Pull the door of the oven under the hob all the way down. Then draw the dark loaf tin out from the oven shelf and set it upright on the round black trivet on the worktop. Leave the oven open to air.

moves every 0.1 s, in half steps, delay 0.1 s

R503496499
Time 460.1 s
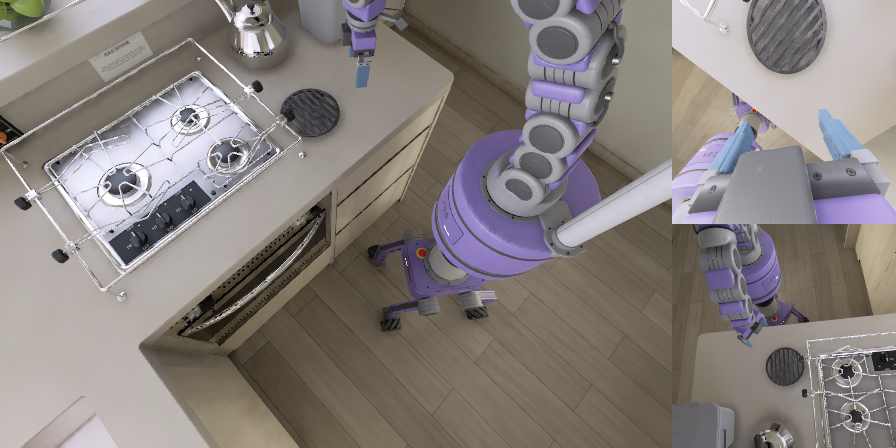C567 R515670427501600499486501599094e548571394

B502504500
B505515500
B510529500
R503494484 B515542500
B518551500
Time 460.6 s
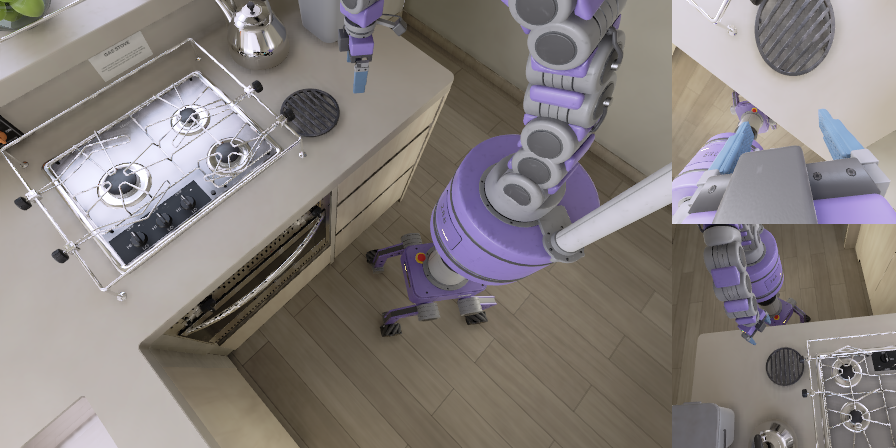C567 R513670418501600499486502599094e546570381

B519555499
B519553499
B517545500
B513535500
B508521500
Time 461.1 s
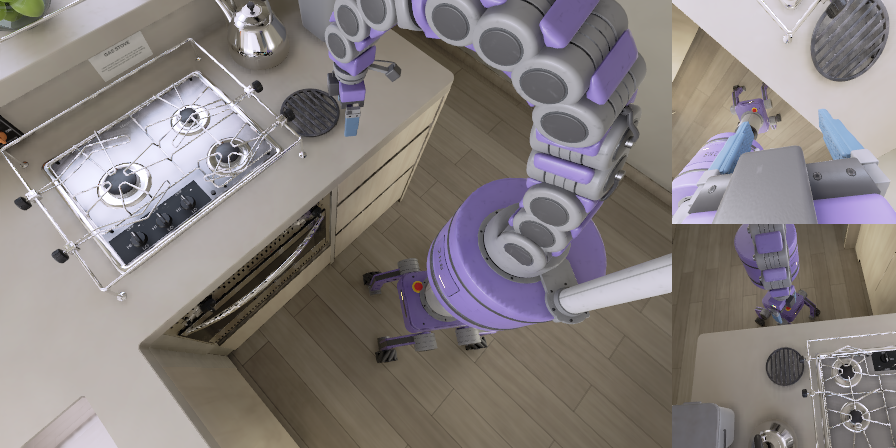C567 R508669388501600500486500599094e541570358

B503508500
hold
hold
hold
hold
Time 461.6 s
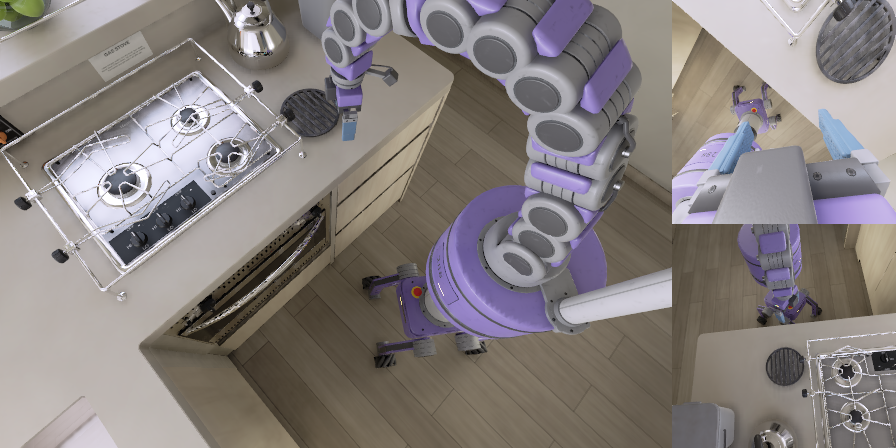C567 R507670388501600499487501599094e540571356

hold
hold
hold
hold
hold
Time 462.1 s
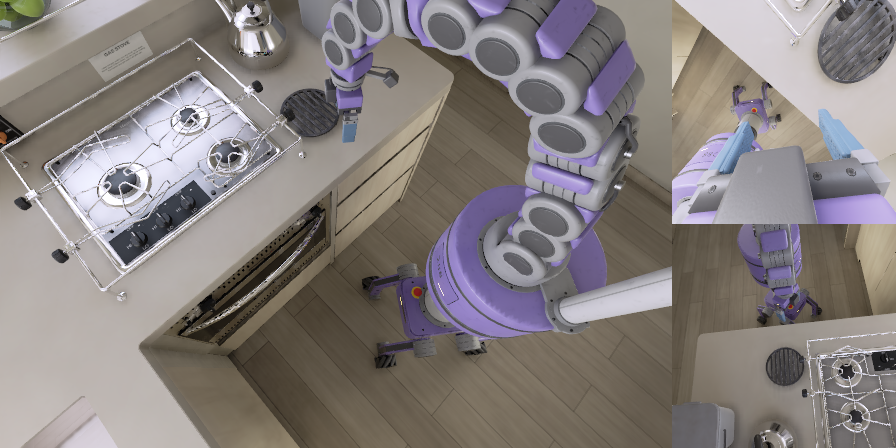C567 R507670386501600499486501599094e540571353

R487504481499496506500
R471512458500490515495
R451520438501486522500
R437526425504484526494
R431532420510486526500
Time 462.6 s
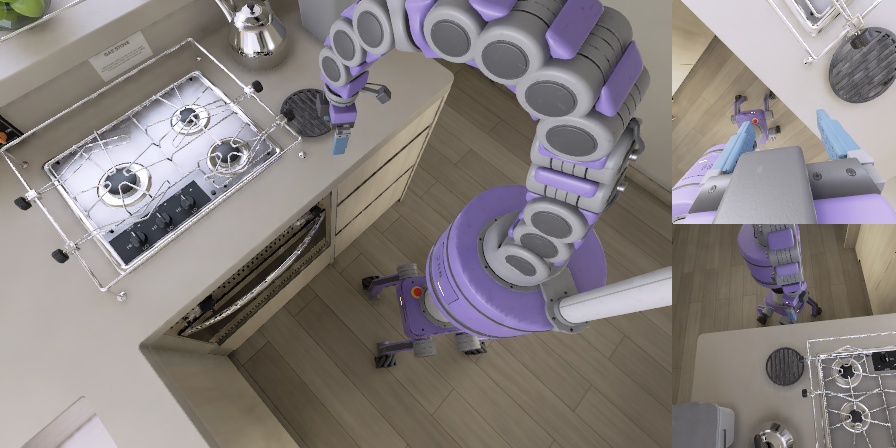C567 R499674377489599499479499598086e540571350

R428532421514490528495
R427534423516494527500
R426534427519496526496
R428536426521498527500
R426534425523498528495
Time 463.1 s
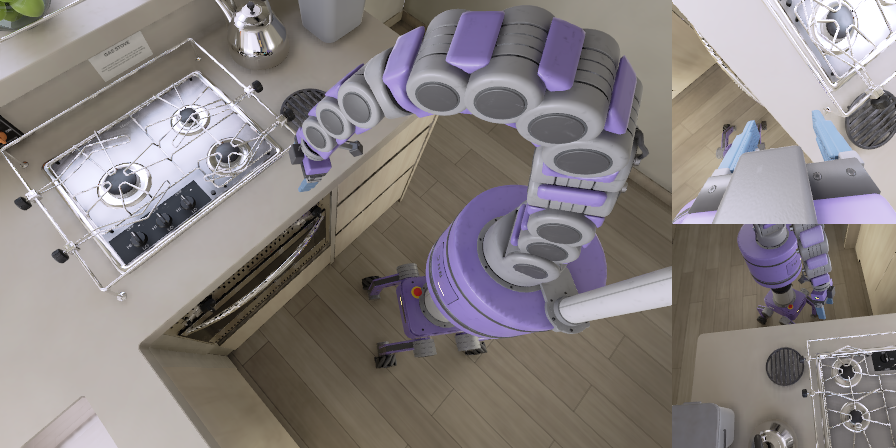C567 R478684358466593512474479594076e534577335

R432534423523498528500
R433534419522498530496
R440532414522496530500
R451536410523492528494
R465542407526490525500e481586366
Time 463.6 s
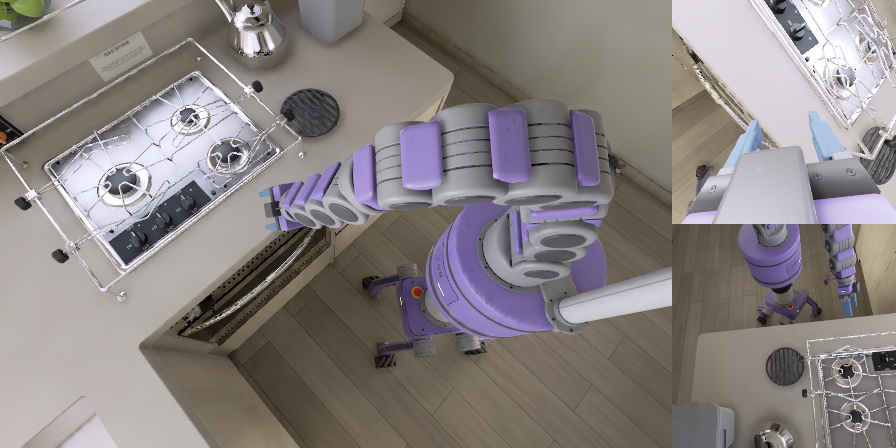C567 R460694337445578529480454587063e523591308

R478548409528490521500
R493554413530488516500
R502558418532486512500
R513562427536488508500
R521566435536490503500
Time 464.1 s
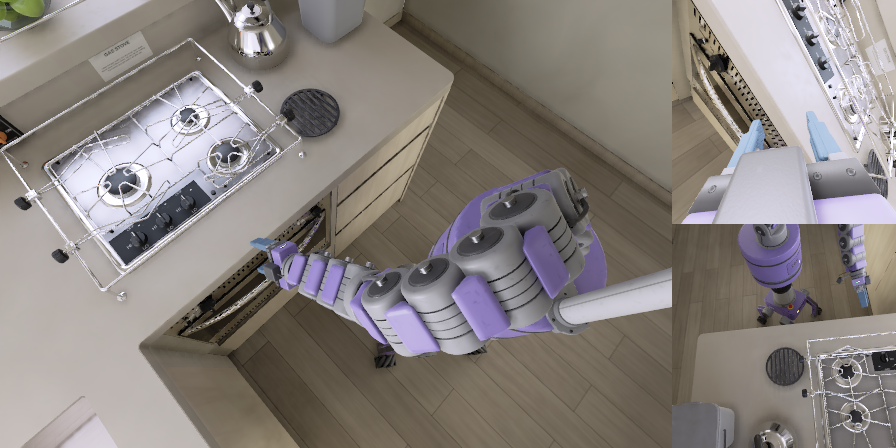C567 R456708314430559541480429568061e524618270

R528578443535492496500
R531584455534496489500e449560466
R532586468532502484500
R533586480529506480500
R525568487521506483500
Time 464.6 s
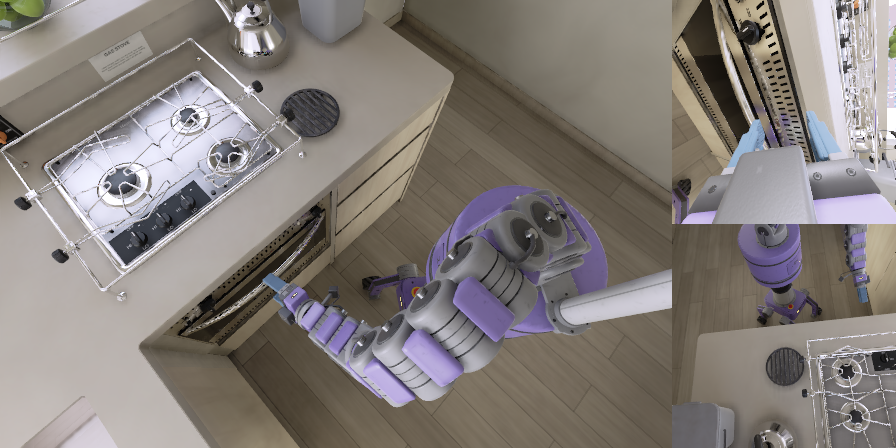C567 R463731301434550556470414541061e521641253

R519542497512504488500
R508516501505502494500
hold
hold
hold
hold
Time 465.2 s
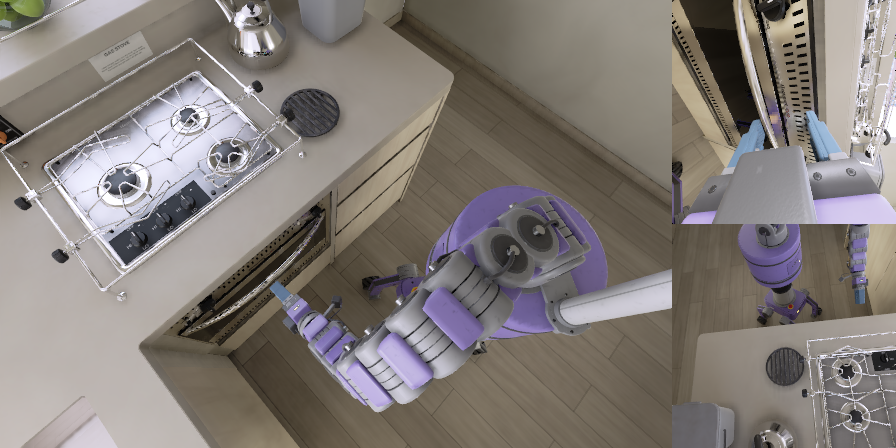C567 R466739300439550562465413535061e517650251

hold
R504496502
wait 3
R501502503e500506500
R501512503e500514500
R501524503e500528500
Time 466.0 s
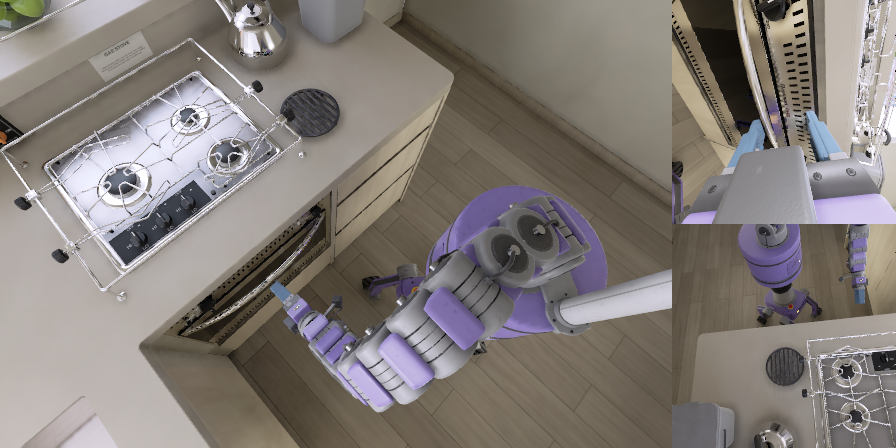C567 R466739300439550562465413535061e517650251

R502536501e501540498
R502546501e498552499
R502556501e496560500
R501556503e497560501
R501546503e497550501
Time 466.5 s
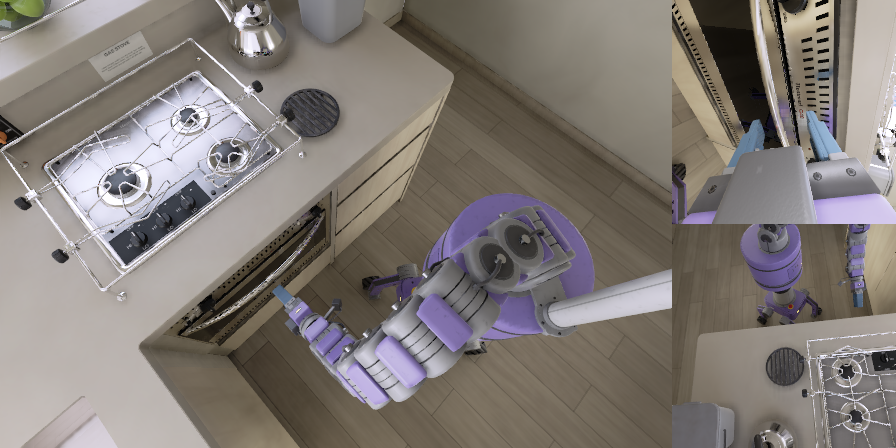C567 R466753300439550562465413535061e517665251

R501532503e500536500
R502530501e499534497
R502538501e498542499
R502544501e499546497
R501540503e500544500
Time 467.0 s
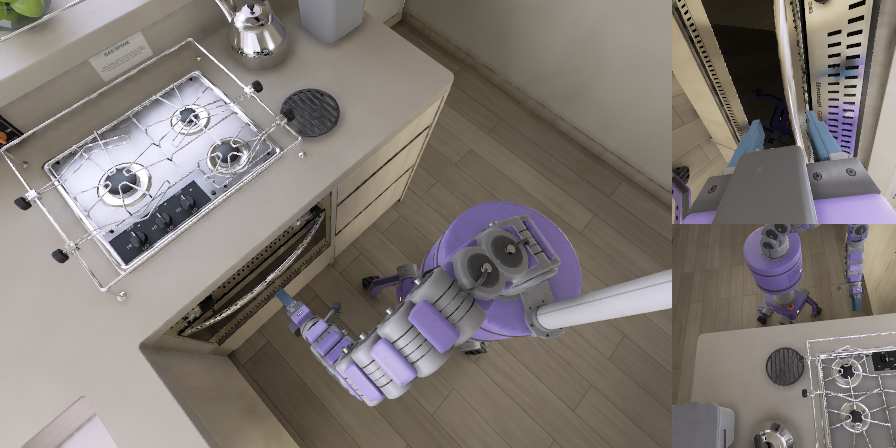C567 R466763300439550562465413535061e517673251

R501530503e505534498
R501518503e503522499
hold
hold
hold
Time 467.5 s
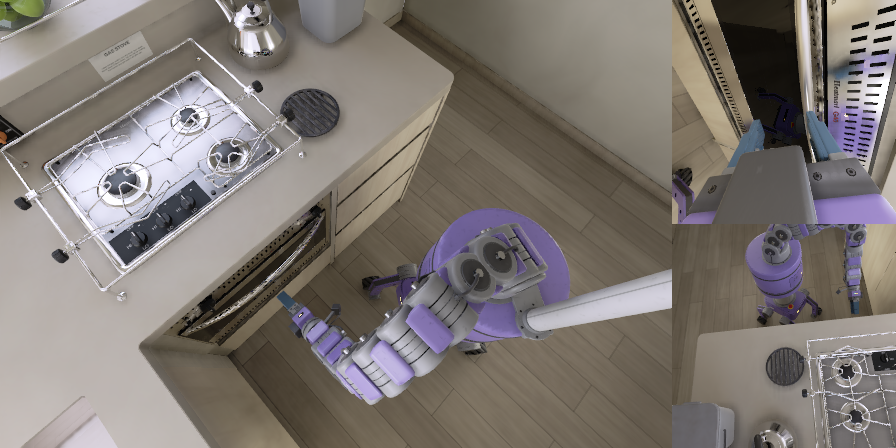C567 R466770300439550562464413535061e517681251

hold
hold
R488494517500500500497
R474490534499502502492
R457486551
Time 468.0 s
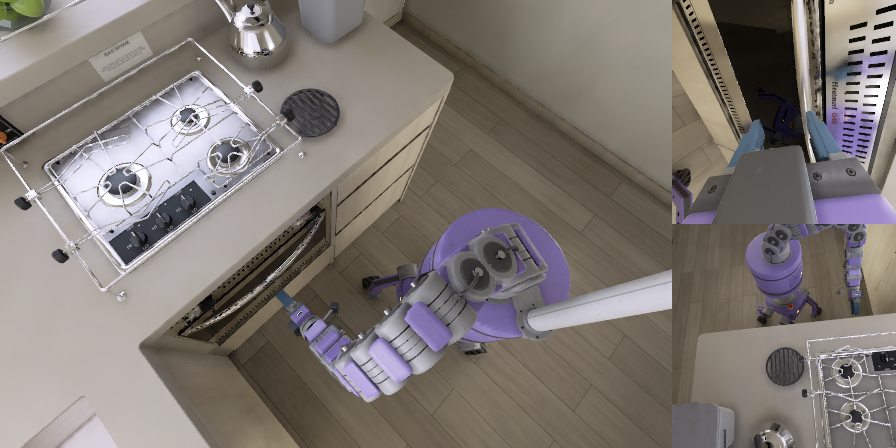C567 R463769303439550562465413536053e515680254

R448486562500500500494
R449496560
R455508550
R466514537
R477514527
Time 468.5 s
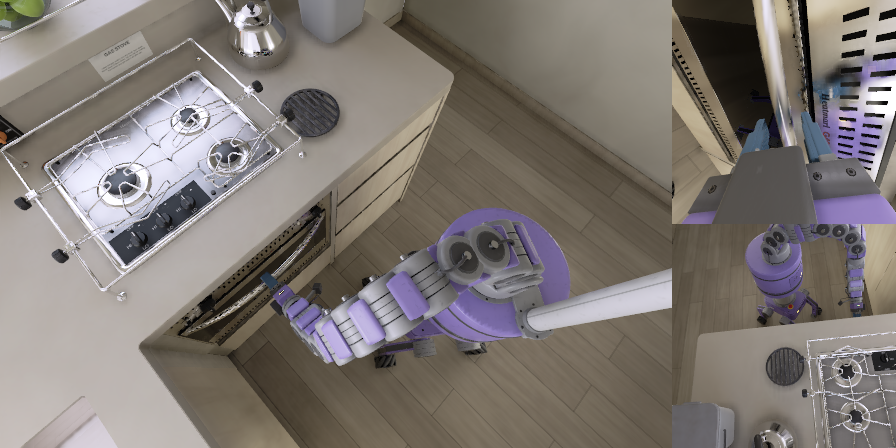C567 R450770317440550562465413536047e504681270

R490508513
hold
hold
R502498501499500502460
R501498503500500500460
R501498503500500500460
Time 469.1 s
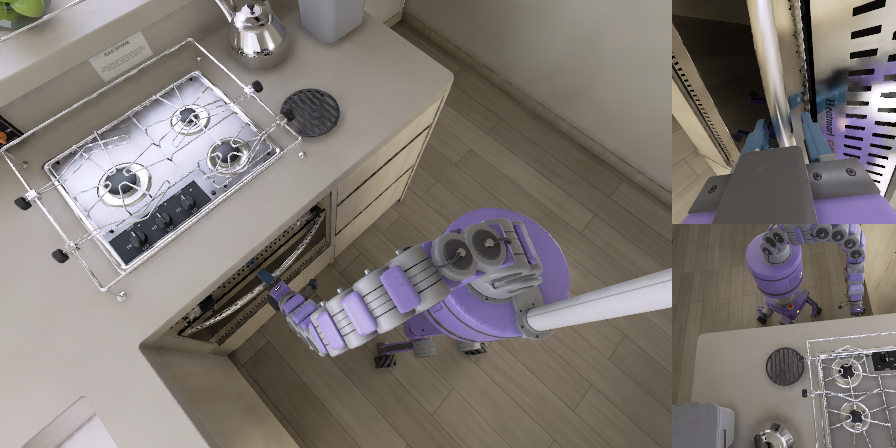C567 R449771318439550562465413536047e503683272

R500496500500500500462
hold
hold
R503498499
R512500488
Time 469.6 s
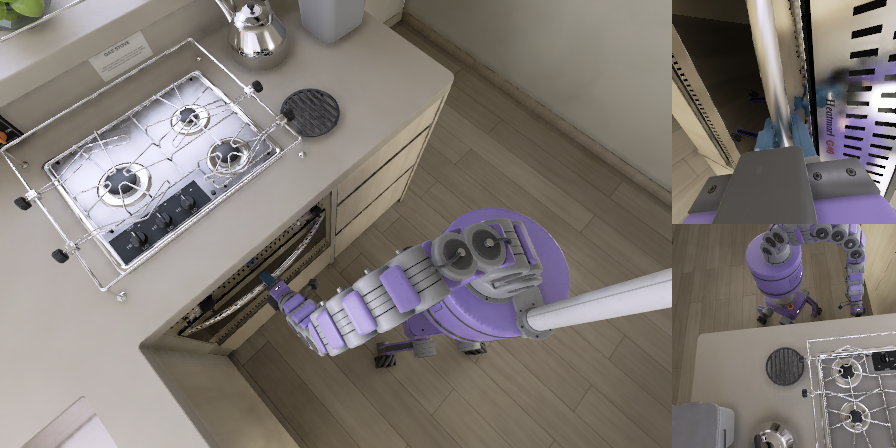C567 R449771318439550562465413536024e503683272

R524506476
R542512460498500499500
R554520448
R559528441496500498500
R560536439
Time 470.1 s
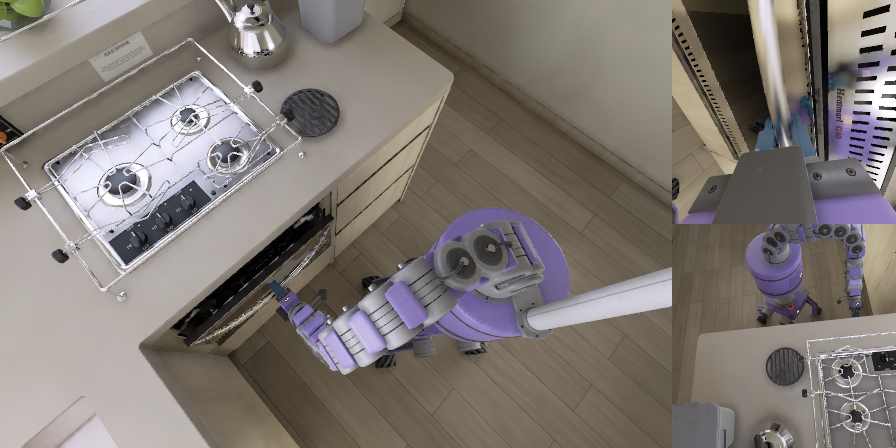C567 R457774310439549563465413535023e508685263

R561544438495500498500
R559550441493500497500
R557558442491498496500
R553562447491498496500
R549566450491500496500
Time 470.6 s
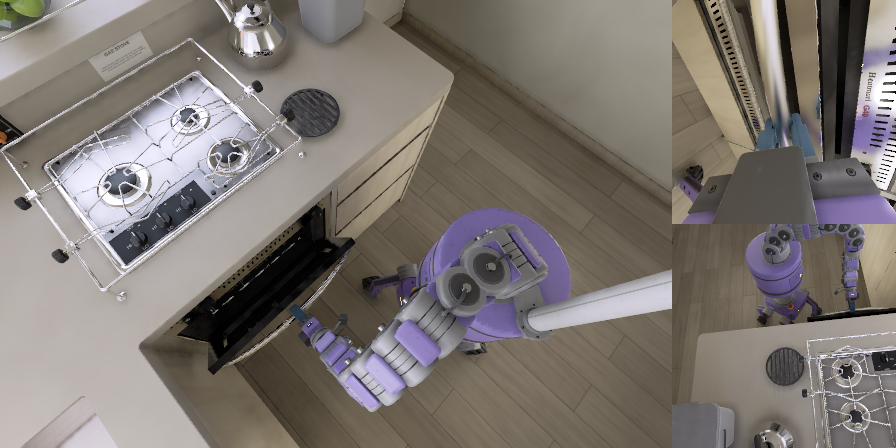C567 R473786294440551562464414536023e519695247

R547570453491500496500
R544574456492500494500
R540576461492500494500
R536578464491500496500
R532582468490500493500
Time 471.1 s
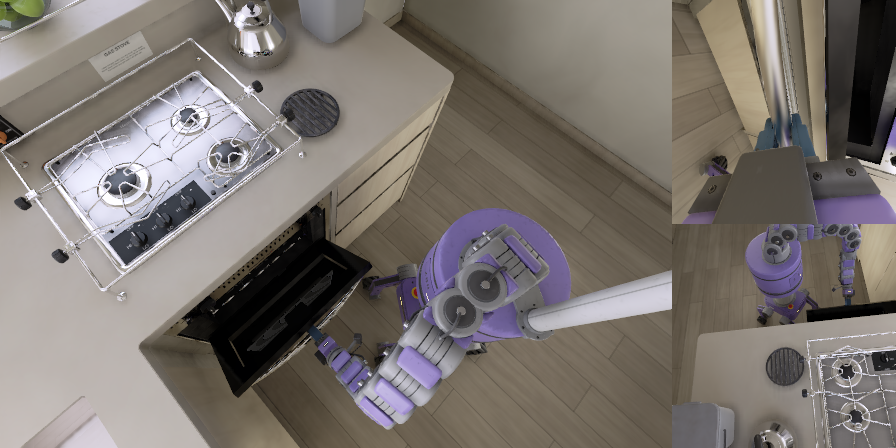C567 R485805282442554561462416539023e527710237

R528584471488498492500e510560511
R523580478490498493500
R516566483490500493500
R511546490491500496511
R504524495493500497500
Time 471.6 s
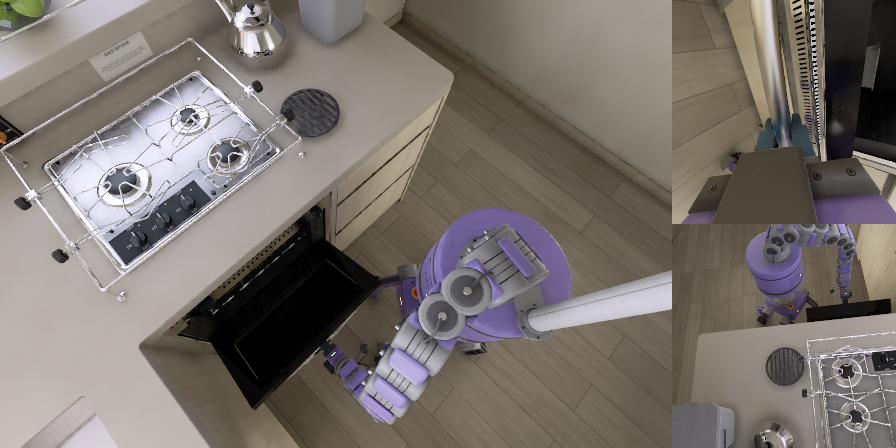C567 R491825275444560558458420542023e531727237

R503506499
hold
hold
hold
R501494498
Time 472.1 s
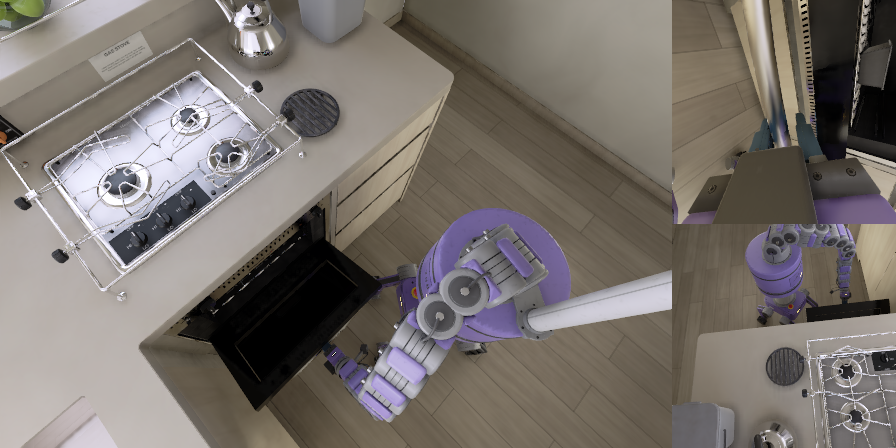C567 R492828275445562557457421544033e531729238

R513490486
R528492471496500498500
R534518469491500491500
R529548474485500484500
R522564481482500481500
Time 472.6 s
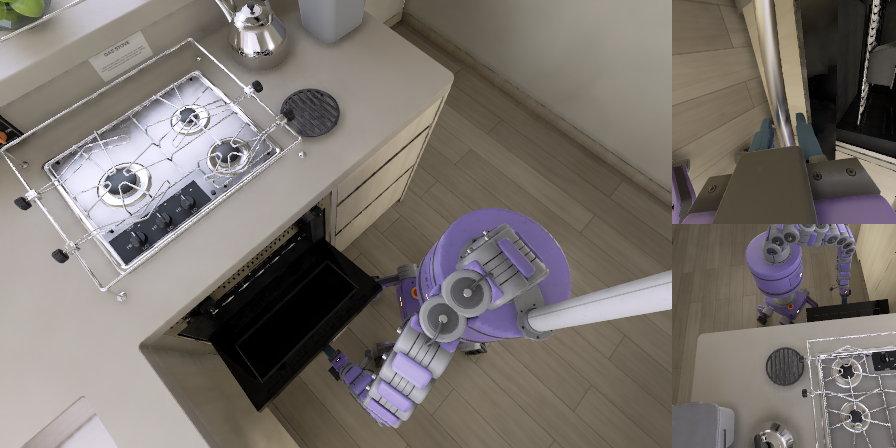C567 R497830269448566554454425548034e534728235

R516566483481500483500
R513556491484500486500
R511542494488498488500
R507520499493498492500
R502504501496500498500
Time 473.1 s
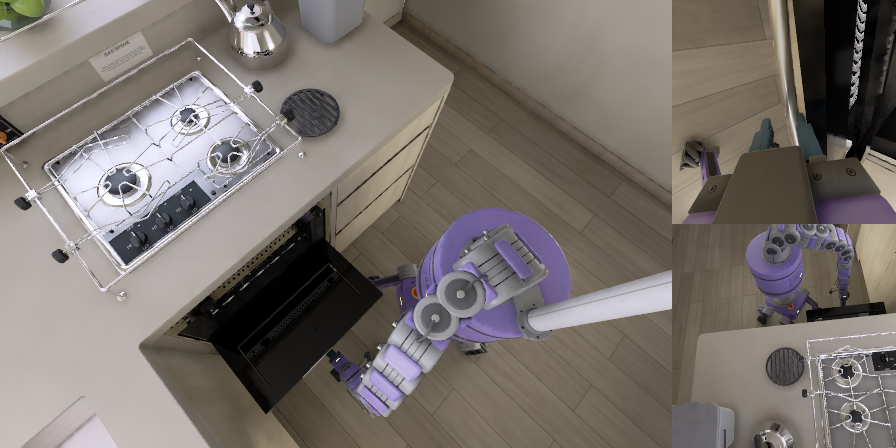C567 R501846265458580543444440557033e531736241

hold
hold
R514482489
R526464477499502502500
R531444475495506506500
R527432484489512510500
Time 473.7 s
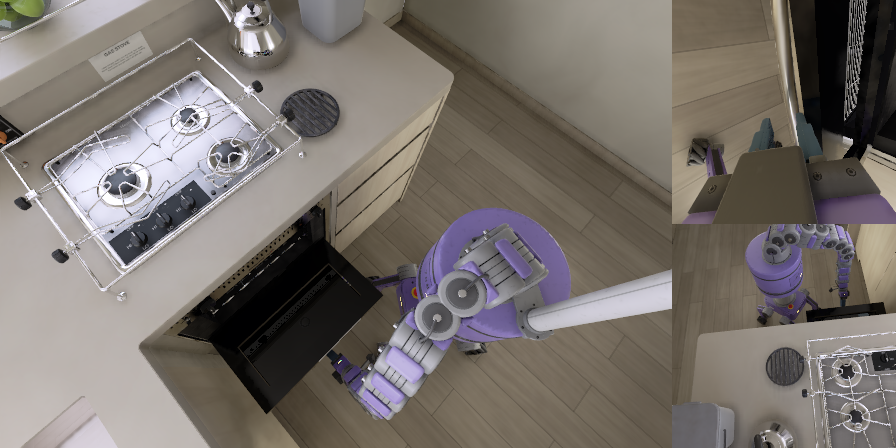C567 R503843263458580543445440558034e532732238

R511428496484516517500
R501432513482520520500
R492432518481522522500
R490434522481524522500
R484440526481522522500
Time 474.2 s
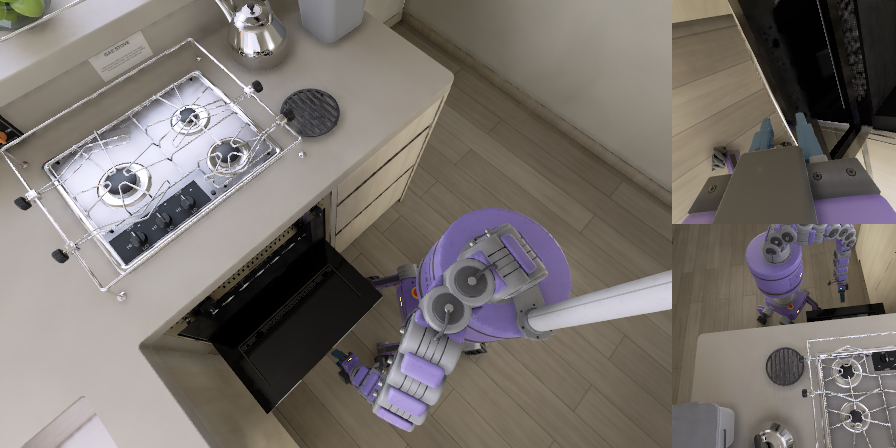C567 R506825262451579538464442573034e538716234

R483446534481522522500
R478450538479522521500
R474456543479522521500
R471464549481522522500
R467470553481522522500e490494526
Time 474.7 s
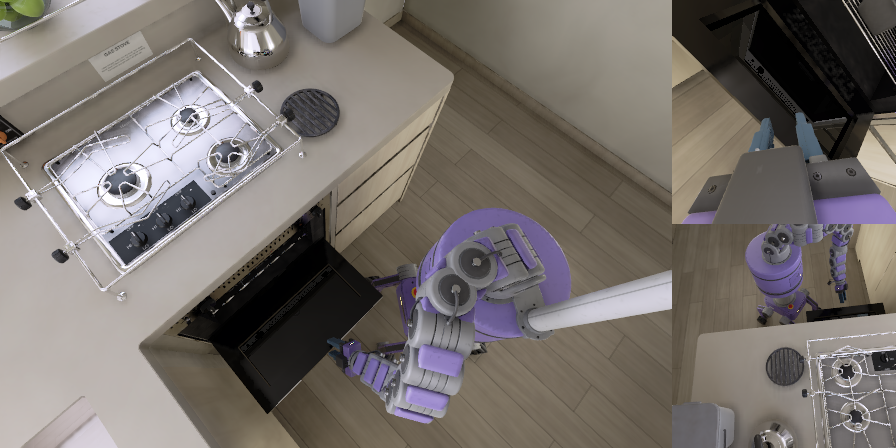C567 R499810273442574535494454589034e543705241

R463472558481522522500e479498528
R461476561481522522500e472502533
R459476562479522521500e466504537
R459476562479522521500e460504535
R460476563480522524500e459508537
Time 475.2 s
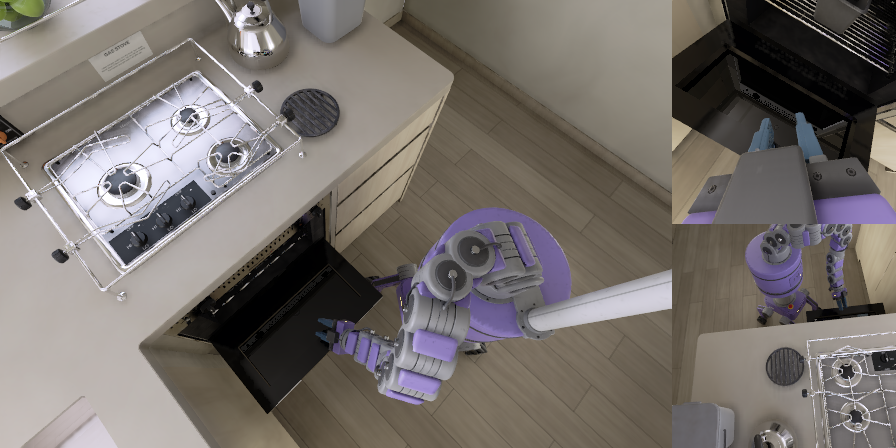C567 R490805287436568534518470594034e538705248

R461478566480522524500e462506544
R461478566481520522500
R460476565481520522500
R460478565481522522500e452502553
R460478565481522522500e449500554
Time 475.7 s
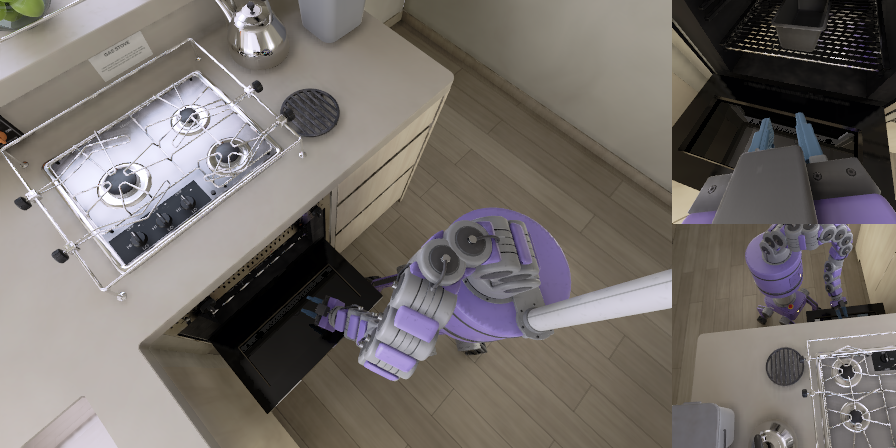C567 R478799306429560537543496590034e525705263

R459478567479522523500
R455478570479520523503
R448480575481520522500
R444482580482520520503
R440486585482520520500
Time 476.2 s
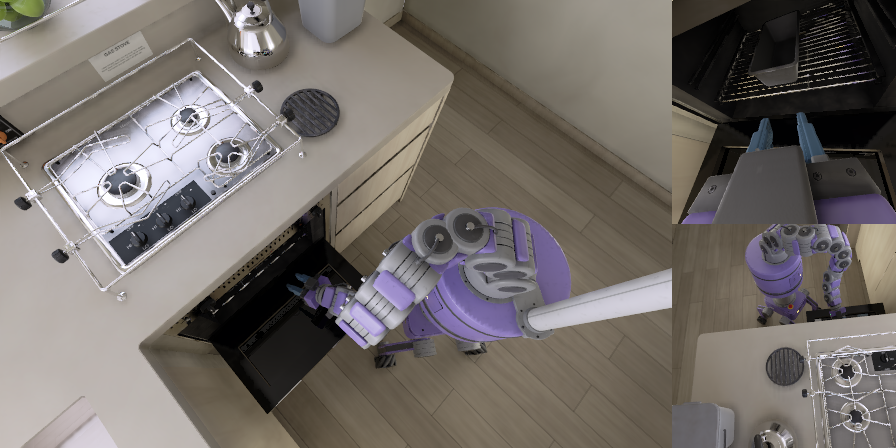C567 R467794323425553541557520580037e515705279

R437488586485516519504
R437492581485514518500
R440494574487512514500
R454496558491510511500
R469496539494506508500
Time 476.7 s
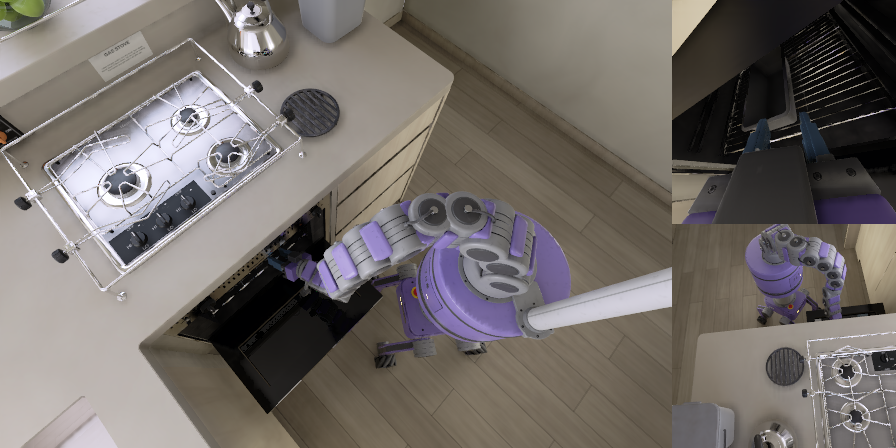C567 R449792346424546546564541565044e502705309

R489498519
hold
R501498498500500500500
hold
hold
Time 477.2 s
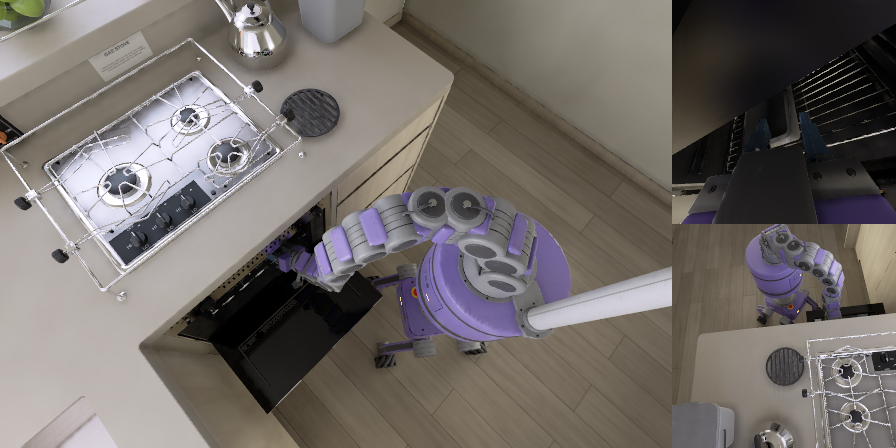C567 R446792350424545547564544563044e502706313

hold
R503498497
R502496495
hold
hold
hold
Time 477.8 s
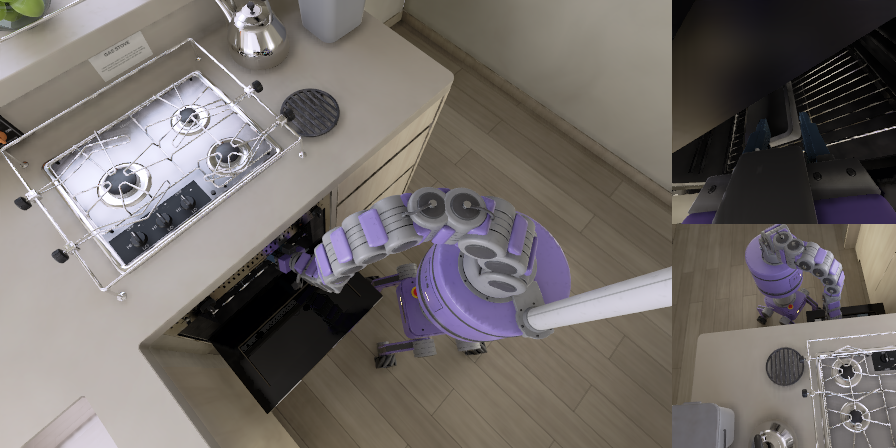C567 R446792349424545547564544563044e502706312

R483508512
R463518527500498500500
R446526541
R439528547500498500500
R439526543
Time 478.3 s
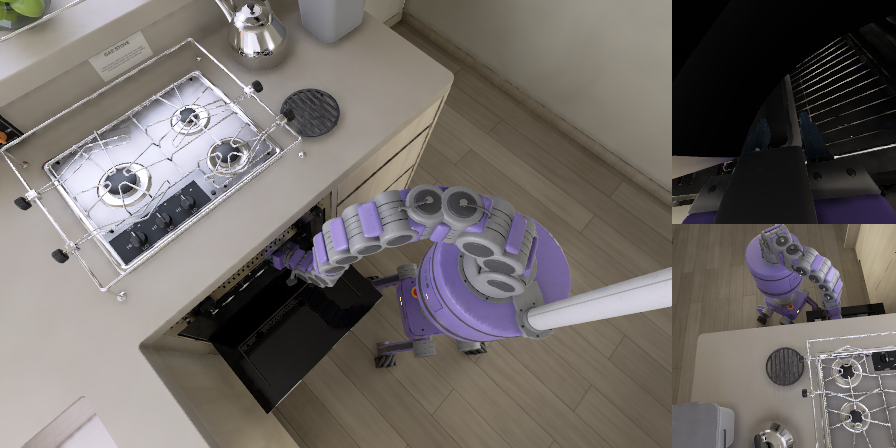C567 R439797354424545546564544563044e499710321

R451524535
R459516528
R469512521
R482504511
hold
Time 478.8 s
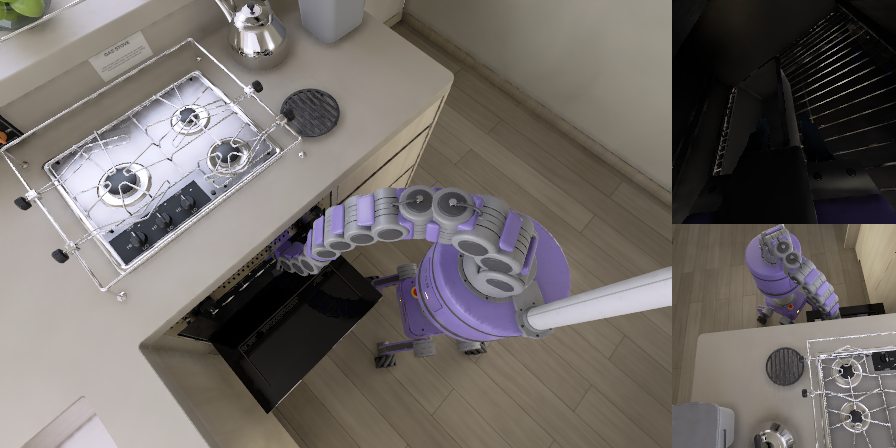C567 R426804363424545546564544563044e497720333

hold
R500496500499498502460
R500496500500498500460
R501496498502500501460
R501494498502500501465
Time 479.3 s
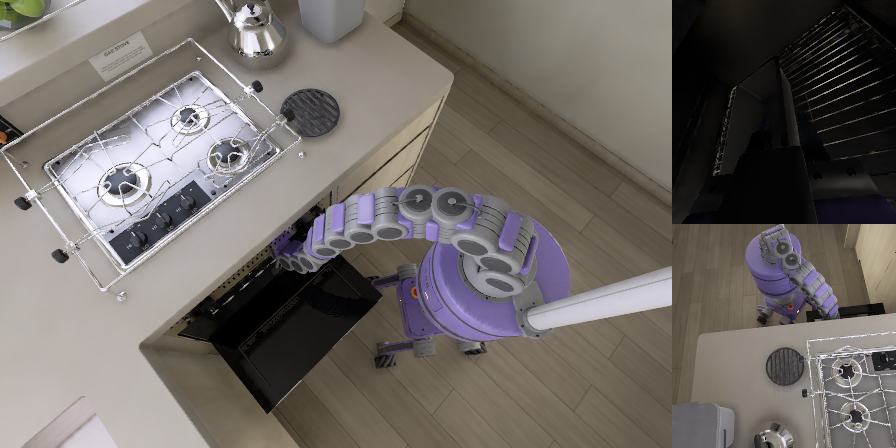C567 R425804364423546545563544564035e497721334

R501496498
hold
R501496498
hold
R503494497
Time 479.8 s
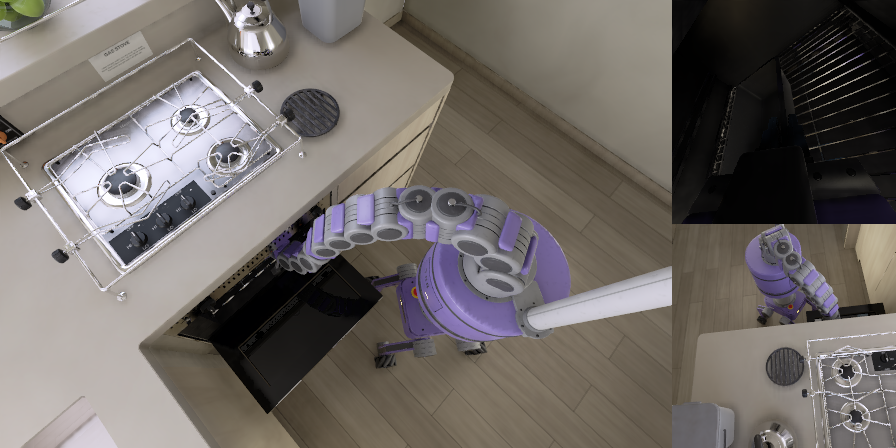C567 R425804364423545545563544564014e497721333

R509484491
R516476485
R521476479
R521484477
R514488484
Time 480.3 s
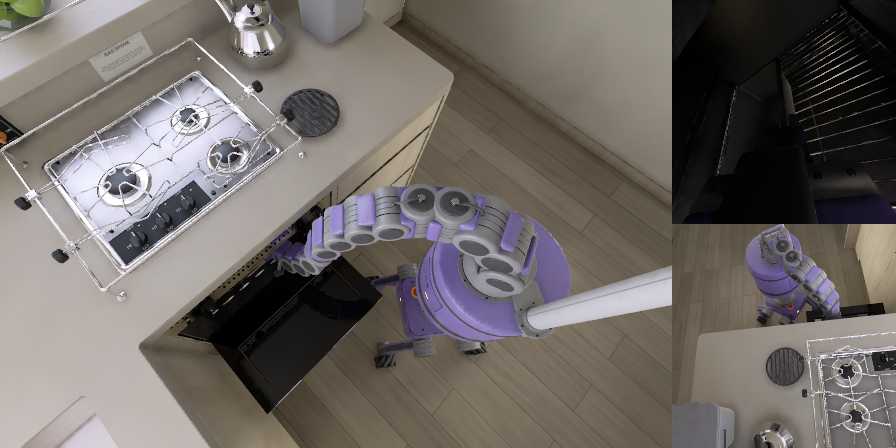C567 R428801360423546545563543564014e497716331

hold
R503494499
hold
R504494495498500504500
R519492482
R539490463
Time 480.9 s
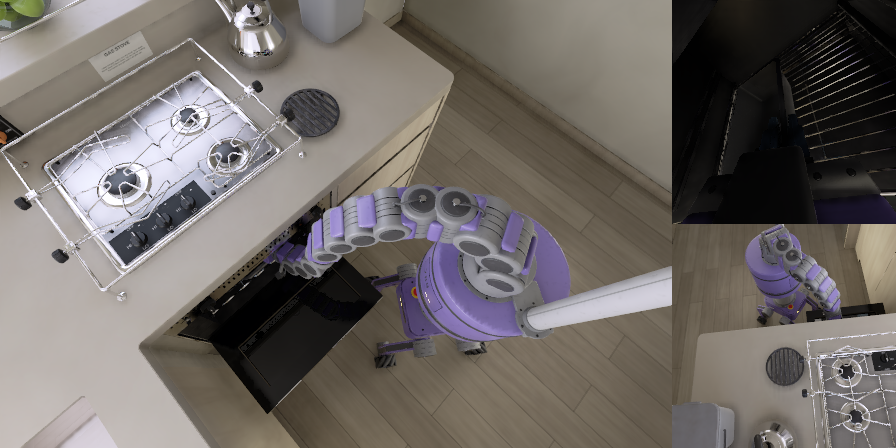C567 R430800358423545545563544564014e498715327

R556488440501502503500
R568482428
R576476418499502502500
R576472420499504502500e538476386
R576468420500504500500
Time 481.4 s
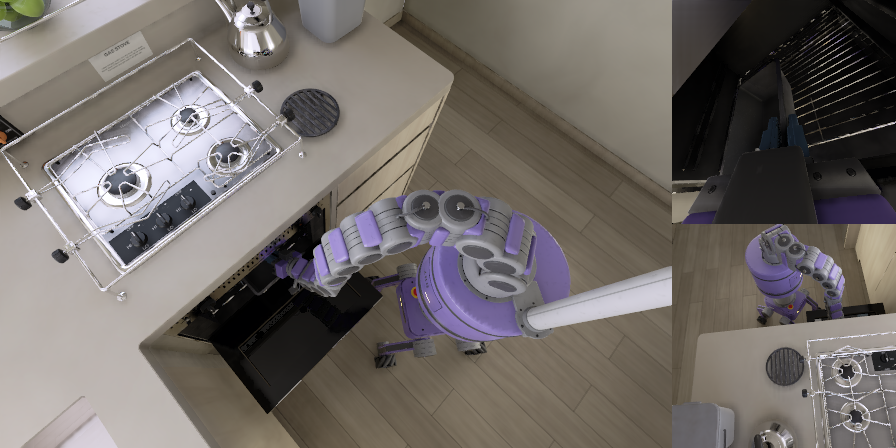C567 R447797341424545546564544563014e504709303

R573460421499504502500
R572454423499506502500
R568450423501506503500
R564440426
R562438427499504502500
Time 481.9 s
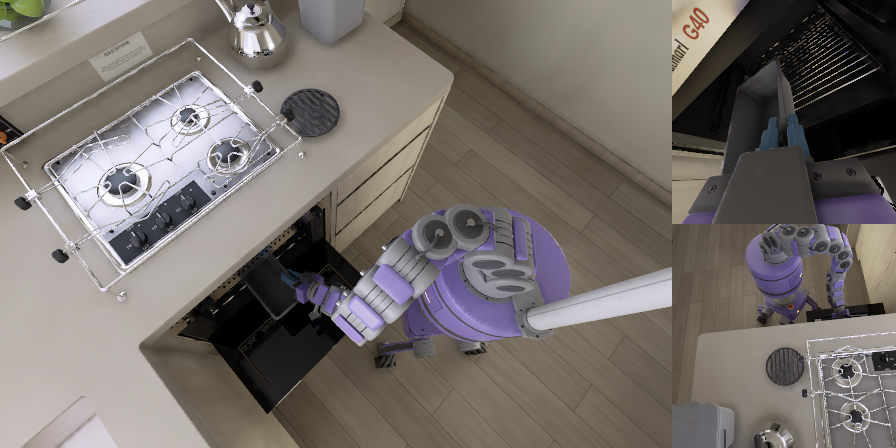C567 R464787323426545549567544560014e517702274

R555428431
R549424430501504503500
R542416436
R534410439
R526404444e564426446
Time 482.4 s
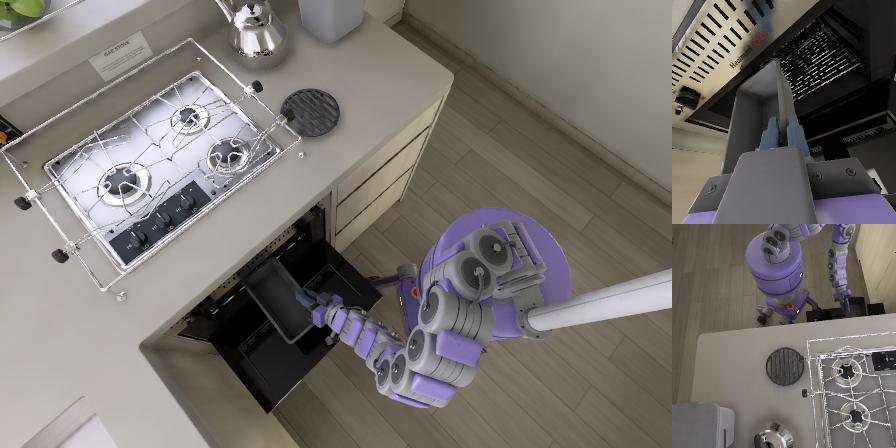C567 R477768304427545551568544559014e539689245

R515398447
R505394454498498504500
R499392464498496504500
R492386474501496503500
R485386480501494503500
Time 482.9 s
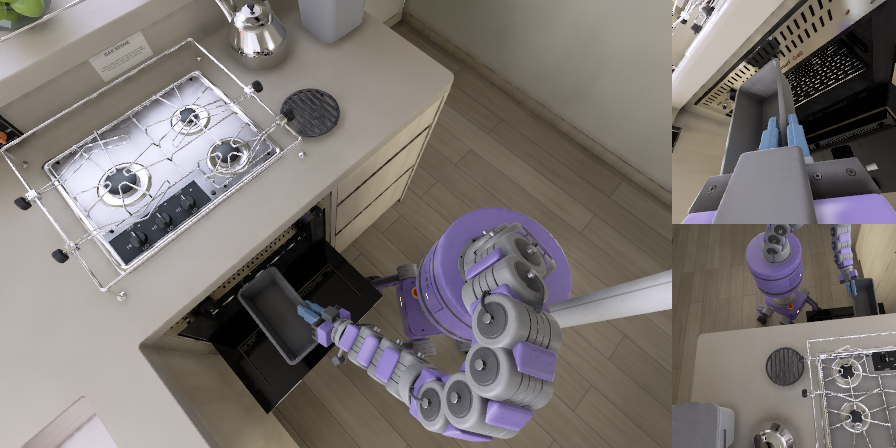C567 R480742291426546550567544559014e552665236

R478388490
R474388499500496504500e508406536
R471388511500494504500e512412543
R471390524e506416549
R472396538501498503500e499422555
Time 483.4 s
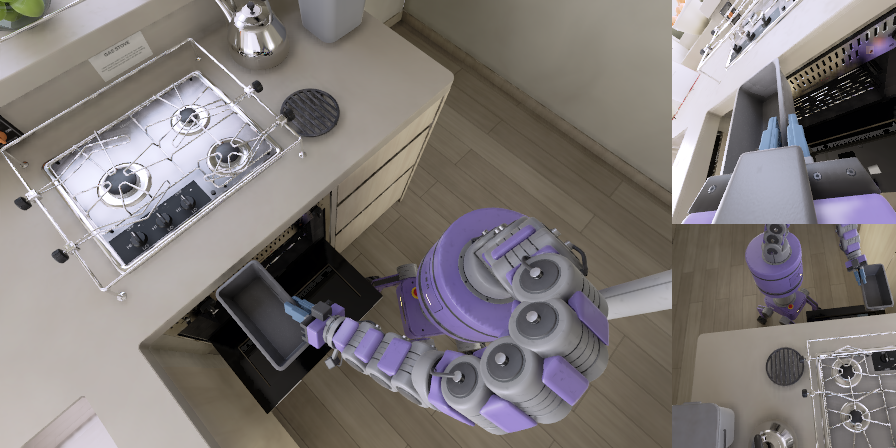C567 R474710290424546546564544563014e555631249

R471400549501498503500e500430557
R474408563e500442557
R478416573e499452555
R482424584500502504500e500462553
R487430591500504504500e498472548
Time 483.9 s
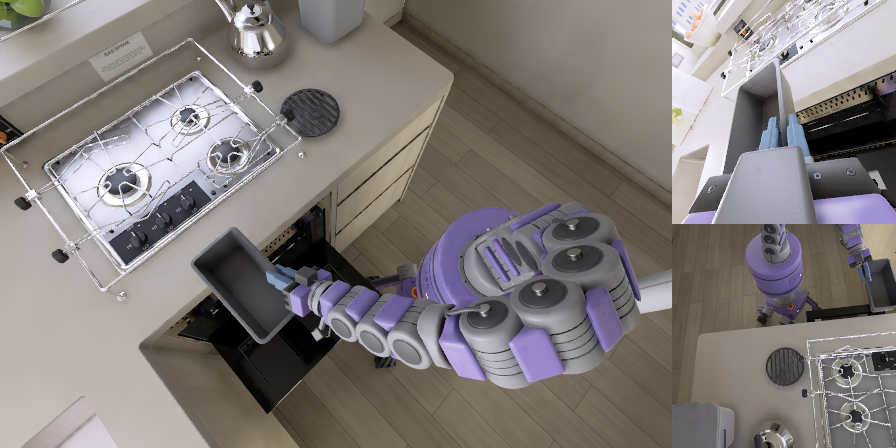C567 R467689303423546545563544564014e555617262

R489438596e499482541
R494446600501504503500
R501454606501506503500
R502456606
R506460608500504504500
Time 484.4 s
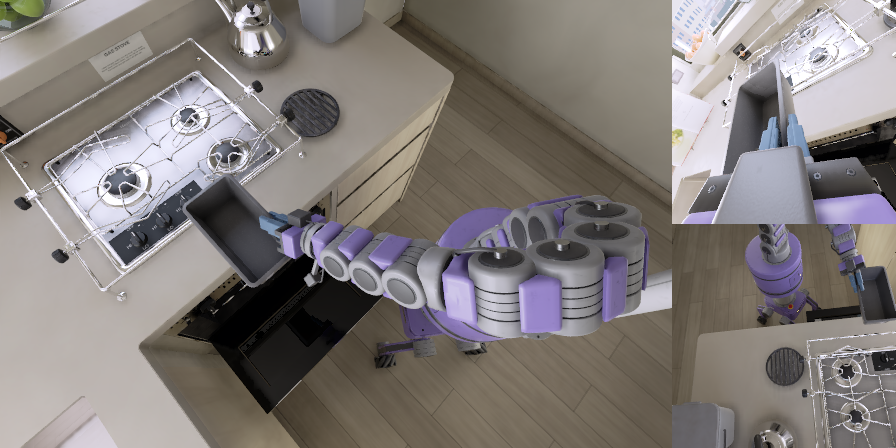C567 R464674329425546547565544562014e554608278

R511468611
R516472610501504503500
R518474611
R521478608
R528482609499502502500
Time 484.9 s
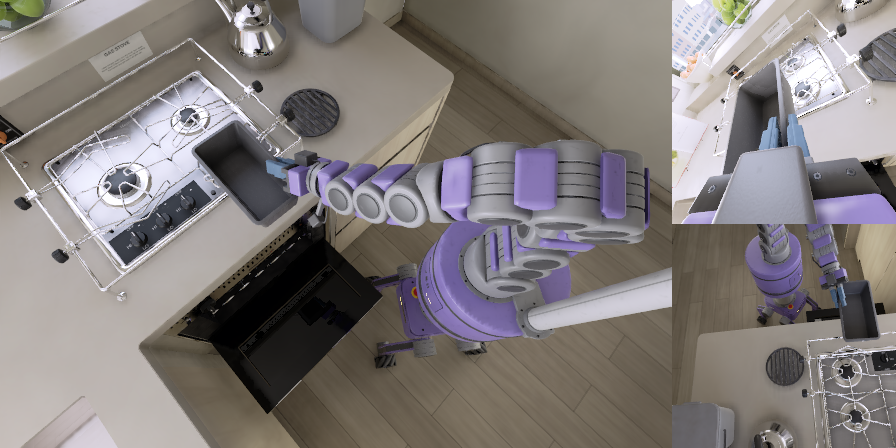C567 R467667358425545549566544561014e554597310

R532486609
R535490608
R538494605501502503500
R539496603
R540502601
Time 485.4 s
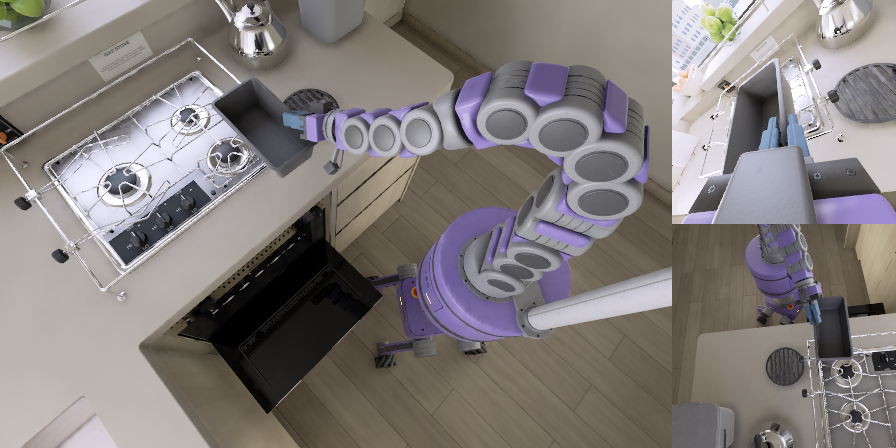C567 R475665387426545549567544560014e563595340

R544506601
R545510599501500503500
R545514599
R546524598502500501500
R547532589500498500500
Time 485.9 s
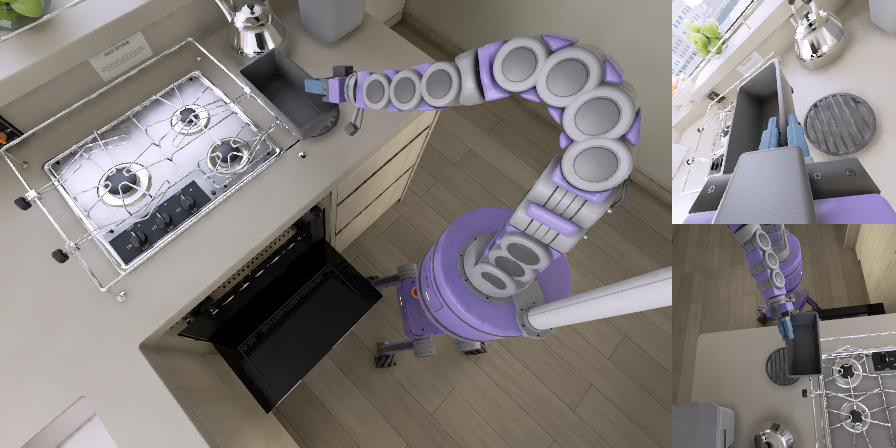C567 R487669418425545549566544561014e580605371

R544546582499498502500
R542556578
R533564559
R524568535499500502500
R513558515
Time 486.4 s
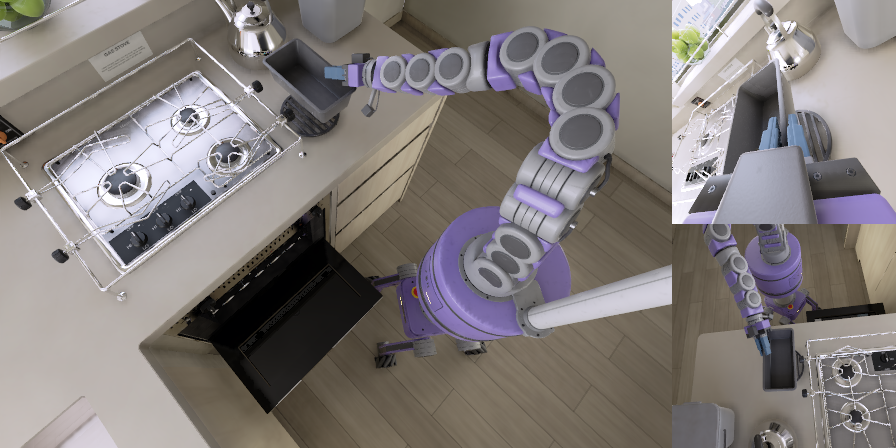C567 R497685438424545548565544562014e592625389

R507540503
R503518497
R502502496
hold
hold
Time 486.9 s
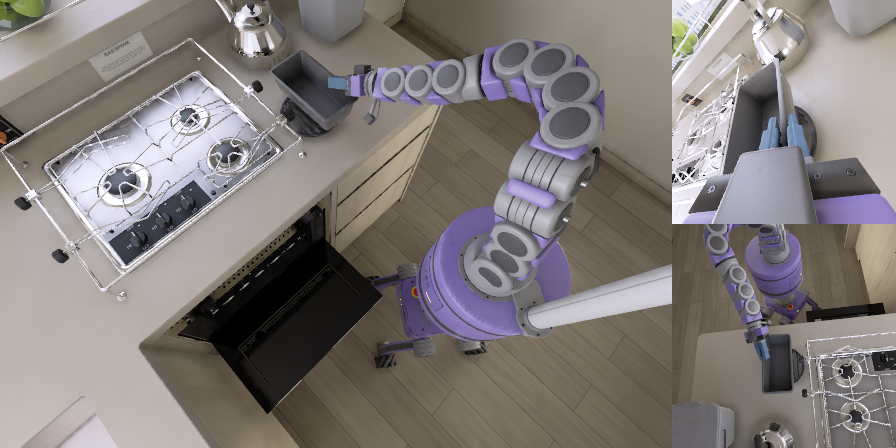C567 R498693439424545547565544562014e592631391

hold
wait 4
R502510496
R501528498
R501532498
R502524496500500500528
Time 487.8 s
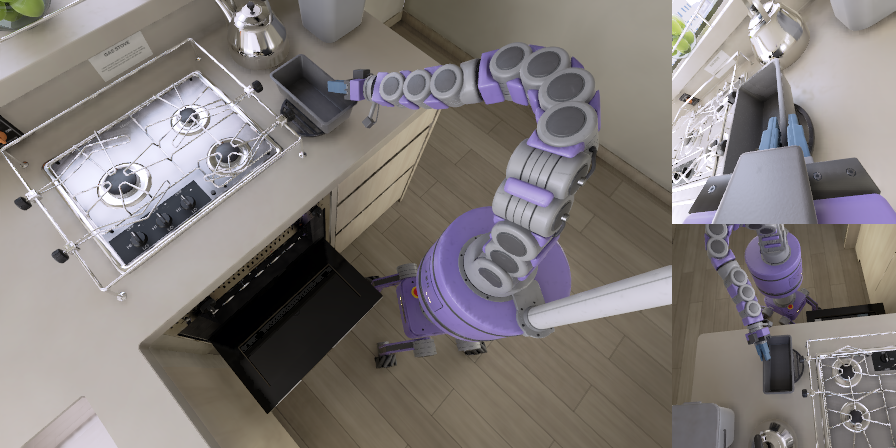C567 R498697440424545548565544562014e592634392

R502510496
hold
hold
hold
hold
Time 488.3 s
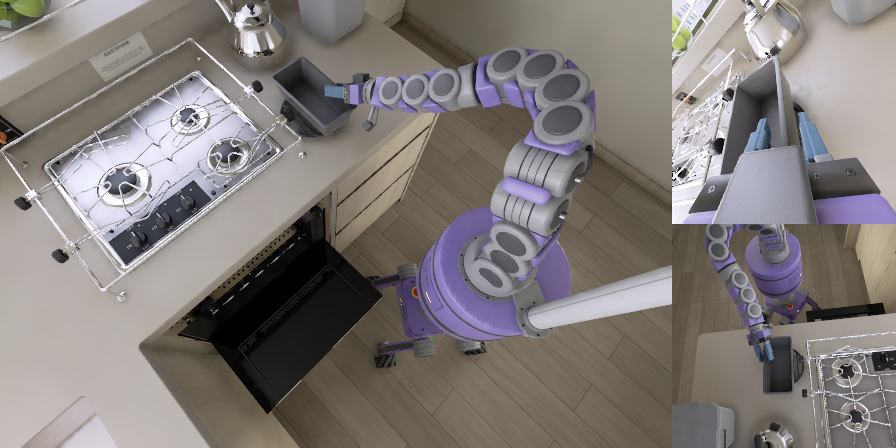C567 R498700439425545548565544561042e592637393

R502494495e496496500
R515484487e507480494
R531472481e523468488
R546458475
R553448469
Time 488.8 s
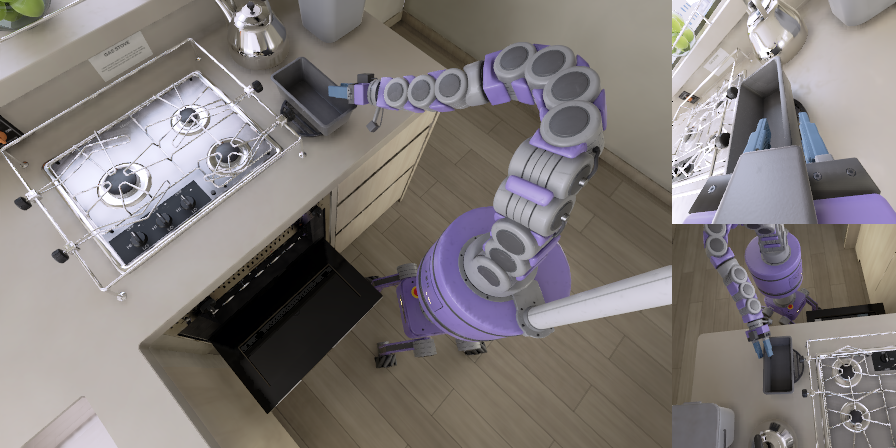C567 R502696436425545548565544561042e594633391

R559442461
R563434463
R560434464
R554438467
R542452475
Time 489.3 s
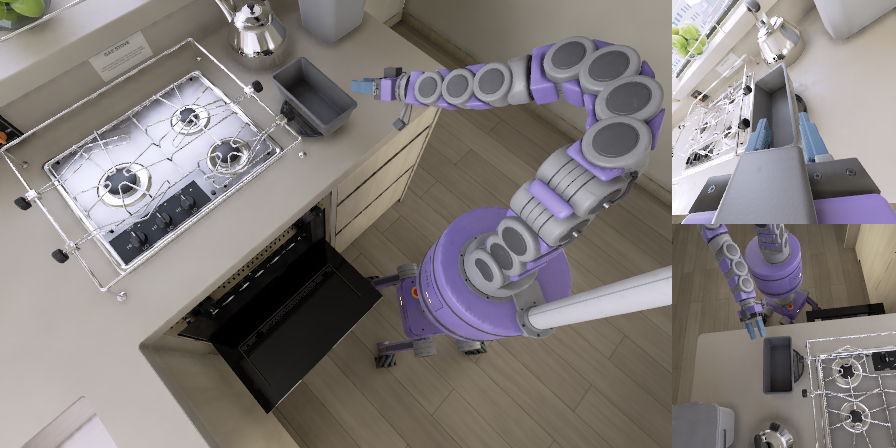C567 R517681427425545548565544561042e609620379

R529466485
R515482491
hold
hold
hold
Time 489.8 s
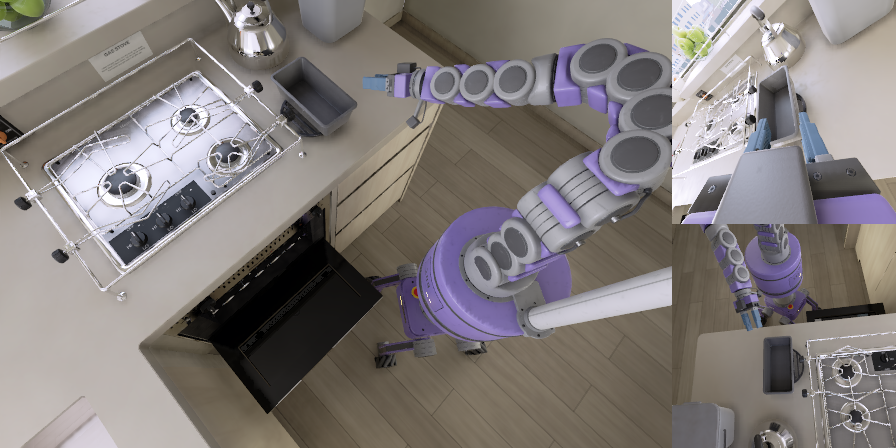C567 R522675424424545548565544561042e616614372

hold
hold
hold
R501498498
hold
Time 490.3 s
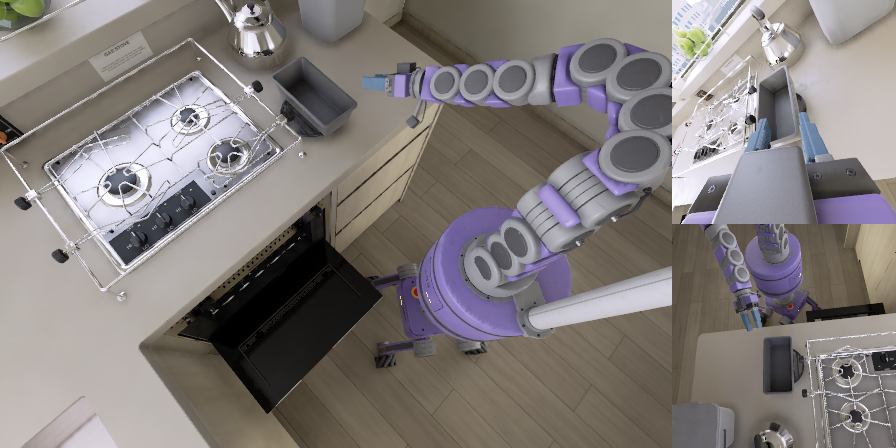C567 R522675424424545548565544562042e616615373

hold
hold
hold
hold
hold
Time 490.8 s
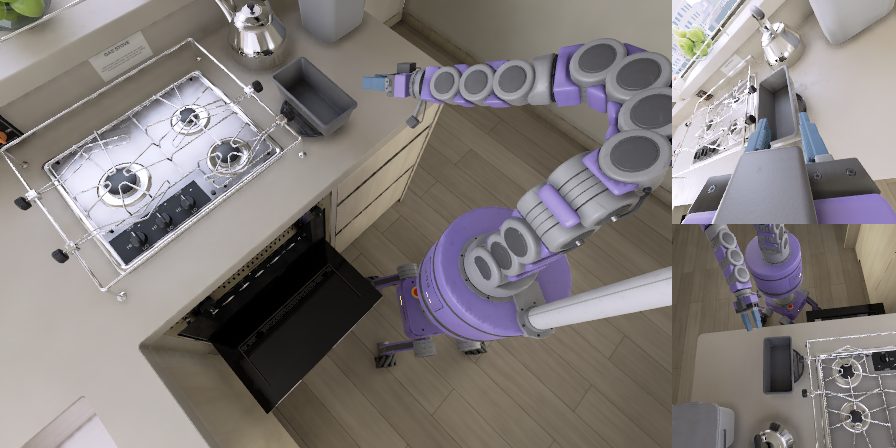C567 R522676424424545548565544562042e616615373

done
